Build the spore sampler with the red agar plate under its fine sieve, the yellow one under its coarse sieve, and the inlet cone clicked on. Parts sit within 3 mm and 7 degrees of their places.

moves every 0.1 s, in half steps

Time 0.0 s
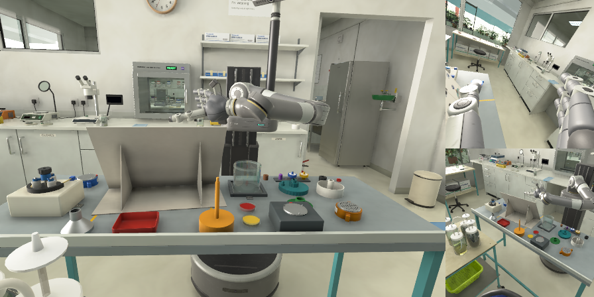C514 R467517475411507545539464585152t500408676i530590678m500590678r470590678e601522510

Rt500501500i500499500m500499500r500499500
R509494495500498500500t500509500i500491500m500491500r500491500
R525486490500494497500t500512500i500488500m500488500r500488500
R548476480501490494500t500511499i500489499m500489499r500489499
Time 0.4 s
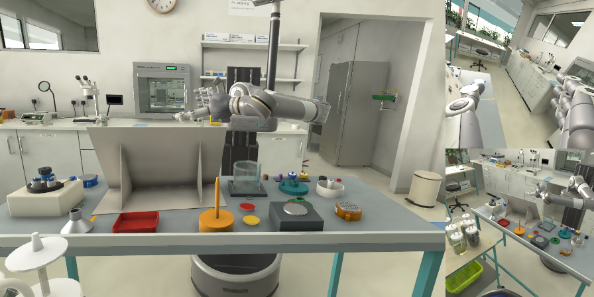C514 R469516473410508543537464585143t500415677i530582679m500582679r470582679e603521511

R568466473501484492500t500508499i500490499m500490499r500490499
R581464465501478489500t500507500i500489500m500489500r500489500
R589468464502474486500t500507500i500488500m500488500r500488500
R592480462503472485500t500507500i500488500m500488500r500488500
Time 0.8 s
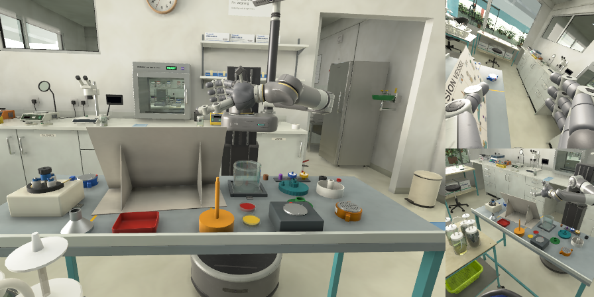C514 R489509465405517526517460590118t500425676i530567678m500567678r470567678e612511524

R592494459503472485500t500507500i500488500m500488500r500488500
R591510460503470485500t500508499i500488500m500488500r500488500
R586524461502470483500t500508499i500488500m500488500r500488500
R581536465502470483500t500509499i500488500m500488500r500488500e518466562
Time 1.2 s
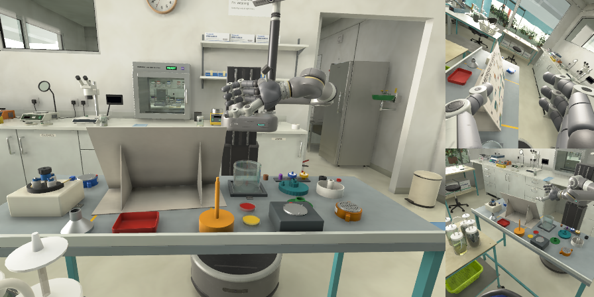C514 R508512456404528504492457590095t500434676i530553678m500553678r470553678e618503539

R574544465502468483500t500510500i500488500m500488500r500488500
R570550466502468483500t500511500i500488500m500488500r500488500
R564556468502468483500t500511500i500495500m500495500r500495500
R560564466502468483500t500511500i500495500m500495500r500495500
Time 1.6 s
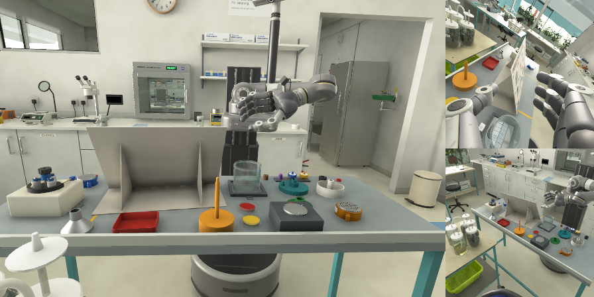C514 R524524448410539482465458584073t500445676i530542678m500542678r470542678e621498551

R556572464502468483500t500512500i500496500m500496500r500496500
R547578463502468483500t500512500
R536582462502468483500t500504500
R525588460502470483500t500516497i500491498m500491498r500491498
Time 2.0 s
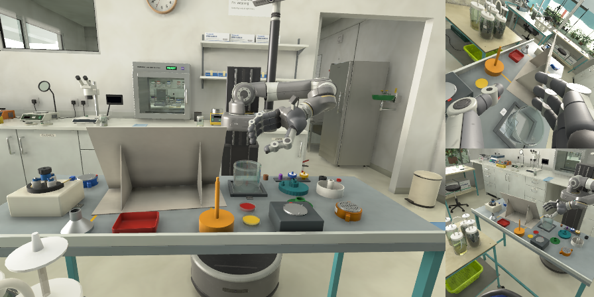C514 R534542439421549463442462572059t500455676i530538678m500538678r470538678e621495557

R514592459503474485500t500501500i500499500m500499500r500499500
R501592462502476486500t500513498i500494499m500494499r500494499
R489590463501480489500t500498501i500504501m500504501r500504501
R485576471501486492500
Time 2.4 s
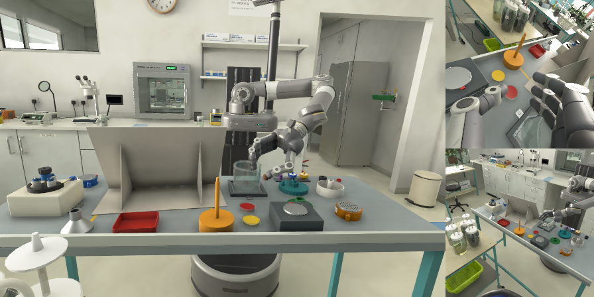C514 R534562430432556452429466562048t500463675i530535678m500535678r470535678e620493550

R487558477t500496501
R491540485
R493528491
R494518495e496500485
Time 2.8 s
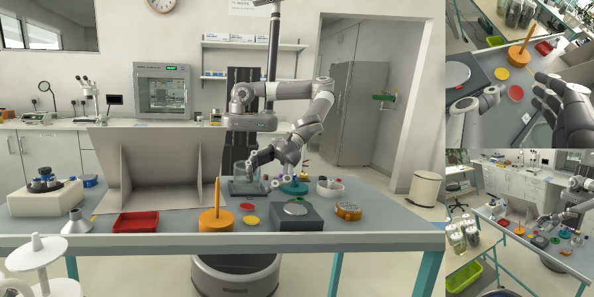C514 R532570427434557451427467560054t500460676i530537678m500537678r470537678e619496544

R496510495
R498506497
hold
hold
hold
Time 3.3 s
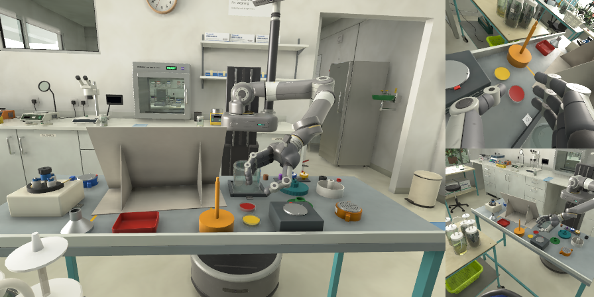C514 R532571426434557451427467560054t500460676i530537678m500537678r470537678e619495542

hold
R489498496502500499500
R477500490
R465508484504498495500
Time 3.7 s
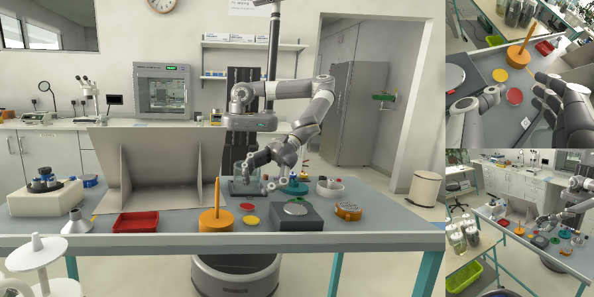C514 R529572425435558452427467560054t500460676i530537678m500537678r470537678e618494540

R461520482504496492500
R472538486504498495500
R488554494
R499550498
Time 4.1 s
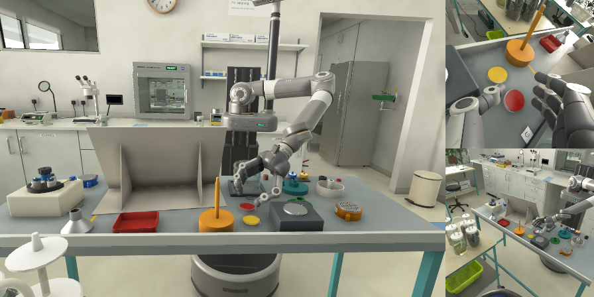C514 R524579423437561452425468558054t500460676i530537678m500537678r470537678e614491530

R498538501
R498526501
R500518500
R501512502
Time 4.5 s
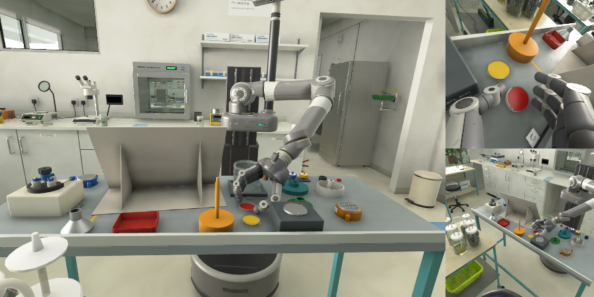C514 R524586423437561452425468558054t500460676i530537678m500537678r470537678e614496529

R500508500
R500504500
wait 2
Rt500504501i500495500m500495500r500495500
R498504501
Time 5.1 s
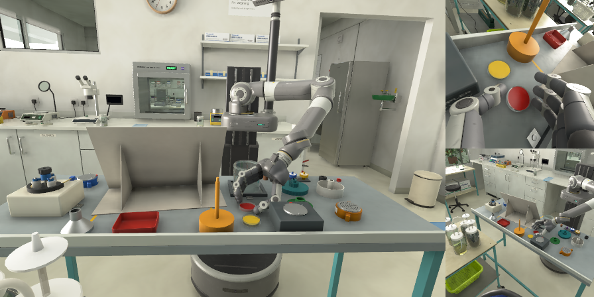C514 R524587423437561452425469558053t500461675i530537678m500537678r470537678e614496529

Rt500504500i500495500m500495500r500495500
Rt500505500i500495500m500495500r500495500
Rt500501500i500499500m500499500r500499500
Rt500503500i500499500m500499500r500499500
Rt500504499r500498499
R498502501t500505499i500498500m500498500r500496499
hold
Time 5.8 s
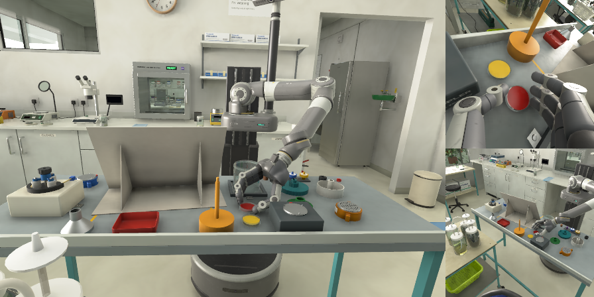C514 R524587423437561452425469558041t500466676i530530678m500530678r470533678e614497529

hold
R498480501500498500500r500495499
R498458501500494500500t500504499
R498434501500486500500
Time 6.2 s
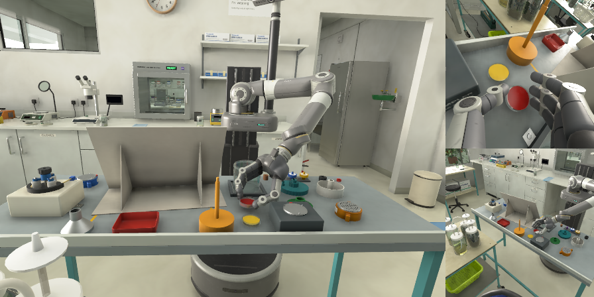C514 R524583423438561451424469557039t500466676i530529678m500529678r470533678e614492529

R498420501500480500500
R498418501500476500500
R500422500500474500500
R503426498500474500500
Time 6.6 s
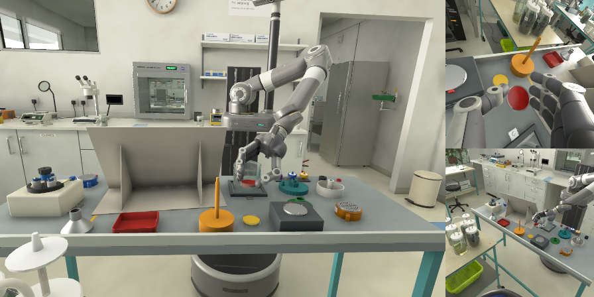C514 R524565423448561441415469542039t500467676i530529678m500529678r470533678e605464529

R516428488500470500500
R529430475500464500500
R545446463500462500500
R557468456500462500500
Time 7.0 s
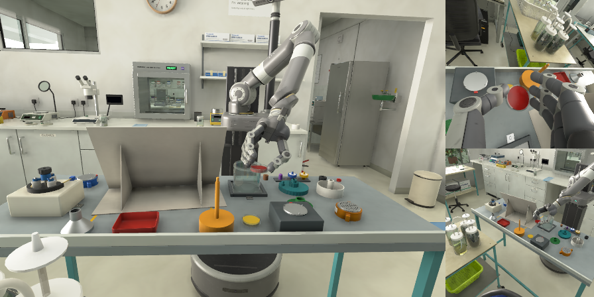C514 R532550416467561428406468515039t500467676i530529678m500529678r470533678e587440530

R565484450500462500500
R568496447499462498500
R568510445500462497500
R570526443502462499500
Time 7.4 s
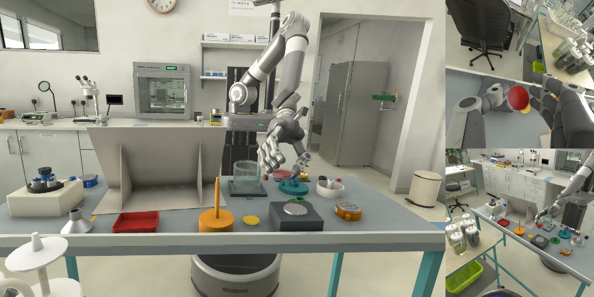C514 R548551404489561422406468489039t500467676i530529678m500529678r470533678e573433523

R557548456500466500500
R536566472500470497500
R516564488500478497500
R502552496500486497500
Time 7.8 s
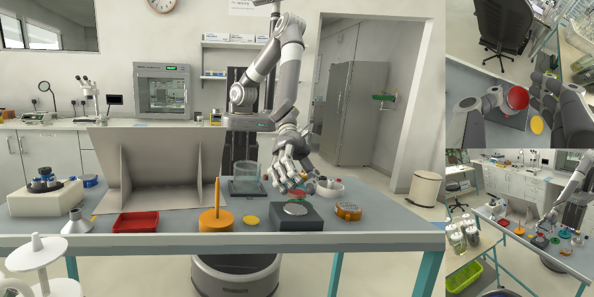C514 R555563398504561421410468471039t500467676i530529678m500529678r470533678e565438509

R501538502
R500526503502496499500
R498516501500498500500
R497510500
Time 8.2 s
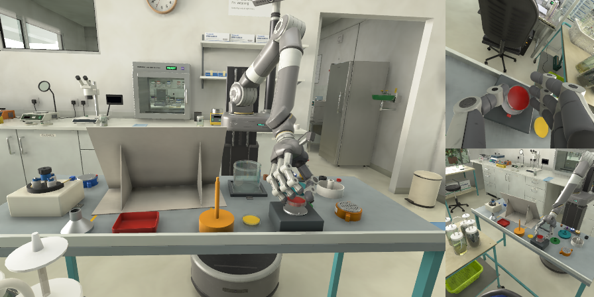C514 R555567399506561421410469469039t500467676i530529678m500529678r470533678e564441505

R500506500
hold
hold
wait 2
R500506503
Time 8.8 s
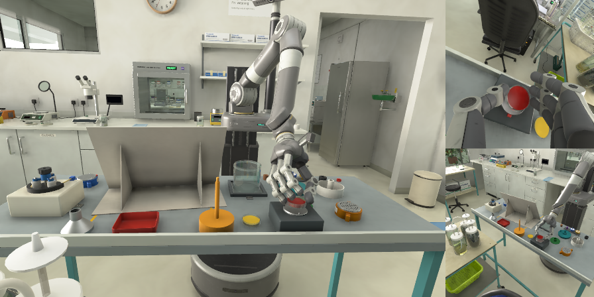C514 R555568399506561421410469469039t500467676i530529678m500529678r470533678e564442504

R500512503
R501512502
R500510500
R498508501e509508498
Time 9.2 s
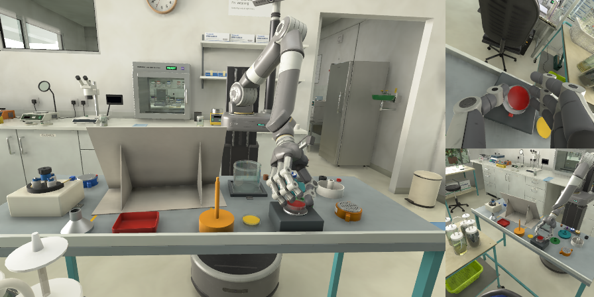C514 R555570399506561421410468469039t500467676i530529678m500529678r470533678e565444503

R498506501
R501506502
hold
R500502500
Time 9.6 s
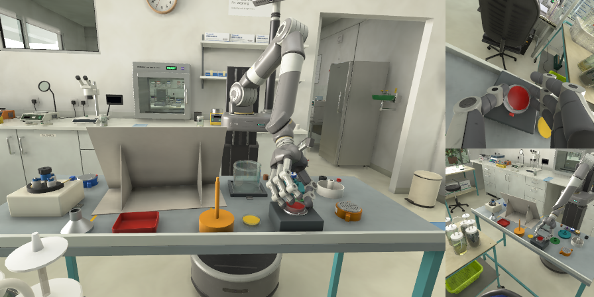C514 R555572399506561421410468469039t500467676i530529678m500529678r470533678e566445503

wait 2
Rt500502500r500497500
R500498500t500499500r500499500
Rt500498500i500502500m500502500r500502500
Rt500497500i500503500m500503500r500503500
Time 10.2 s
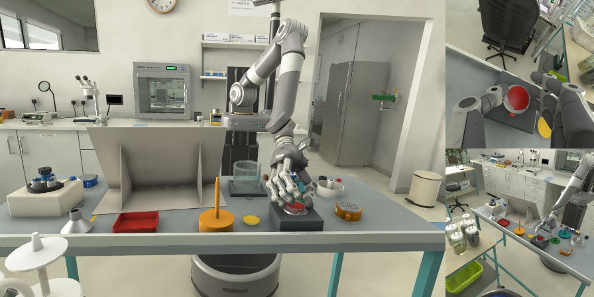C514 R555572399506561421410468469041t500465676i530530678m500530678r470535678e566445503

Rt500496500i500505500m500505500r500504500
hold
Ri500505500m500505500r500501500
Ri500503500m500503500
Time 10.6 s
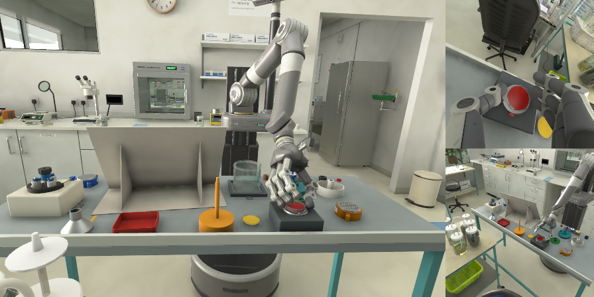C514 R555572399506561421410468469050t500462676i530535678m500535678r470537678e566445503

R500496500r500499500
R500476500
R500450500
R498414501502504499500
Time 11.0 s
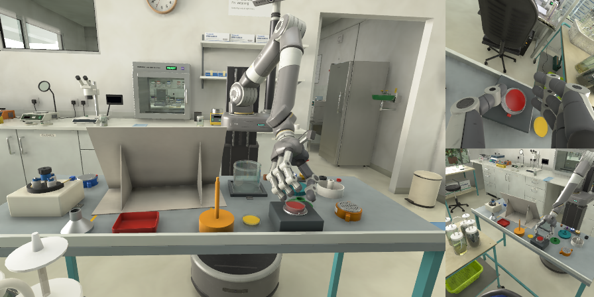C514 R555564399506561421410469469051t500462676i530536678m500536678r470537678e564441506

R498386501502508499500t500496500i500504500m500504500r500504500
R498370501502510499500t500487500i500513500m500513500r500512500
R493368501502512499500t500479500i500521500m500521500r500520500
R477370500502512499500t500474500i500526500m500526500r500525500
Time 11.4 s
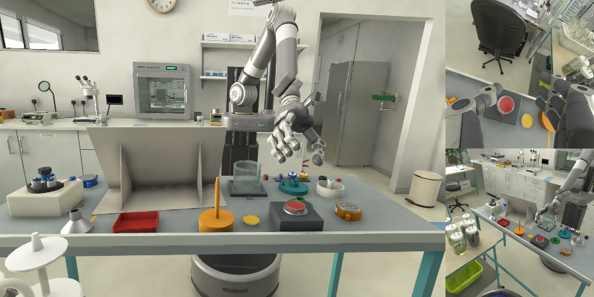C514 R554536399500562422408470476078t500449676i530551678m500551678r470550679e558426522

R460376501499512498500t500476500i500522500m500522500r500523500
R431392503499514498500
R408414505502514499500r500507499
R388440506502514499500
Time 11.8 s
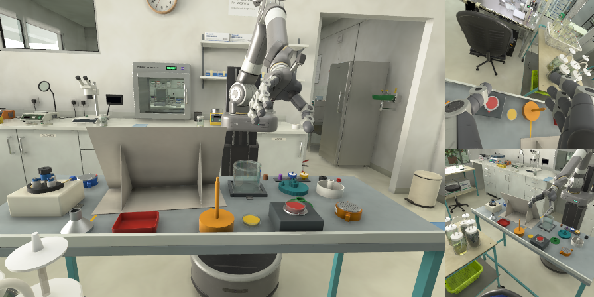C514 R538514400494562422405471485115t500430676i530568678m500568678r470569678e548416535

R377462504500514497500
R385482505500514497500t500499500
R396494507500512497500
R406500507500512500500
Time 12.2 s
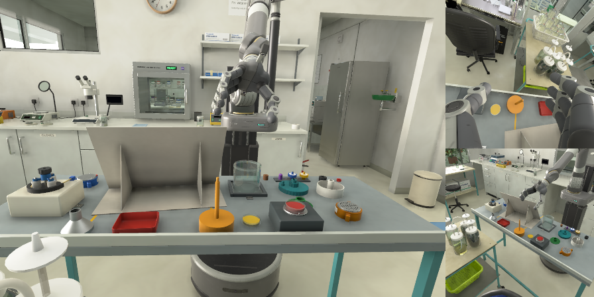C514 R513511402487563423404473494116t500429676i530568678m500568678r470569678e535413537

R405500505500512500500
R411500506502510499500
R411500506500510497500
R411500506500512497500
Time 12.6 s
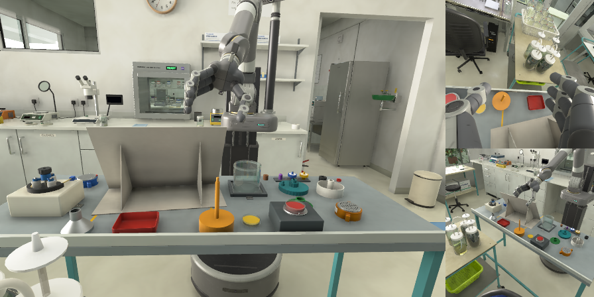C514 R496511403482563424403474501116t500429676i530568678m500568678r470569678e526413536

R410498504500512497500
R408500508500512500500
R397500514500514500500
R392498518500514497500
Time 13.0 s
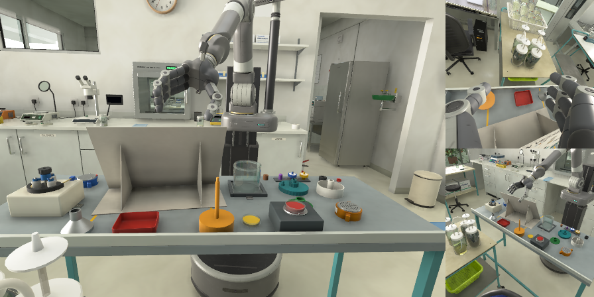C514 R472511405475564427404475511116t500429676i530568678m500568678r470569678e517414535

R386498525500514497500
R377500534500516497500
R378500542500518497500
R380500547500518497500
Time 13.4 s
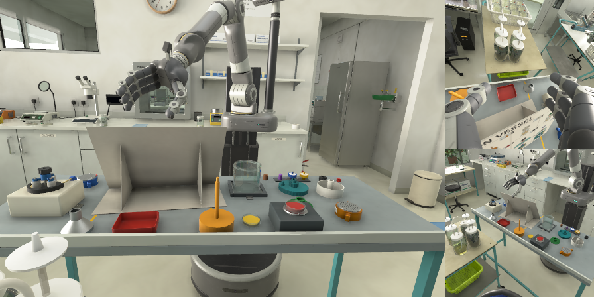C514 R446511413468565431405478523116t500429676i530568678m500568678r470569678e506415537

R382498556500516497500
R382500563500516497500
R386500568502518499500
R391500572502518499500e473504521
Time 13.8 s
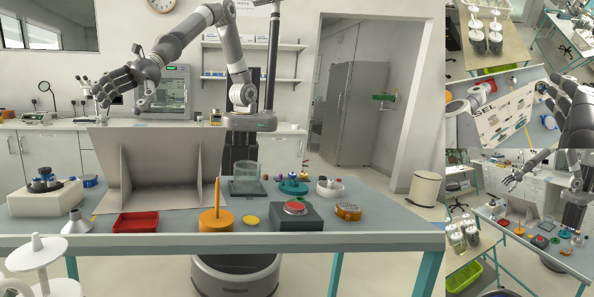C514 R420511427461566436409479535116t500429676i530568678m500568678r470569678e496416542

R392498573500516497500e468504525
R391500575500516497500e463506524
R389500576500516497500e462510522
R392504573502516499500e460512521
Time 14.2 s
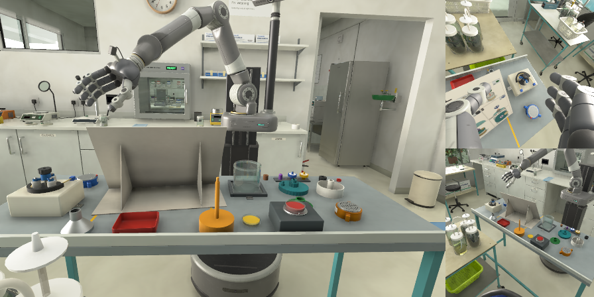C514 R396511444455567441413481545116t500429676i530568678m500568678r470569678e488417548

R394512572500516500500e455516517
R397530572500516497500
R406556565500514497500
R418578554500514500500
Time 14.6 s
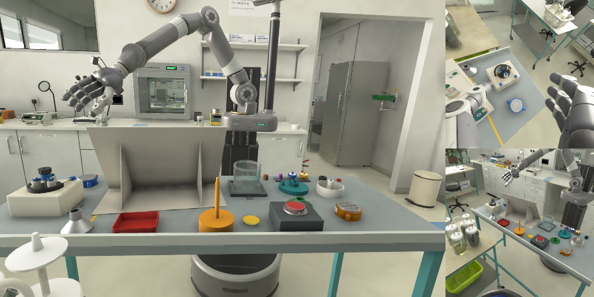C514 R374520459450568447418482554116t500429676i530568678m500568678r470569678e477422551

R439600539500514500500
R460618526500514500500
R481628515502512499500
R494632505502512499500
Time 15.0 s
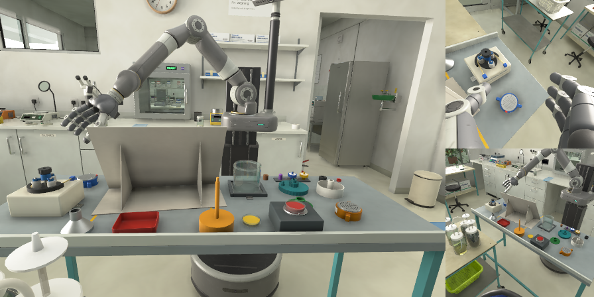C514 R366546464446569452423483562116t500429676i530568678m500568678r470569678e463433548

R502628499500512500500
R504622499500510500500
R504596499500508500500
R503564498
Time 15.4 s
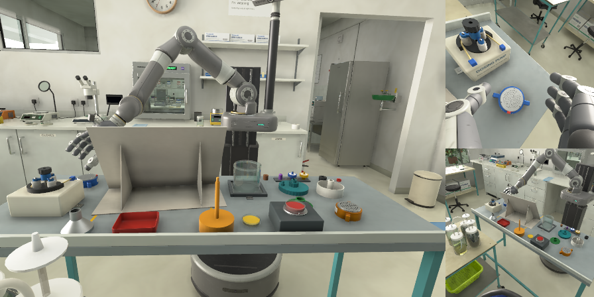C514 R366568465444570456427484567116t500429676i530568678m500568678r470569678e453446542

R503538498500502500500
R503524500
R500516500
R500510500
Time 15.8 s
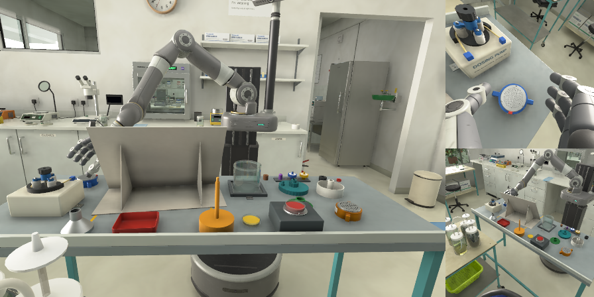C514 R366574464443570456428484567116t500429676i530568678m500568678r470569678e450450540

hold
hold
hold
hold
R504512495
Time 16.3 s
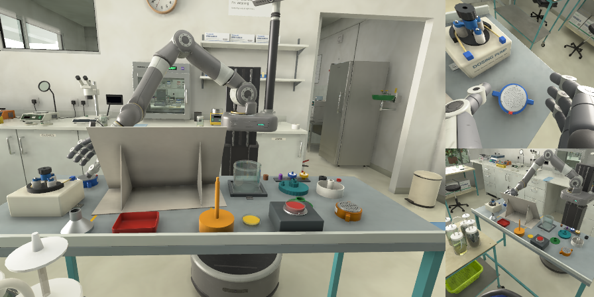C514 R366575464443570456428483567116t500429676i530568678m500568678r470569678e450451540

R506524488500498500500
R506536488
R504540495
R502532499
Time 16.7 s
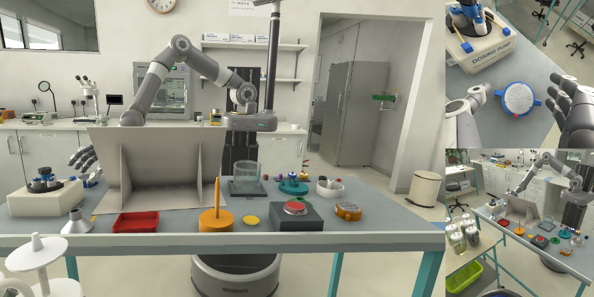C514 R367583462444570456427483567116t500429676i530568678m500568678r470569678e447456539

R501524502
R500516500
R500510500
R500504500
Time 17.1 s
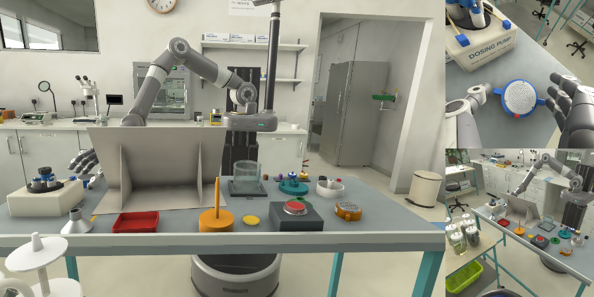C514 R367586462444570456427483567116t500429676i530568678m500568678r470569678e445459539

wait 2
Rt500505500i500497500m500497500r500495500
Rt500513500i500489500m500489500r500488500
Rt500512500r500487500
Rt500509500i500489500m500489500r500499500
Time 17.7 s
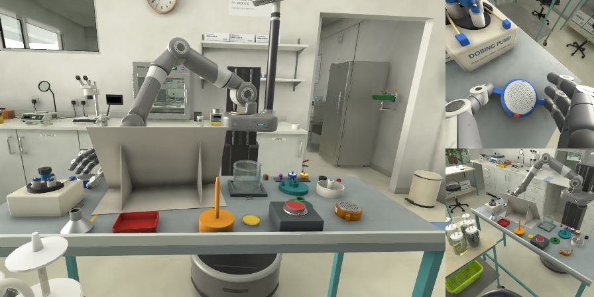C514 R367586462444570456427484567102t500435676i530560678m500560678r470563678e445459539

Rt500496500i500501500m500501500r500499500
Rt500501501i500501500m500501500r500495501
Rt500507501i500498500m500498500r500490501
Rt500514501i500494500m500494500r500490501
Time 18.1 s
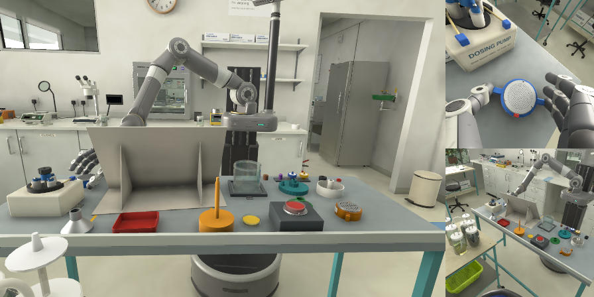C514 R367586462444570456427483567101t500434676i530559678m500559678r470563678e445459539

R502500499
Rt500516500i500492500m500492500r500486500
Rt500515499r500483500
Ri500494500m500494500r500482500
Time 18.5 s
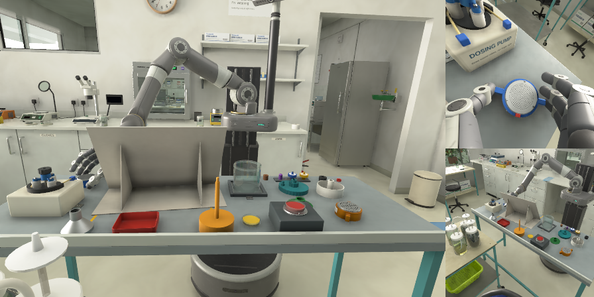C514 R367586462444570456427483567088t500439677i530550678m500550678r470565678e445459538

Rt500515499r500480500
R500496500t500514499i500497499m500497499
R500476500
R500446500500498500500
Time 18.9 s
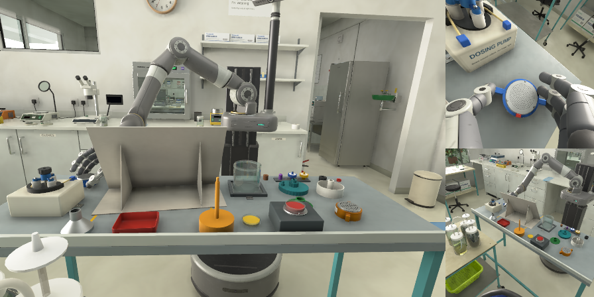C514 R367584462444570456427484567083t500439676i530546678m500546678r470565678e446457539

R500406500500496500500
R501378502500494500500
R500362500500492500500
R500360500502490499500
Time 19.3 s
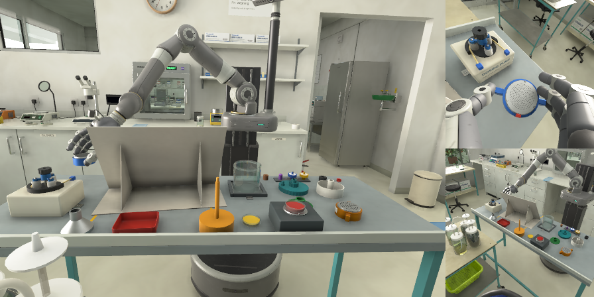C514 R367560462445569453425484564083t500440676i530546677m500546677r470565678e455442543

R502360499502488499500
R508360497500488500500
R525364486500488500500
R542372470500488500500
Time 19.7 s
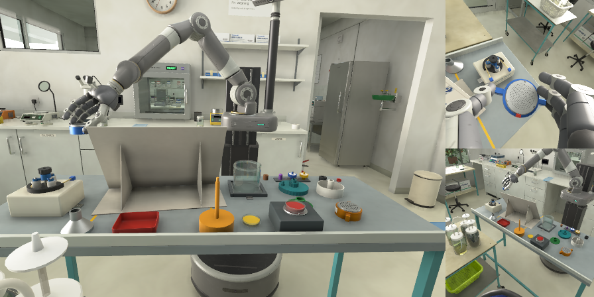C514 R370530461450570449419483557083t500440676i530546677m500546677r470565678e469428549

R566394451500486500500
R587418440500486500500
R601446432500486500500
R609470425500486500500
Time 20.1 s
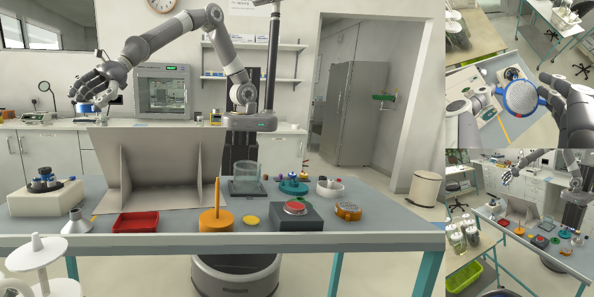C514 R388512449455569444414483548083t500440676i530546677m500546677r470565678e484419548

R612488423500486500500
R614496422502486499500
R612500423502484499500
R614498422500484500500
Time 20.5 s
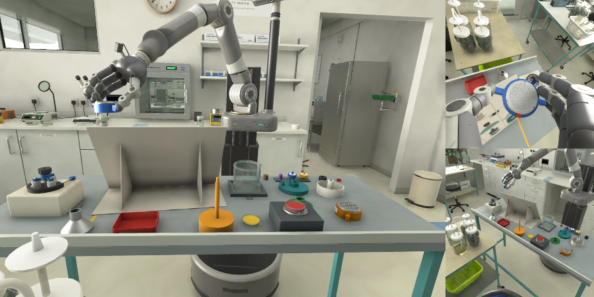C514 R410510433460570440410483540083t500440676i530546677m500546677r470565678e494417542

R615500426500484500500e531496478
R616500428500484500500e531498478
R618498434500484500500e537498479
R623498440500484500500
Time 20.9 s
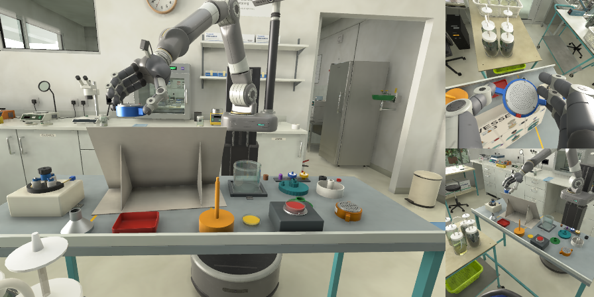C514 R438511415469570436405483527083t500440676i530546677m500546677r470565678e502416537

R628498449499484498500
R631500457499484498500
R630500465500484500500
R635498471500484500500
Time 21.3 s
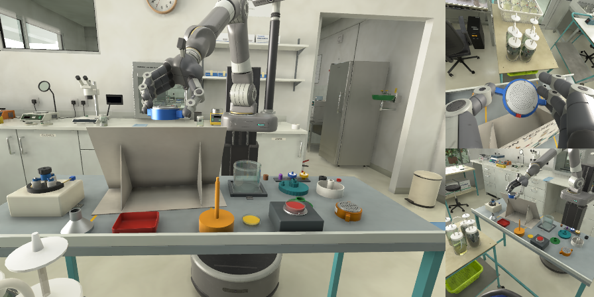C514 R467511405477570432403483516083t500440676i530546677m500546677r470565678e512415534

R637498480500484500500
R634498487500486500500
R632500491500486500500
R634500493500486500500
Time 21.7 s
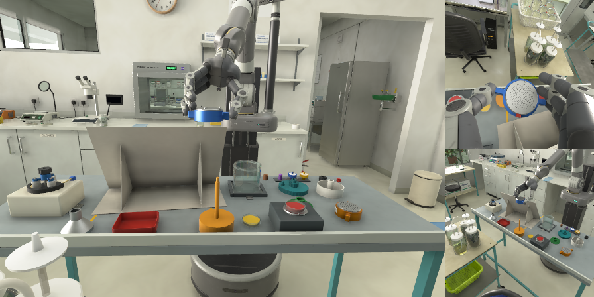C514 R497511402484569430402483505083t500440676i530546677m500546677r470565678e523414535

R634498493502486499500e539498505
R632500494502486499500e537500502
R631510492500486500500e545504496
R634522493500486500500e553510487
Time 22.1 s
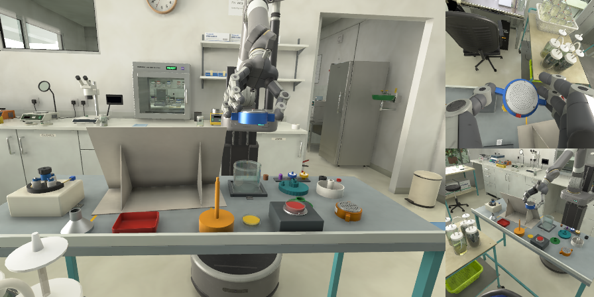C514 R522511400491570429401484496083t500440676i530546677m500546677r470565678e533414535

R626544493500486500500e560516476
R612568494500488500500e567524466
R588596495500488500500
R562616498500488500500
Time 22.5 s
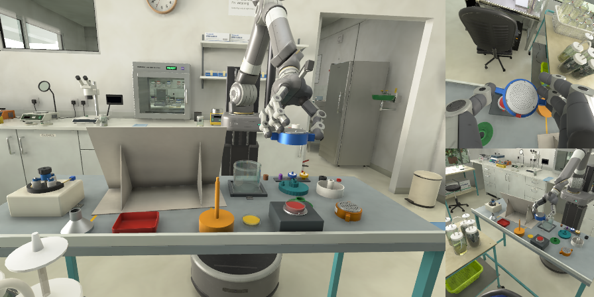C514 R548523399498570429402483487083t500440676i530546677m500546677r470565678e547419528

R533630500499490498500
R511634501499490498500
R500616500500492500500e543560439
R496590501500494500500
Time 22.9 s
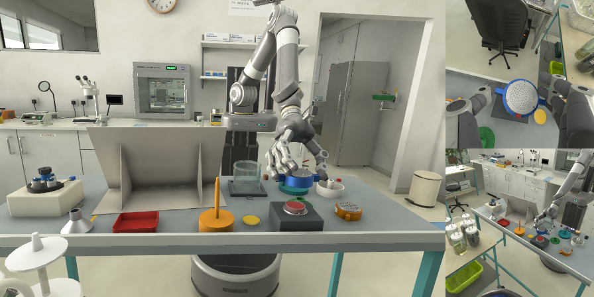C514 R555553398504570429404483479083t500440676i530546677m500546677r470565678e559432514

R498562504
R495540504500498500500
R496524501500498500500
R498514501
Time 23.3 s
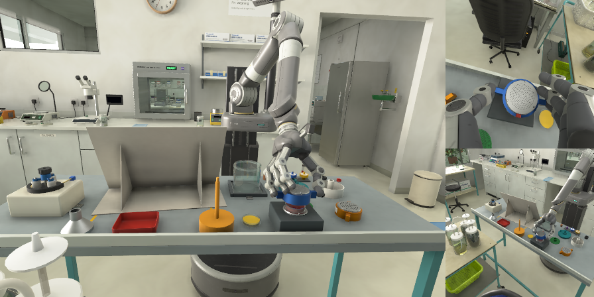C514 R555564398505570429404483476083t500440676i530546677m500546677r470565678e562438508

R500510500
R500506500
hold
hold
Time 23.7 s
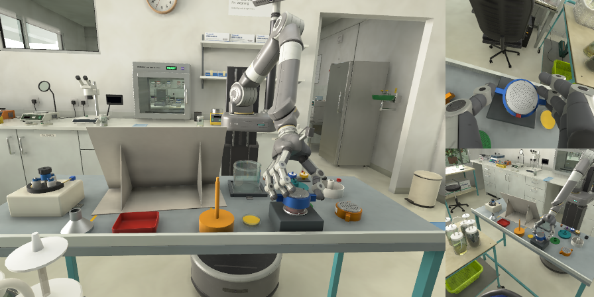C514 R555565398505570429404483476083t500440676i530546677m500546677r470565678e563439507

hold
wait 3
R501508502
R502518503
R502520503
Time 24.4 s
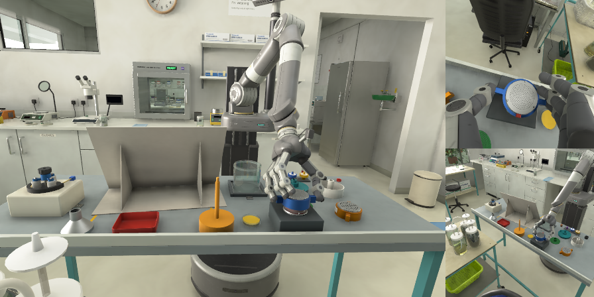C514 R555567399506570429404483476083t500440676i530546677m500546677r470565678e564440506

R501516502
R500512500
R500510500
R500508500
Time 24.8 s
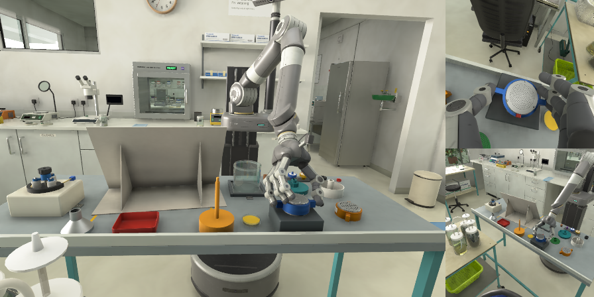C514 R556571399505570429404483476083t500440676i530546677m500546677r470565678e565443505

R500506500
R498504501
R498504501
hold
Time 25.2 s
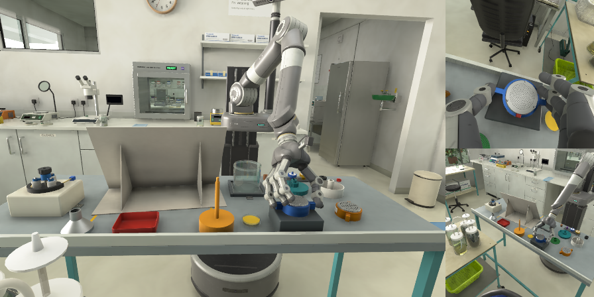C514 R555572399505570429404483477083t500440676i530546677m500546677r470565678e565443504

hold
Rt500510500r500484500
R500500500t500503500r500495500
Rt500499500i500501500m500501500r500501500
Rt500498500i500503500m500502500r500502500
Rt500497500i500504500m500504500r500503500
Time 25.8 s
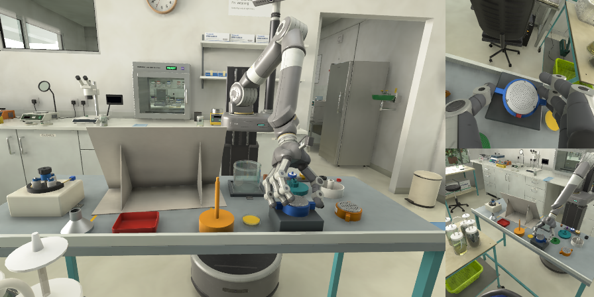C514 R556572399505570429404483477085t500438676i530546677m500546677r470568678e566443504

Rt500496500i500505500m500505500r500504500
Rt500490499i500518500m500518500r500509500
Rt500493500r500505501
Rt500497500i500513500m500513500r500501500
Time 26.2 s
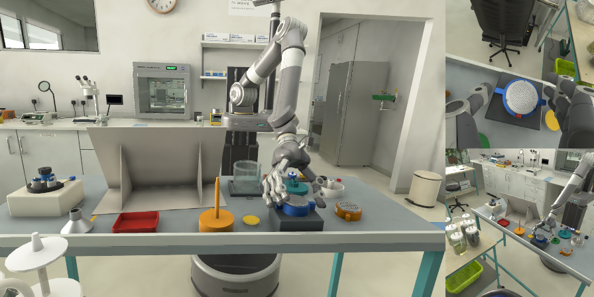C514 R555572399505570429404483477106t500431676i530561678m500560678r470575678e565443504

Rr500495500
Rr500493500
Rr500493500
hold
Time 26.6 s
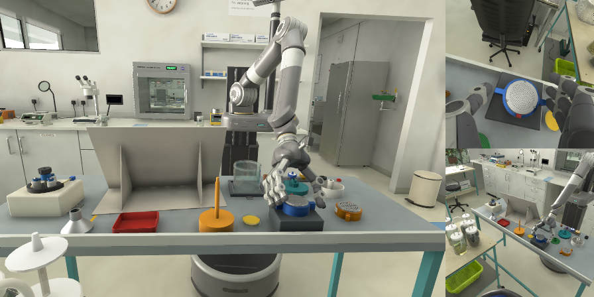C514 R556572399505570429404483476110t500432676i530565678m500565678r470569678e565443504

hold
R500480500
R498462501502504499500
R494454502504516495500
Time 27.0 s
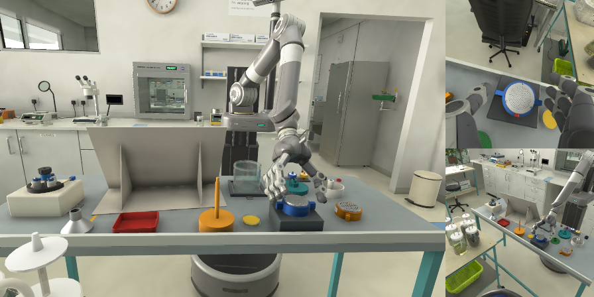C514 R555567399504570429403484479110t500431676i530565678m500565678r470566678e564440506

R488458501507526489500t500504500i500495500m500495500r500495500
R484466502510530487500t500511500i500487500m500487500r500487500
R475474504510532487500t500511500m500487500
R472480504510534487500t500510500i500487500m500487500r500487500
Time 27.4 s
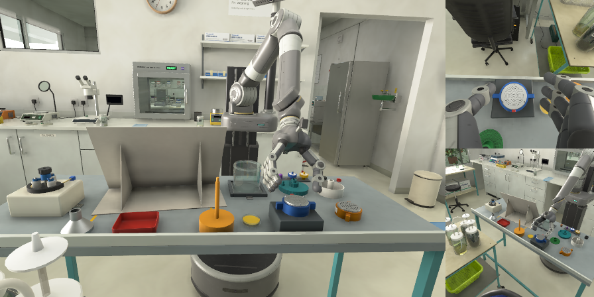C514 R551560400495575434400495502090t500440676i530554678m500554678r470555678e561435511

R472486504510534487500t500507500i500487500m500488500r500488500
R472490504510532487500t500505500i500495500m500495500r500489500
R472492504510532487500t500506500i500495500m500495500r500495500
R472494504511532489500t500508500i500497500m500497500r500496500
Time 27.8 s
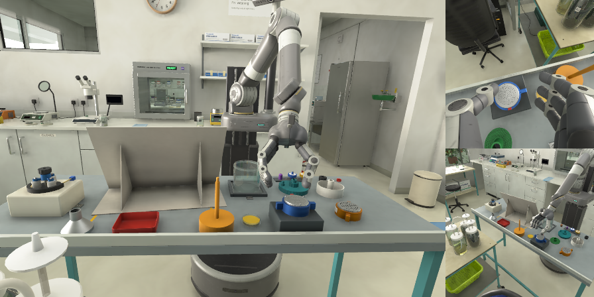C514 R545558401488581442404504526076t500446676i530546678m500546678r470545678e559433511

R474496502511532489500t500501500i500498500m500498500r500499500
R474500502510532487500t500506500i500495500m500496500r500495500e490502490
R472500504509532488500t500505500i500499500m500499500r500499500e487502490
R472500504509532488500e491504489
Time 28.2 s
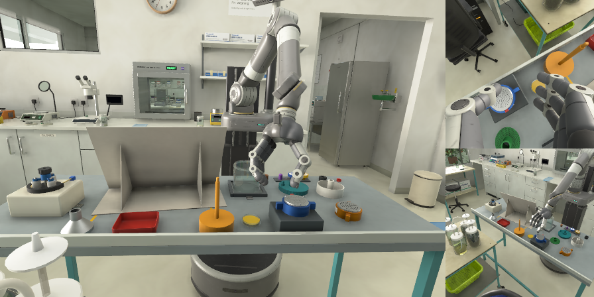C514 R539558402482586452414510549068t500452676i530543678m500543678r470542678e557434510

R474500502510532487500t500501500i500499500m500499500e493508488
R476502501510532487500t500506499i500497500m500496500r500497500e493510485
R474506502510532487500t500502500i500500501m500500501r500501500
R474508502510532487500i500501500m500501500r500501500
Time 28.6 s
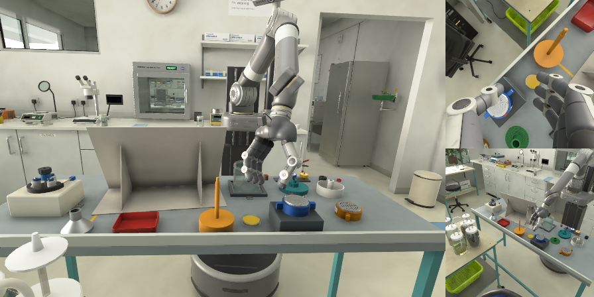C514 R533559403481591464430513570063t500455676i530542678m500542678r470542678e556436507

R477510503510532487500
R477512503510532487500
R477516503510532487500
R480518500510532487500
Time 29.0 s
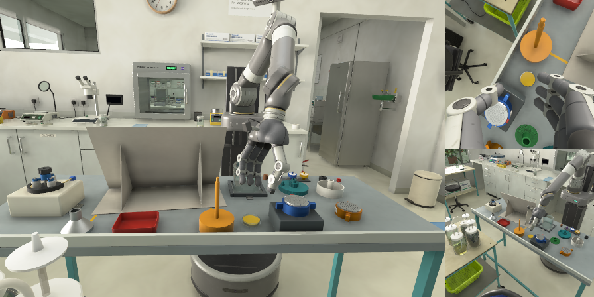C514 R528562403483595475451513586065t500455676i530543678m500543678r470543678e554439502

R483522501509532488500
R486524501509532488500
R486526501510532487500
R487526500510532487500
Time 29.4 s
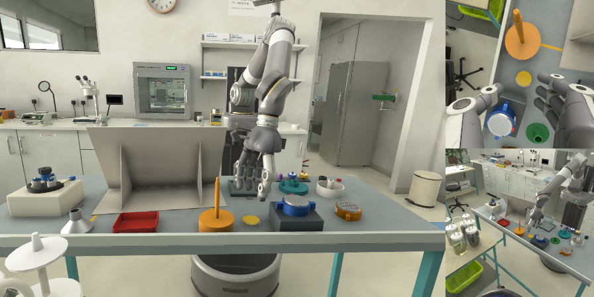C514 R525567404487598486475510596065t500455676i530543678m500543678r470543678e552445496

R490530500510532487500
R494532499509530485500
R494534499509530485500
R496538498510532487500
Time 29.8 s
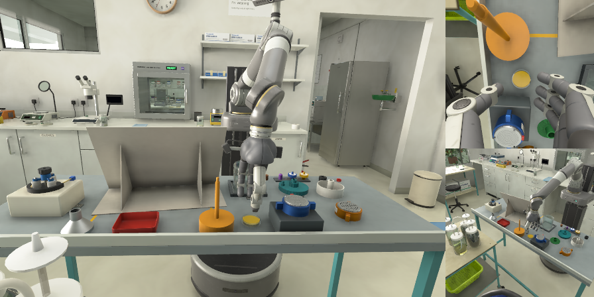C514 R524575404495600496500504600065t500455676i530543678m500543678r470543678e549453489

R497540500509530488500
R500534500504520492500
R498524501502508496500
R500514500
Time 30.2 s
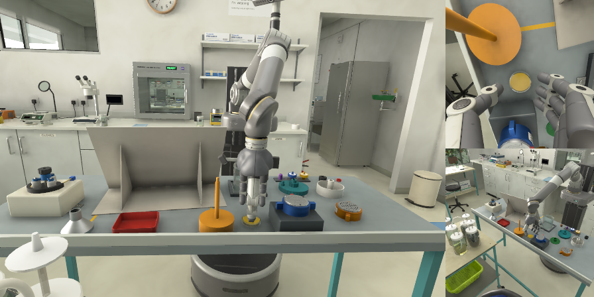C514 R524581404500600500512500599065t500455676i530543678m500543678r470543678e546459485

R500512500500500500500
hold
hold
hold
hold
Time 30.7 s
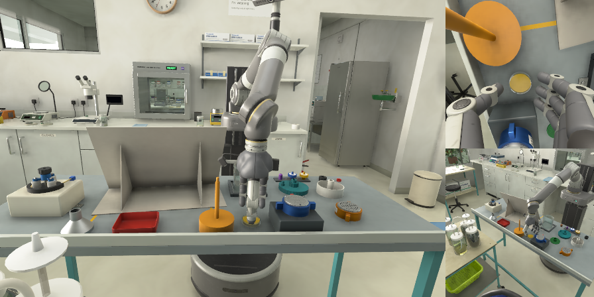C514 R524582404500600500512500599065t500455676i530543678m500543678r470543678e546460484

R499514498
R497526500
R498528501
R500522500
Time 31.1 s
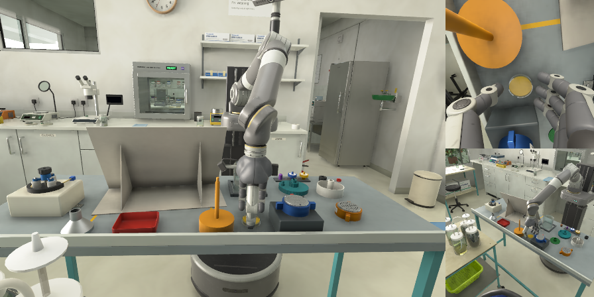C514 R524587404500600500512500599065t500455676i530543678m500543678r470543678e546462483

R500516500
R499512498
hold
R498502501
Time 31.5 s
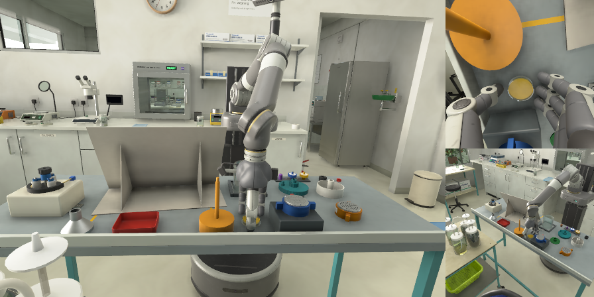C514 R524589404500600500512500599065t500455676i530543678m500543678r470543678e546464482

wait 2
Rt500508500i500492500m500492500r500492500
Rt500502500i500499500m500499500r500499500
Rt500505499i500498500m500498500r500498500
Rt500505499i500498500m500498500r500497500
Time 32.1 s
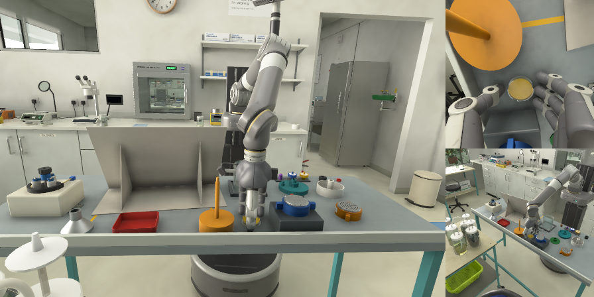C514 R524589404500600500512500599058t500459676i530540678m500540678r470540678e546464482

Rr500497500
hold
Rt500503500i500497500m500497500r500497500
hold
Rt500503500i500497500m500497500r500497500
R500500500500500500500m500496500r500497500
hold
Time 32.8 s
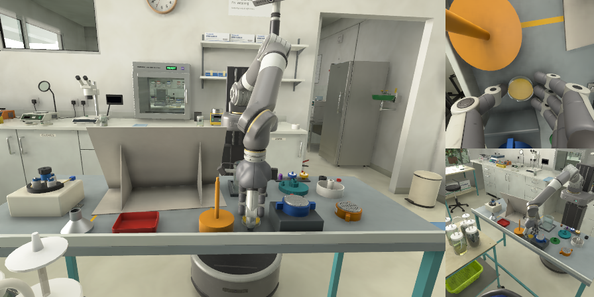C514 R524589404500600500512500599051t500463675i530536678m500538678r470537678e546464482

Rt500503500i500498500r500498500
Rm500496500r500498500
Ri500498500
Rt500503500m500495500
R500502500m500494499r500499500
R499504498t500504499i500499500r500499500
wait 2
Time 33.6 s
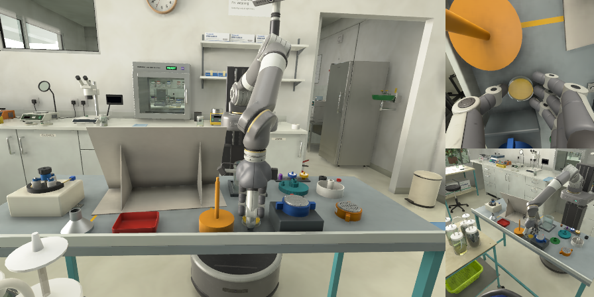C514 R524589404500600501512499599050t500464675i530533678m500538678r470533678e546464482

R500484500498496501500
R500464500498492501500
R500444500499480498500
R500436500500470500500
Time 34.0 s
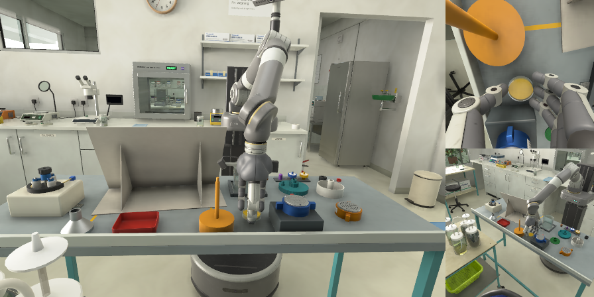C514 R524582404500600500505500600050t500465675i530533678m500538678r470533678e545460484

R498438501500464500500
R500444500500464500500
R500448500500464500500
R502450499500464500500
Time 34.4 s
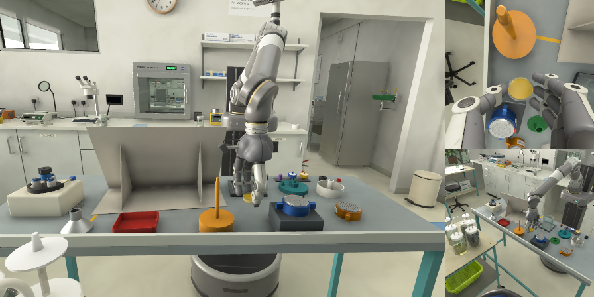C514 R524570404500600499477501597050t500465675i530533678m500538678r470533678e543452488

R502452499500464500500
R503454500503464500500
R506456501503464500500
R509458498500464500500
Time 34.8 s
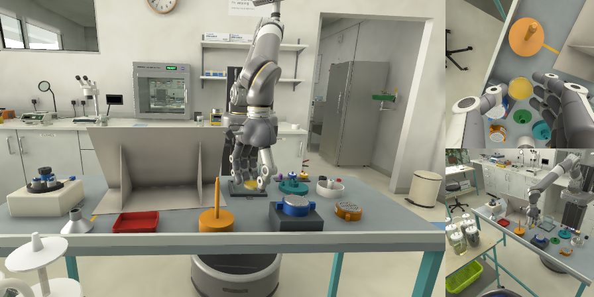C514 R524559404500600500451500587050t500465675i530533678m500538678r470533678e541447491

R516460498500464500500
R523464497500464500500
R529470495500464500500
R532476495500464500500
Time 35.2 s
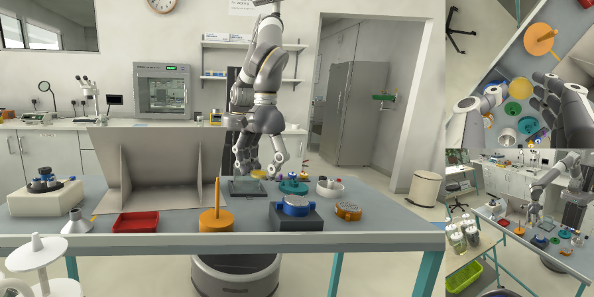C514 R529551403500600499429500570050t500465675i530533678m500538678r470533678e540444494

R536482495500464500500
R541486494500464500500
R544492494502464499500
R545498493502464499500
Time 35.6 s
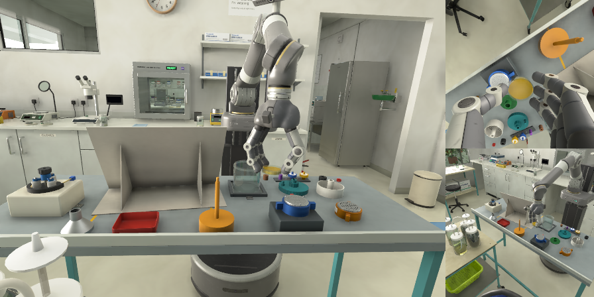C514 R536548402500600499414500551050t500465675i530533678m500538678r470533678e541443494

R544504491500464500500
R546506494500464500500
R546514494500466500500
R544522494500466500500
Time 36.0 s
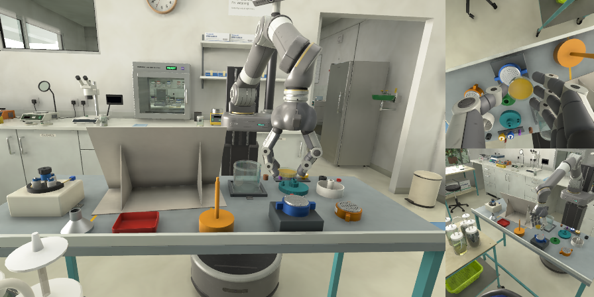C514 R548550400500600500402500522050t500465675i530533678m500538678r470533678e543446493

R536534495500464500500
R529544495499466498500
R516544498499474498500
R506536501500482500500
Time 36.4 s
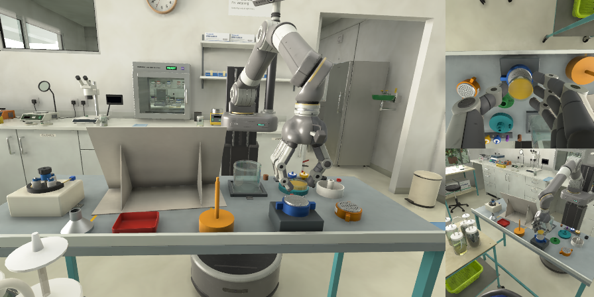C514 R554557399500600500400500500050t500465675i530533678m500538678r470533678e545450490

R500526500500490500500
R500518500
R498512501
R498508501
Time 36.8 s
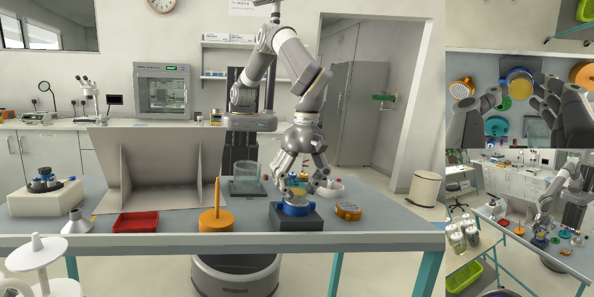C514 R554563399500600500400500493050t500465675i530533678m500538678r470533678e545452488

R500504500
hold
hold
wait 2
R500506500
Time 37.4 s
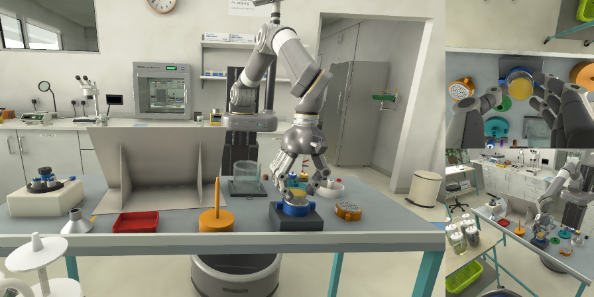C514 R554564399500600500400500493050t500465675i530533678m500538678r470533678e545452488

R502510499498498501500
R502512499
R502510499500500500500
R500508500
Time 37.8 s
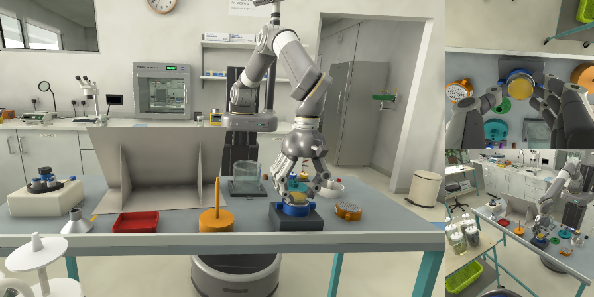C514 R555566399500600500400500493050t500465675i530533678m500538678r470533678e545454488

R500506500
R500504500
R500504500
hold
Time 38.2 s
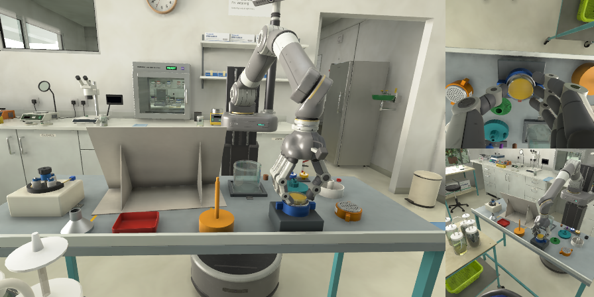C514 R555567399500600500400500493050t500464676i530533678m500538678r470533678e545454487

hold
R500500500t500502500m500495500
Rt500501500m500498500
Rt500499500i500501500m500501500r500501500
R500500500t500498500i500503500m500502500r500503500
Rt500496500i500504500m500504500r500504500
Rt500496500i500505500m500504500r500505500
Rt500496500i500505500m500503500r500505500
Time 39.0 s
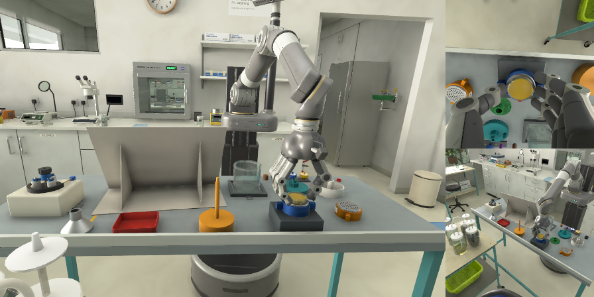C514 R555567399500600500400500493056t500461676i530536678m500541678r470536678e545454487

Rt500497500m500499500
R498496501
R498480501t500498500
R504464502499498498500
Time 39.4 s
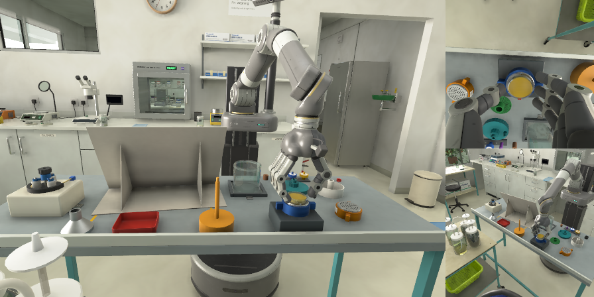C514 R555564399500600500400500493059t500459676i530539678m500541678r470540678e545453488

R519450508492488496500e490460526
R535446516486478495500t500495500i500505500m500503499r500505500e488442540
R547456522484474492500t500487500i500513500m500512499r500513500e493442543
R555476526483472491500t500479500i500521500m500520500r500521500
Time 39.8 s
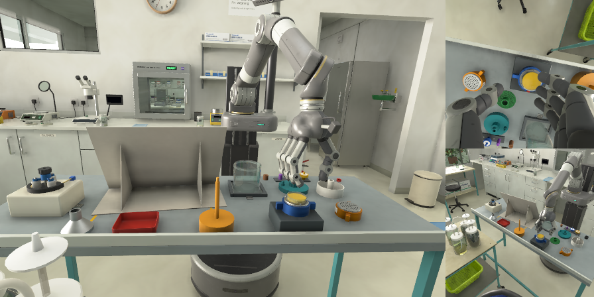C514 R563555402506599490403503476071t500452676i530547678m500547678r470547678e543443495

R556492523483470491500t500474500i500525500m500525500r500525500
R553496522481470492500t500480500
R550498522480472490500
R550498522481472489500
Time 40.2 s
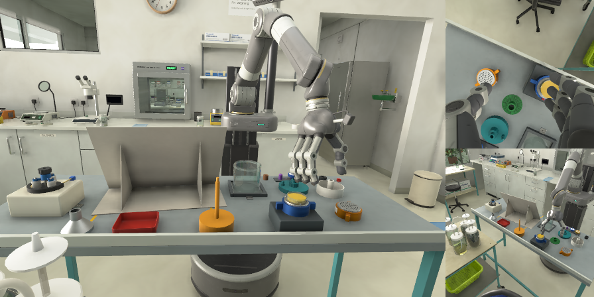C514 R575554407516596478411504455114t500430676i530568678m500568678r470568678e541435502

R546500520483472491500
R545502518483472491500i500501500
R546502520481472489500
R546500520481472489500
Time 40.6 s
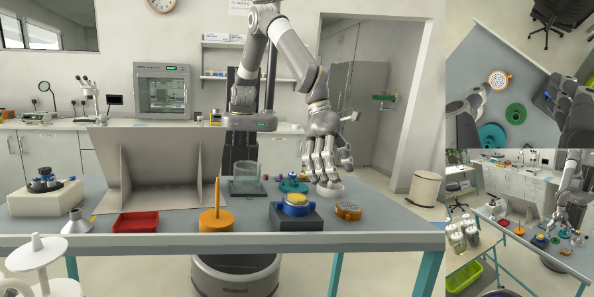C514 R584554411526592470421503438115t500429676i530569678m500568678r470568678e536432505

R546502520483472491500
R546504520483472491500
R546508520481470489500
R545514519481470489500
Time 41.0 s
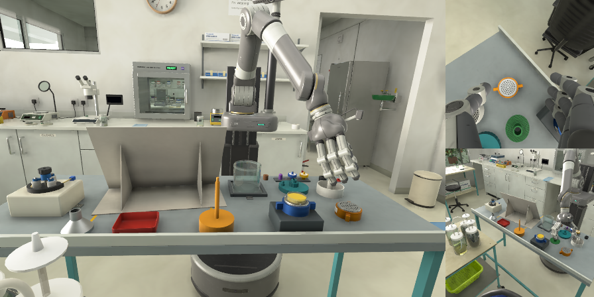C514 R596555416541584465439497421116t500429676i530569678m500568678r470568678e528432503

R543524517481472489500
R541538517483472491500
R531552511483472491500
R520562510483472488500
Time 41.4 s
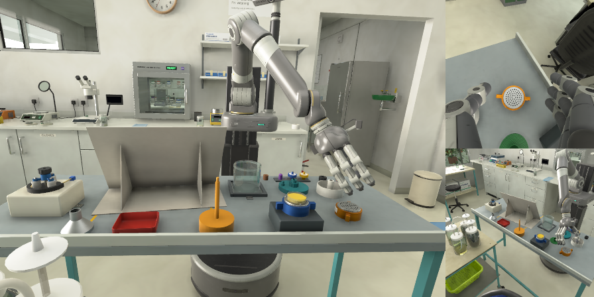C514 R605564419554576464457488410116t500429676i530569678m500568678r470568678e517442494

R508560504484476489500
R500550500488482491500
R500538500494490495500
R500528500
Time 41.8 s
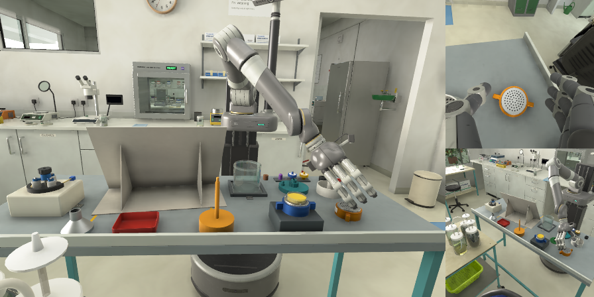C514 R606574419561571465467483407116t500429676i530569678m500568678r470568678e504457486

R500518500
R498512501
hold
hold
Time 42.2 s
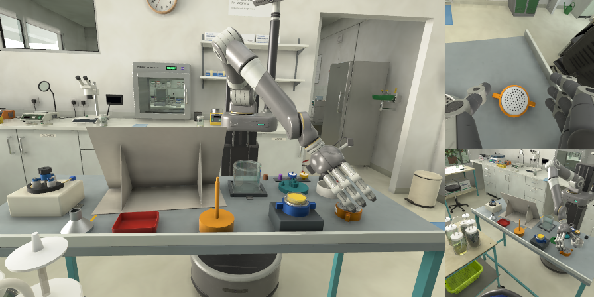C514 R605576419561571465467483407116t500429676i530569678m500568678r470568678e503460484

R500500500
hold
R500502500500498500500
R499510506
R497522510500498500500
R497532510
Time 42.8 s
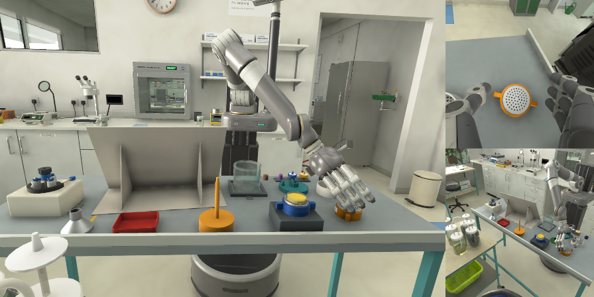C514 R605578420562571466468483407116t500429676i530569678m500568678r470568678e503462484

R498534504502498499500
R500530503
R498520501
R501514502
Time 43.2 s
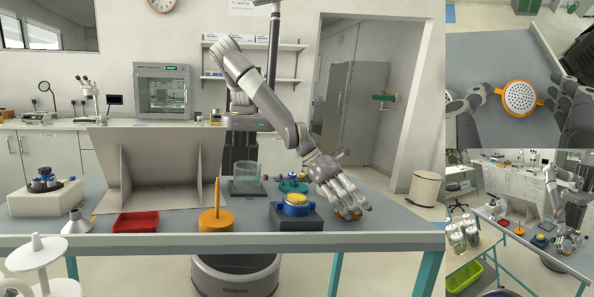C514 R605585421563571467469484406116t500429676i530569678m500568678r470568678e501467481

R500508500
R500504500
hold
R500500500
hold
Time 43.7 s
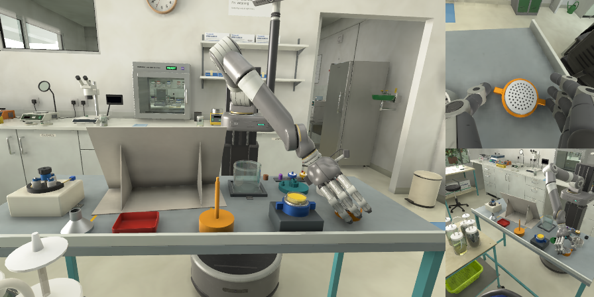C514 R605586421563571467469484406116t500429676i530569678m500568678r470568678e501468481

Rt500505500i500496500m500495500r500495500
Rt500513500i500488500m500488500r500488500
Rt500512500i500488500m500487500r500487500
Rt500509500i500488500m500487500r500500501
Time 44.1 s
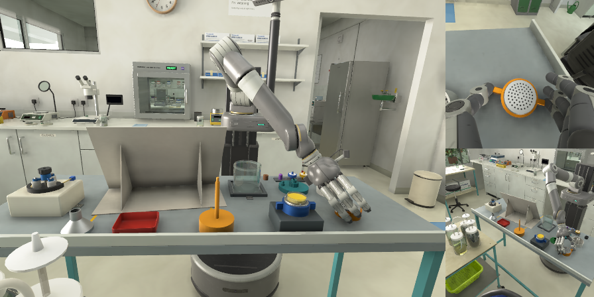C514 R605586421563571467469484406100t500435676i530560678m500559678r470563678e501468481

Rt500498500i500500501m500500501r500498500
Rt500503501i500500501m500500501r500494500
Rt500509501i500498500m500498500r500488500
Rt500513501i500495500m500495500
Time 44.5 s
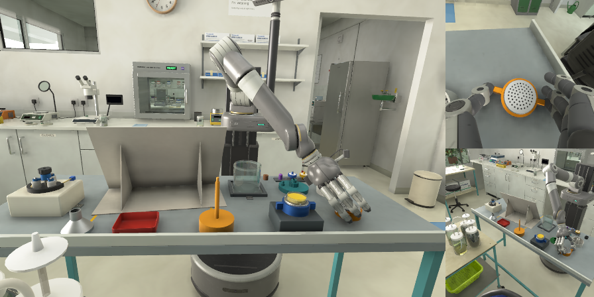C514 R605586421563571467469484406095t500436676i530556679m500555678r470563678e501468481

Rt500517500i500491499m500492499r500486500
Ri500492499m500493499r500484500
R500500500t500516499i500493499m500494499r500482500
Rm500495500r500480500
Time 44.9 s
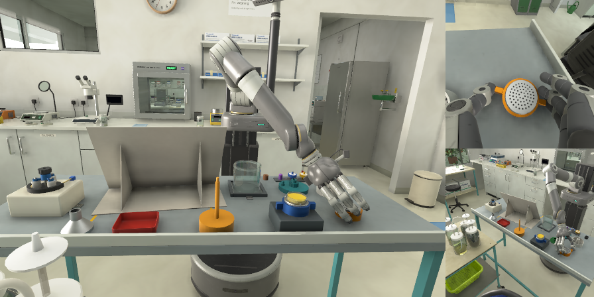C514 R605586421563571467469484406084t500439676i530547677m500547677r470565677e501468481

Rm500497500
R500496500
R500480500500502500500
R500458500500506500500
R498428501500516500500
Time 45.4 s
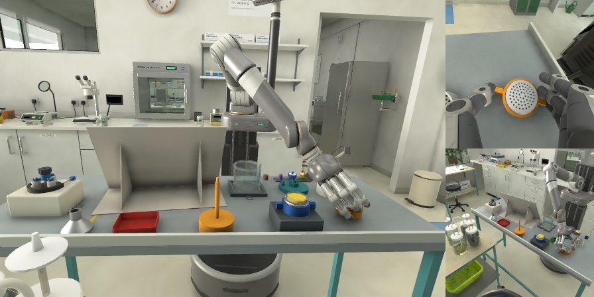C514 R605583421562571466467484407083t500439676i530546677m500546678r470565677e502464482

R496408501500526500500
R484406495498532501500
R469416489498536501500
R450436478500536500500
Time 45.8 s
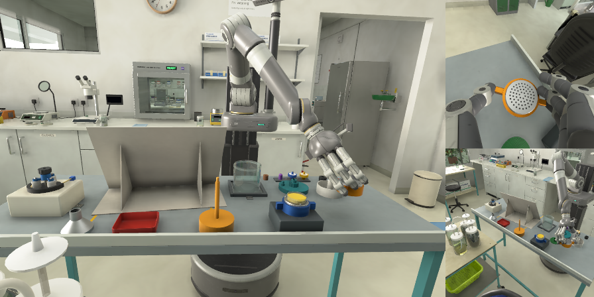C514 R601563419552570452446484417083t500439676i530546677m500546678r470565677e511443494

R438456472500536500500
R430476468500538500500
R430488468500538500500
R429492467501538502500
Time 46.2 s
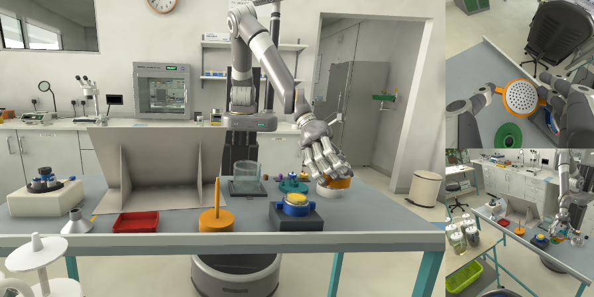C514 R586556412537570440425484436083t500439676i530546677m500546678r470565677e517433502

R426494466501538502500
R423494466498536501500
R419494464498536501500
R422498464501534502500
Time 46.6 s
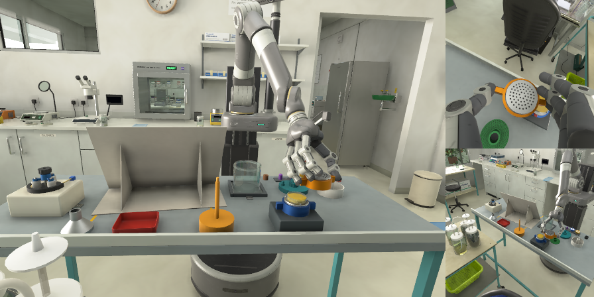C514 R569555405519571432410485458083t500439676i530546677m500546678r470565677e523430505

R431500467501528502500
R448506475500520503500
R461510482498512501500
R478512492500506500500
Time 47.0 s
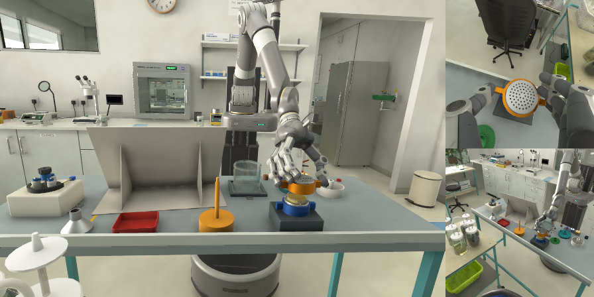C514 R557556399508571430405484473083t500439676i530546677m500546678r470565677e525431505

R490514497r500478500
R498512501
R500508500498500501500
R498504501
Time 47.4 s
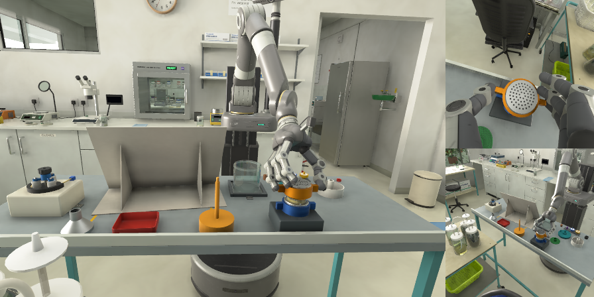C514 R556559398508571430405484474083t500439676i530546677m500546678r470565677e525432503

hold
hold
hold
hold
R501508502
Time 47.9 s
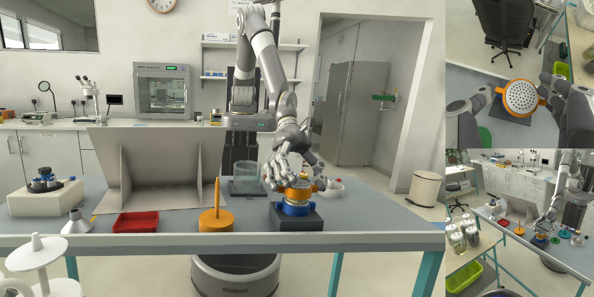C514 R555559398507570429405484474083t500439676i530546677m500546678r470565677e524433503

R502516503500502500500
R501520502
R501516502
R498512501
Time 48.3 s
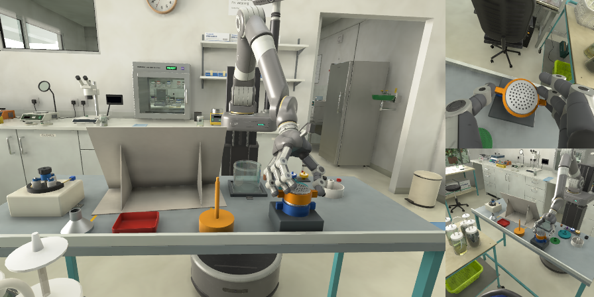C514 R556563399507570429405484475083t500439676i530546677m500546678r470565677e524435500

R498510501
R500508500
R500506500
R500506500
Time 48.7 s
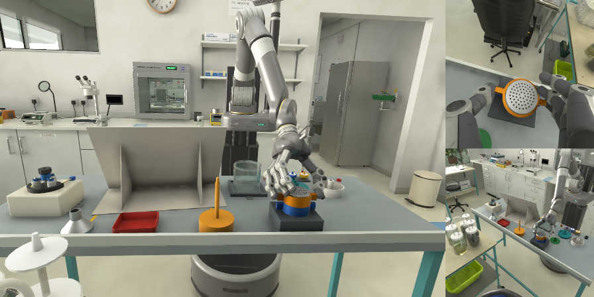C514 R556565399507570429405484475083t500439676i530546677m500546678r470565677e524436499

hold
R500502503
hold
hold
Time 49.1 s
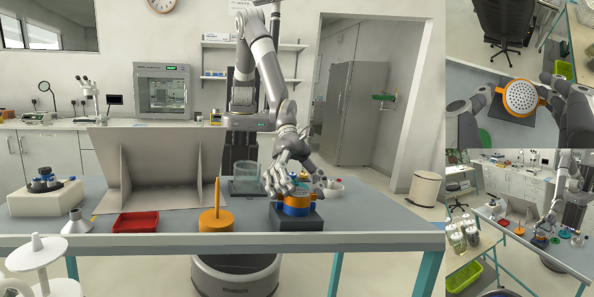C514 R556565399506570429405484475083t500439676i530546677m500546678r470565677e524437498

R500502500
Rt500511500r500483501
Rt500504500m500499500r500494501
R500500500t500499500i500501500m500501500r500501500
Rt500498500i500503500m500502500r500502500
Rt500497500i500504500m500504500r500503500
Rt500496500i500505500m500505500r500503500
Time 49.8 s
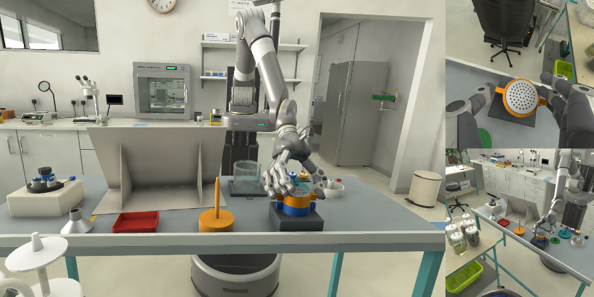C514 R556565399507571429405484475087t500437676i530548677m500548678r470568677e524436499

Rt500490500i500518500m500520500r500509500
Rt500493500m500517500r500505500
Rt500497500i500513500m500513500r500501500
Rr500495500
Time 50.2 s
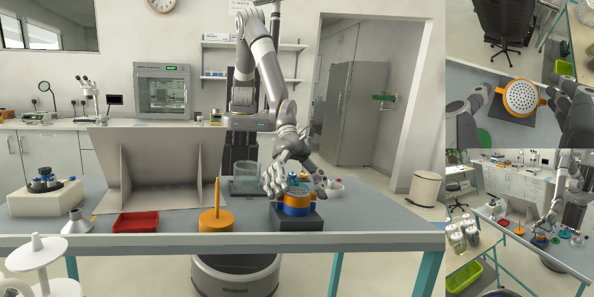C514 R556566399507571429405484475111t500431676i530565678m500565678r470573678e524437498

Rr500493500
R499486498r500494500
R499468498
R498452497508492497500
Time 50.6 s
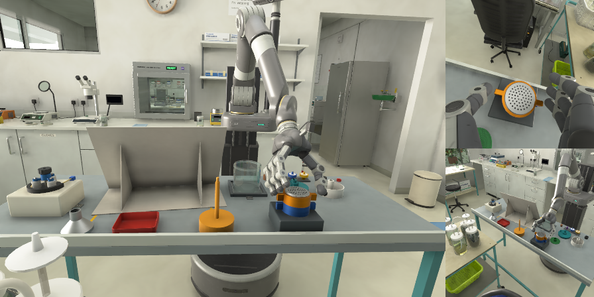C514 R555562399507570429405484475110t500432676i530566678m500566678r470567677e524434501

R496446495517480492500
R493448491521474491500
R493454491522472493500
R497458490523472497500
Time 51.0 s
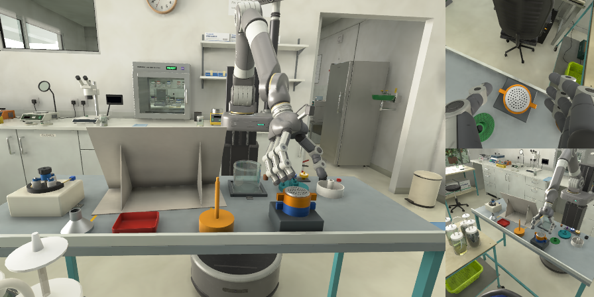C514 R555551397524580444411495455111t500432676i530566678m500566678r470567678e522429507

R496462488525474503500
R496464485525476509500
R495468484527480515500
R495474484528486519500
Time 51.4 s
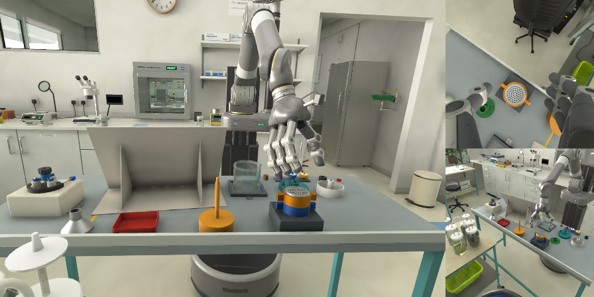C514 R554543395525590465420499440111t500432676i530566678m500566678r470567678e530431505

R497476482526490523500
R497482482525496526500
R497484482524500527500
R497490480522502528500
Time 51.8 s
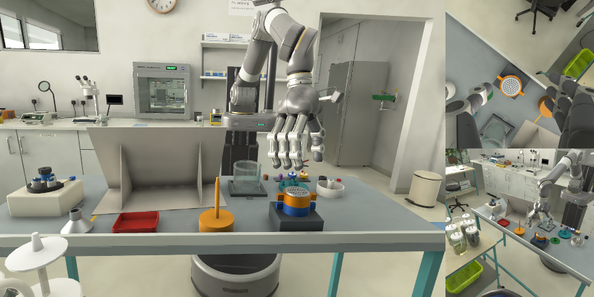C514 R552539391507598483422495437111t500432676i530566678m500566678r470567678e540439498

R496492478521504527500
R498498484513504517500
R499502493
hold
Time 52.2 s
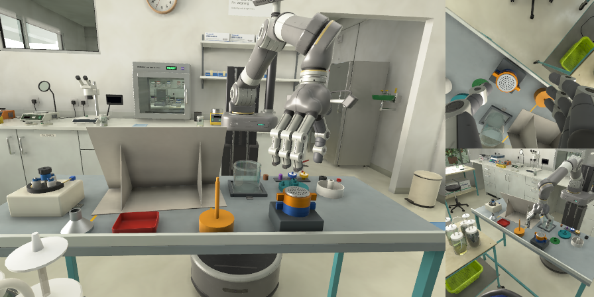C514 R552538389497600491422492438111t500432676i530566678m500566678r470567678e546448491

hold
hold
Rt500498501i500506500m500502501r500505501
Rt500491502i500523498m500509502r500522498
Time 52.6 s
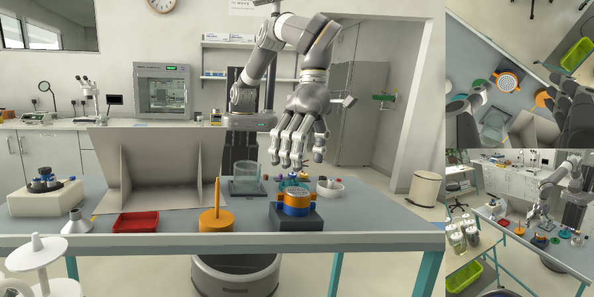C514 R552539389497600491422492438113t500430676i530569678m500567678r470569678e546448491

R500498500t500483501i500539491m500517501r500539491
Rt500479499i500546484m500520499r500546484
Rt500486499i500534484m500515498r500534484
Rt500492499i500519488r500519488
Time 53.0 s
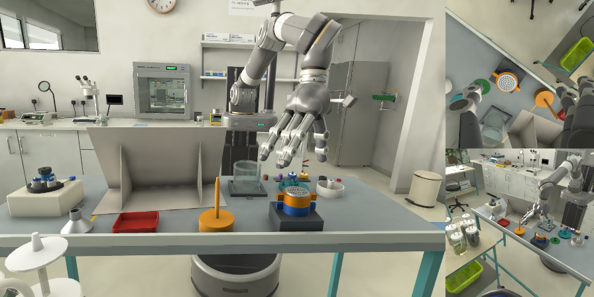C514 R552538389497600491422492438152t500411677i530617663m500588678r470617663e546448491

Rt500496499i500510492r500510492
hold
Rm500501500
B501500496
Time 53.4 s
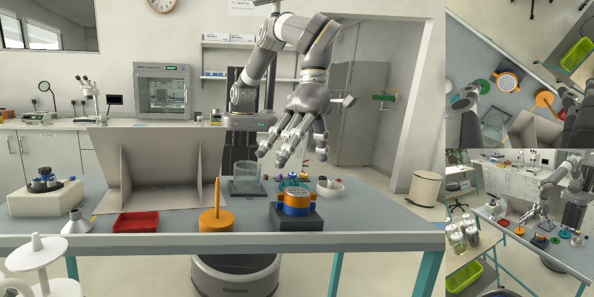C514 R552538389497600491422492438152t500408676i530624657m500590678r470625657e546448491

Rt500499500 B505500486
B509500474
R495502497500502500500 B513500462
B516499451
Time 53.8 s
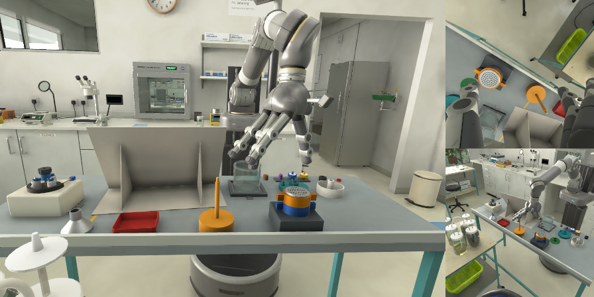C514 R534538383495599491416491446152t500407676i530625657m500591678r470625657e539448487

R497500500 B520499442
R494500500 B522499435
B524498429
B525498425
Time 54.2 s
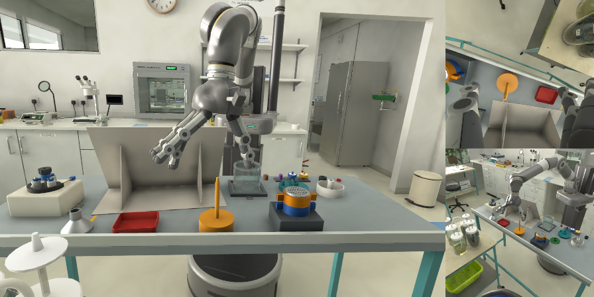C514 R497539376494599492408491462152t500407676i530625657m500591678r470625657e519448477

B526498426
B526498426
B525498427
B523498433
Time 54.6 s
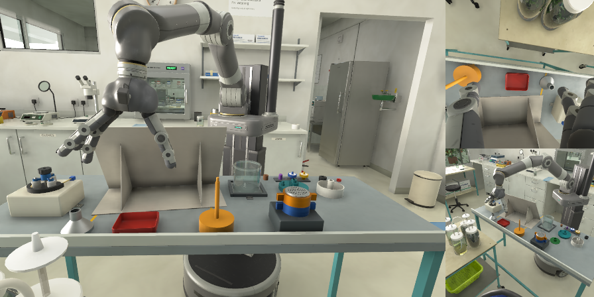C514 R448539377493600494402492484152t500407676i530625657m500591678r470625657e493448470

B520499440
B518499448
B515499457
R502500501 B511499467
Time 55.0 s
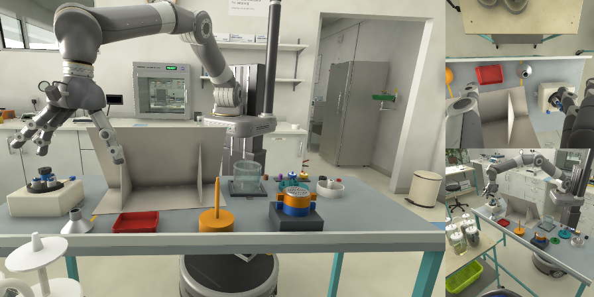C514 R412539385492600495400492501152t500407676i530625657m500591678r470625657e474448469

B506499480
R506498499 B503499492
R505498497
hold
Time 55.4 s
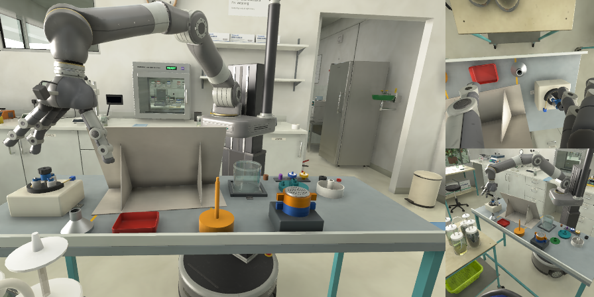C514 R409538386491600495400492504152t500407676i530625657m500591678r470625657e470448469

hold
hold
hold
hold
R498516502t500508500m500491500
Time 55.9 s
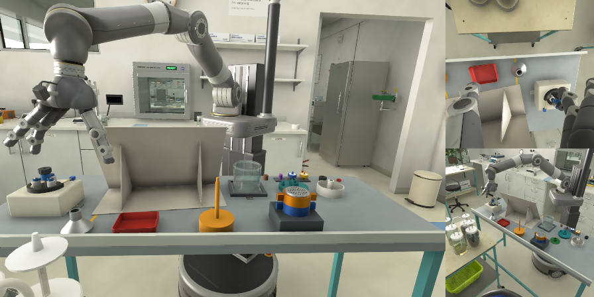C514 R408539386491599495400491504152t500407676i530625657m500591678r470625657e470448469

R496532501500498500500t500512500m500487500
R496542501t500511500m500488500
R495544503500496500500t500509499m500488500
R495544503t500508499m500488500
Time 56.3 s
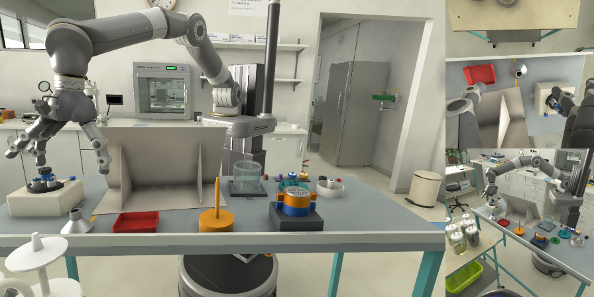C514 R407547387491600495400492502133t500420676i530625657m500576678r470625657e469451467

R495544503500496500500t500507500m500488500
R496544501t500507500m500488500
R496544501500498500500t500507500m500488500
R497544503498496500500t500508500m500488500
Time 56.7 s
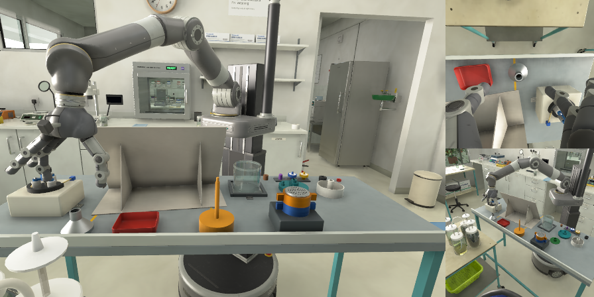C514 R407555387492600495400492500113t500427676i530625657m500563678r470625657e467455466

R497544503t500508500m500488500
R496542501500498502500t500509500m500488500
R496540501500498502500t500509500m500488500
R498534502500498500500t500510500m500488500
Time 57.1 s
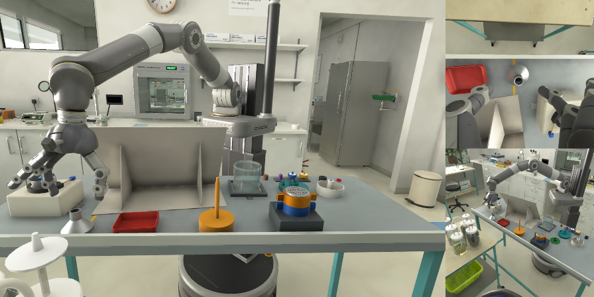C514 R406566387491599495400491497087t500437676i530625657m500547678r470625657e465458464

R498526502t500510500m500488500
R500516500t500510500m500488500
R502512500t500510500m500495500
Rt500511500m500495500
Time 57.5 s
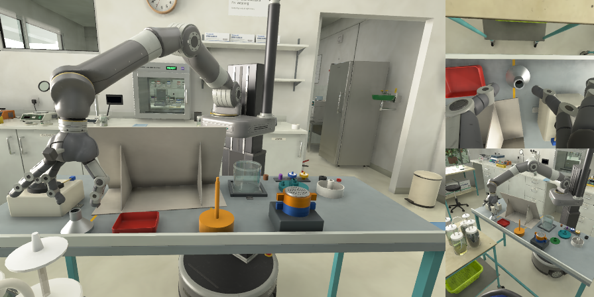C514 R406570387492600495400492497065t500446676i530625657m500535678r470625657e464460463

Rt500511500m500497500
Rt500512500
Rt500512499
Rt500502499m500496499r500499500
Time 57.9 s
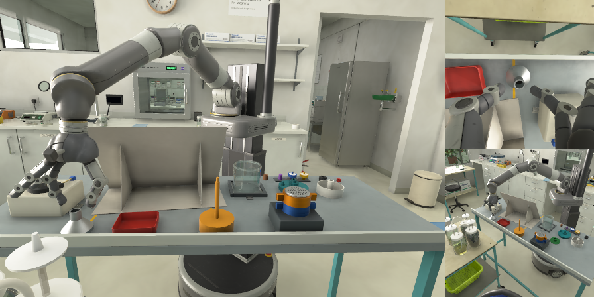C514 R406571387492599495400491497048t500460676i530625657m500531678r470625657e465460463

R498504500t500505499i500496503m500490498r500497502
R498516500t500505500i500500499m500501500r500500499
R500526500t500506499i500499501m500495499r500499501
R500532498t500504500i500503498m500505501r500502499
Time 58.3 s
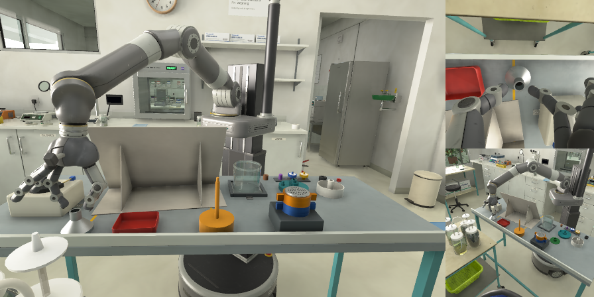C514 R405573387492600495400491497039t500464676i530622658m500527677r470623658e464462463

R500532498
R498526500
R498518500
R500512500
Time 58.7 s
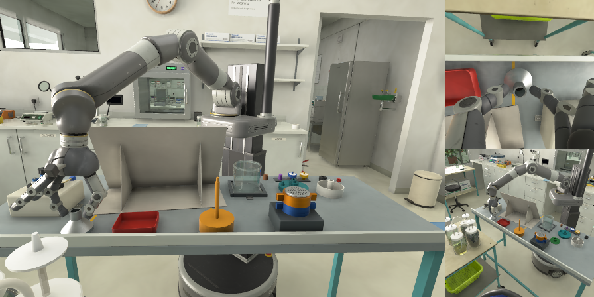C514 R405580387492600495400491497040t500467675i530625657m500530678r470625657e463465461

R502508500
hold
hold
hold
Rt500506500m500494500
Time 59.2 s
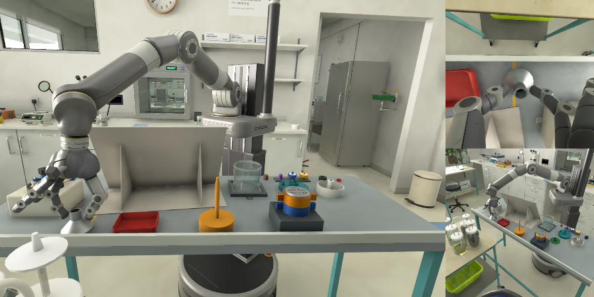C514 R405581387492599495400491497040t500467676i530625657m500530678r470625657e463465461

Rt500511500m500489500
Rt500511500m500489500
Rt500505500m500497500
Rt500507497i500498502m500488495r500498502
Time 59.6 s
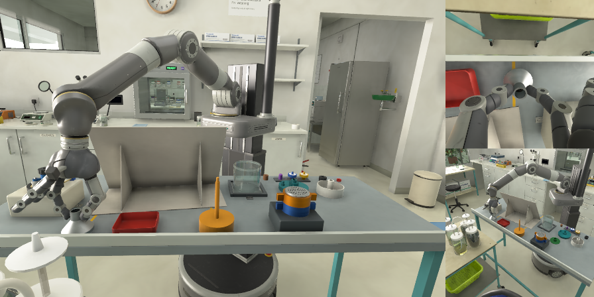C514 R405581387492599495400491497023t500475676i530625657m500522678r470625657e463465461

Rt500516493i500494505m500473487r500495504
Rt500525488i500491508m500460478r500491507
Ri500492507m500463481r500492507
Rt500525489i500492506m500462481r500492506
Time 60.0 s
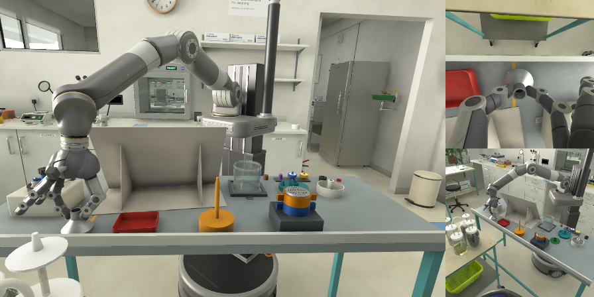C514 R405581387492600495400491497019t500477674i530618663m500520676r470617663e463465461

Ri500492506r500492506
Ri500493505r500492505
Rr500492505
Rr500492505
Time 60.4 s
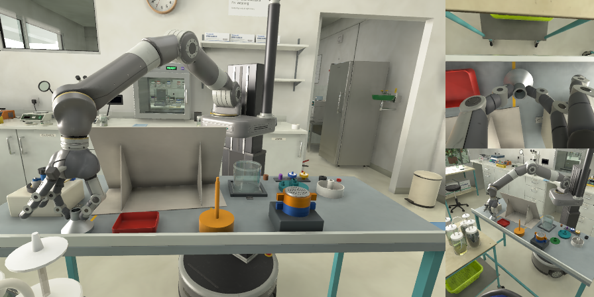C514 R405581387492599495400491497019t500477674i530607671m500520677r470608670e463465461

R500492500r500492505
R500472500500498500500
R502448500
R509420498500498500500
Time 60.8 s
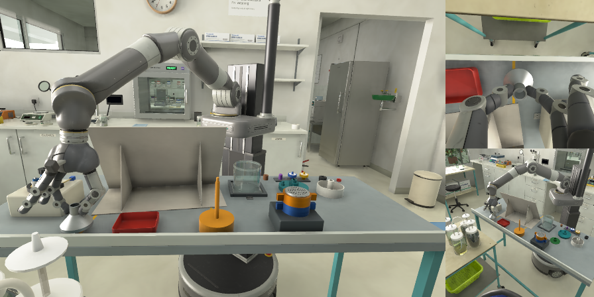C514 R405577387492599494400491496019t500477674i530606671m500520677r470601674e464462462

R524408495500496500500
R550412486500496500500
R576432480502496500500
R594452473502494500500
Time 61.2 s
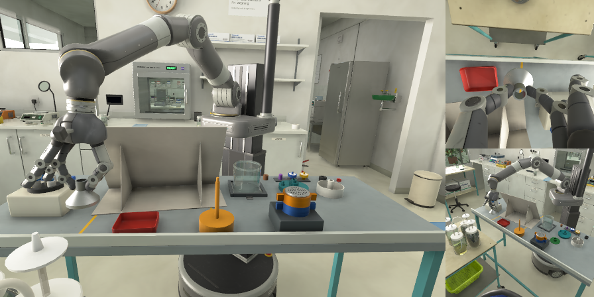C514 R416557384491599494401491493019t500477674i530606671m500520677r470600675e472451466

R602472471502494498500
R604482471500494498500
R606492472500494500500
R607496470500494500500
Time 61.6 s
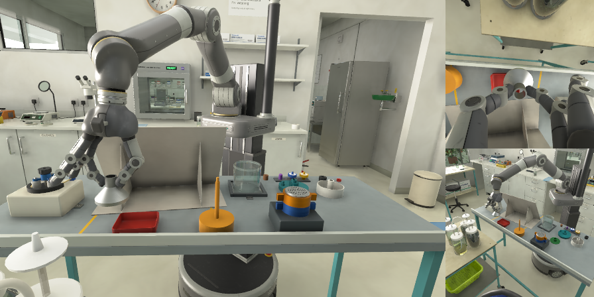C514 R438552378492599494401491489019t500477674i530606671m500520677r470600675e483446465

R606500472500494500500
R606498476500492498500
R608496482500492498500
R609496487500494500500
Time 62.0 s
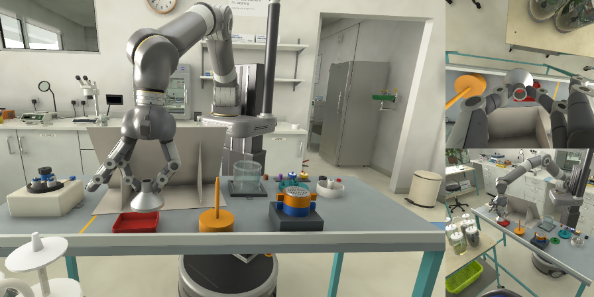C514 R462552373493600493402492483019t500477674i530606671m500520677r470600675e494445464

R610496493500494500500
R610494501500492500500
R608494511500492500500
R607492517500494498500
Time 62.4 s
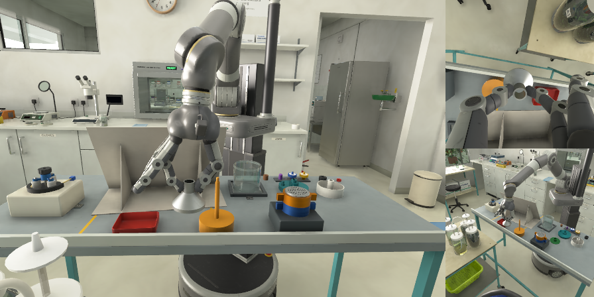C514 R483551372492599493403491479019t500477674i530606671m500520677r470600675e505441467

R608492523500494498500
R604488529500492500500
R603488537502492500500
R601488542502494500500
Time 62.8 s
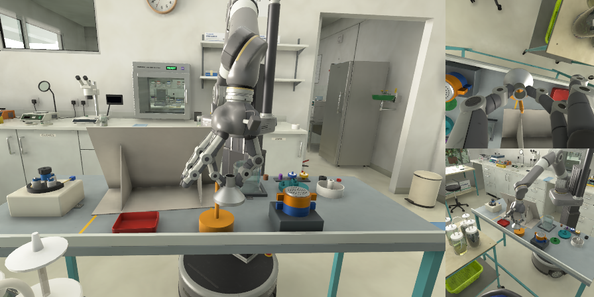C514 R509549379493599493404491473019t500477674i530606671m500520677r470600675e515436472

R600490546500494498500
R598488548500494498500
R599488546500496500500
R599490546500496500500
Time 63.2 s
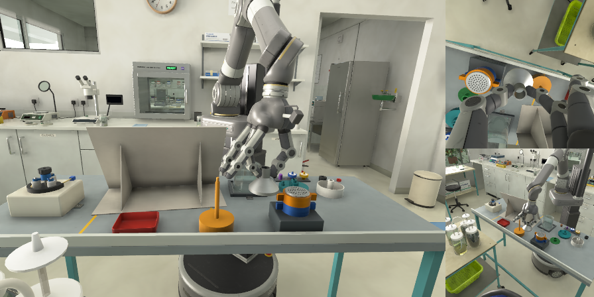C514 R531547389493599492405491470019t500477674i530606671m500520677r470600675e523431480

R595494545502494500500
R581496540
R565500530
R546504522500498498500
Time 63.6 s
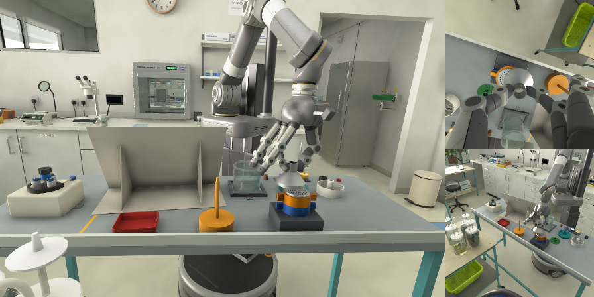C514 R550546397493599492406491467019t500477674i530606671m500520677r470600675e529429485

R530508515
R515510507
R508510502
R502510500
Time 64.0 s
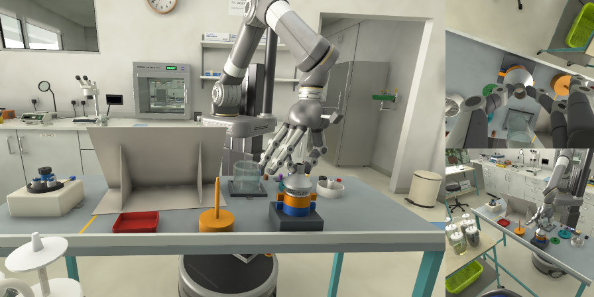C514 R554548399494600492406492466019t500477674i530606671m500520677r470600675e531429486

R500506500
hold
hold
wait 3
R500506502500500502500
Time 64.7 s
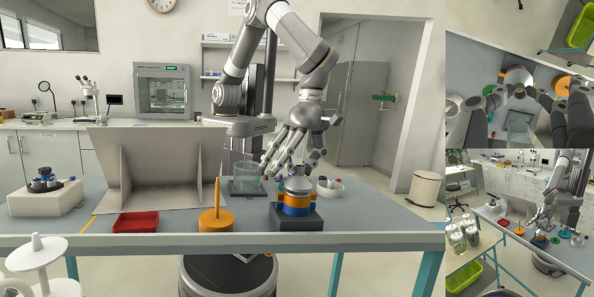C514 R554549399494600492406492466019t500477674i530606671m500520677r470600675e531430485

R502514502
R502514502
R500510500
R498508500
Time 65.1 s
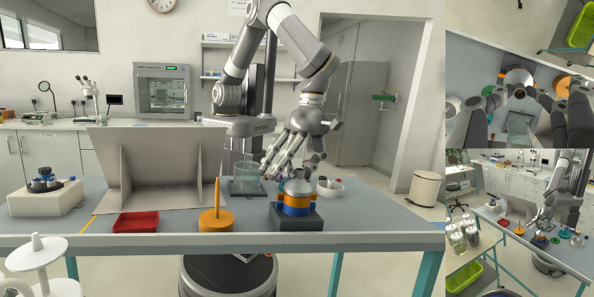C514 R554552399493599492406491466019t500477674i530606671m500520677r470600675e532431484

R500508500
R500506502
R500504502
hold
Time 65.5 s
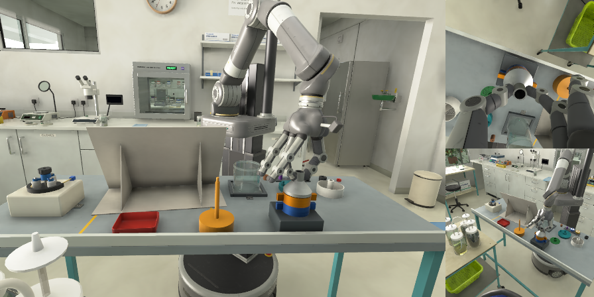C514 R554553399493599492406491466019t500477674i530606671m500520677r470600675e532431484

hold
R500506500
R500512500
R500516502
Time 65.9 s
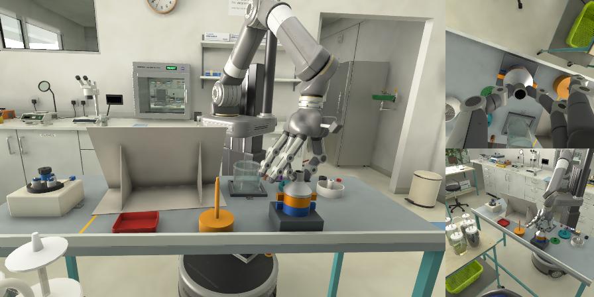C514 R554554399493599492406491466019t500478674i530606671m500520677r470600675e532431484

R500520502
R500522502
R500524502
R500522502
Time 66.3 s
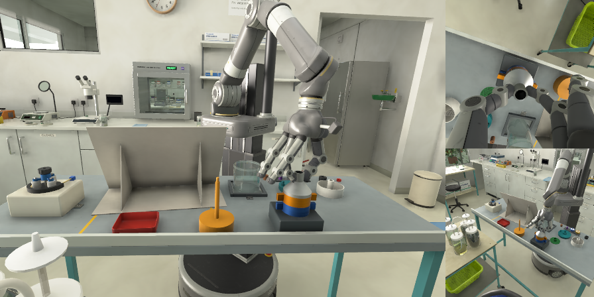C514 R554554399494599492406491466019t500478674i530606671m500520677r470600675e533432483

hold
hold
R500512502
R500502502
R500498502
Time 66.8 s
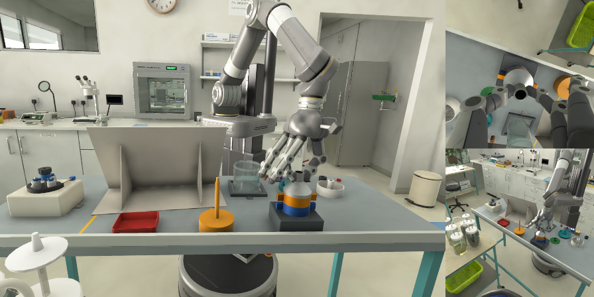C514 R554554399493599492406491466019t500478674i530606671m500520677r470600675e532431484

R500496502
R500494502
R500496500
hold
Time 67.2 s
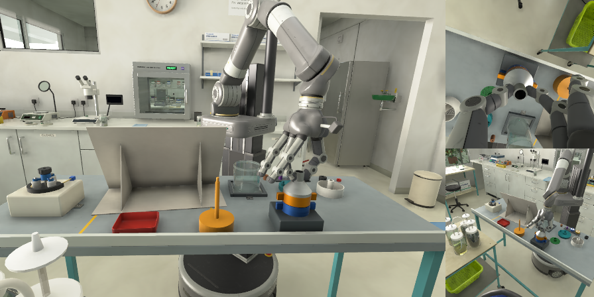C514 R554554400493599492406491466019t500478674i530606671m500520677r470600675e532431484

hold
hold
R500494500
R500492500
hold
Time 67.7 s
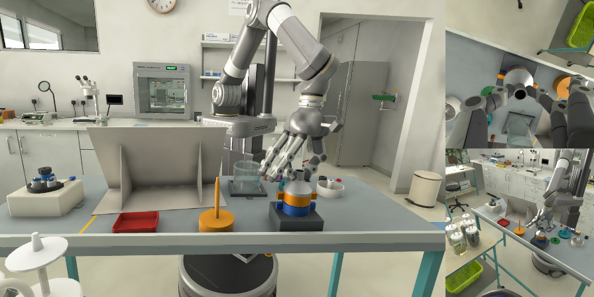C514 R554553399493599492406491466019t500478674i530606671m500520677r470600675e532431484

hold
hold
R498500502
R498504502
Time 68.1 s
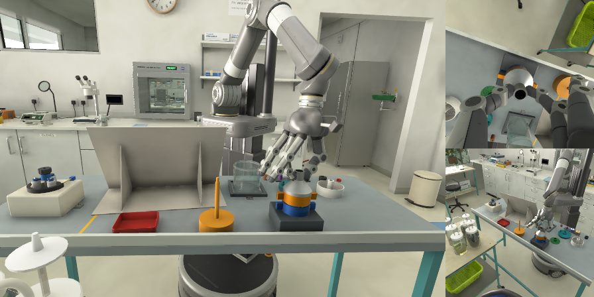C514 R554553399493599492406491466019t500478674i530606671m500520677r470600675e532431484

R500504500
R500504500t500519493i500501499m500470486
Rt500506498i500501500m500489497
R500498502t500499500i500501500m500501500
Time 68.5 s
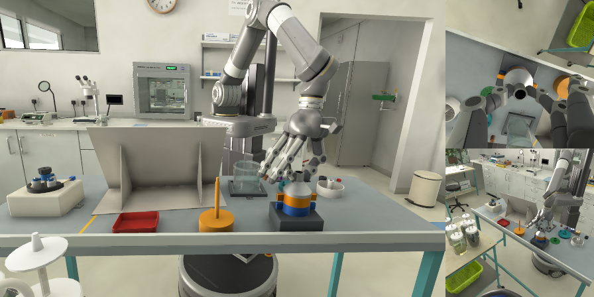C514 R554554399493599492406491466020t500477674i530605672m500521678r470600675e532431484

Rt500498500m500502500
Rt500497500m500503500
hold
hold
Ri500504497m500502500r500505497
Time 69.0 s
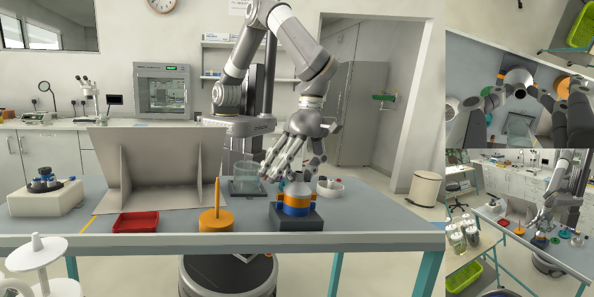C514 R554554400493599492406491466027t500474675i530605672m500524678r470600675e532431484

Rt500498501i500511492m500502500r500513491
R500498500t500495501i500510493m500505500r500514491
R500484500t500486501i500516488m500513500r500515490
R499468504t500479500m500520500r500513490
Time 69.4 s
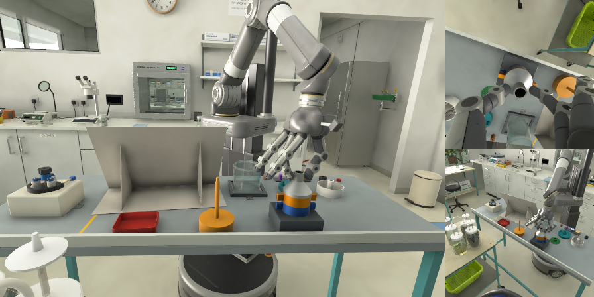C514 R554551399493599492406491466042t500467676i530617664m500532678r470617664e532431484

R495446515t500482500i500509492r500510492
R489426530i500505495
R482418547i500504496
R479422557r500503497
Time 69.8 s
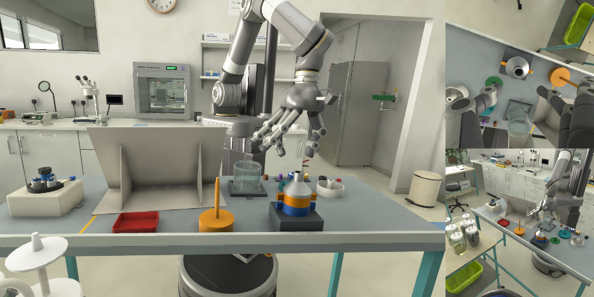C514 R552536407494599492406491466069t500453675i530620661m500546678r470623658e528423494

R480436555i500505496
R482448547i500505496
R487464534i500505496r500503497
R491478521i500502498
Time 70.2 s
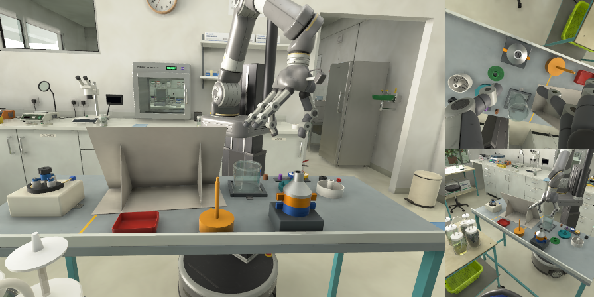C514 R548526416494599491406491466070t500452675i530624658m500546678r470621660e522416506

R496490509r500505496
R499498504
Rr500503497
hold
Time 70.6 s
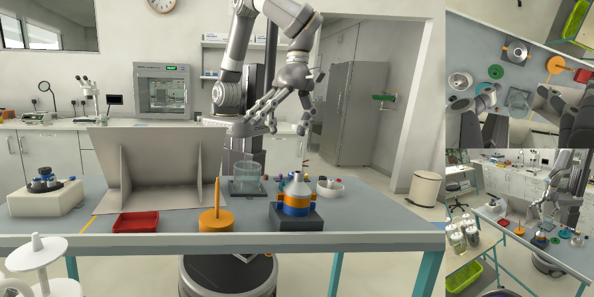C514 R548525417493599492406491466070t500452675i530625657m500546678r470625657e521415507

hold
hold
hold
hold
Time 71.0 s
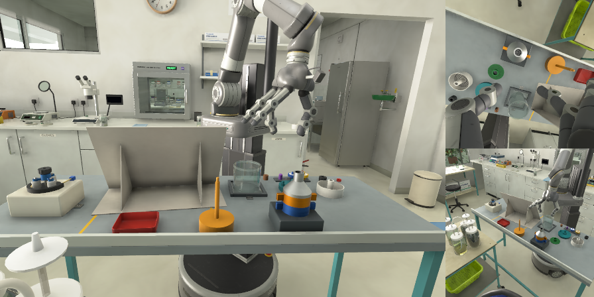C514 R548525417493599492406491466070t500452675i530625657m500546678r470625656e521415507

hold
hold
hold
hold
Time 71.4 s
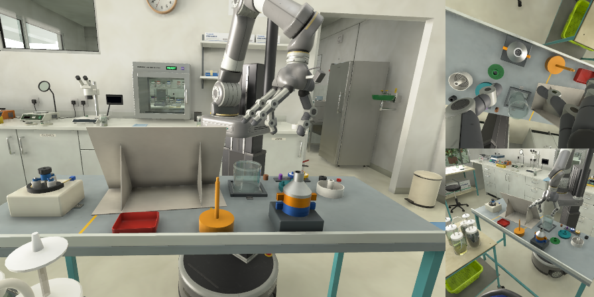C514 R548525417493599492406491466070t500452675i530625657m500546678r470625656e521415507

done
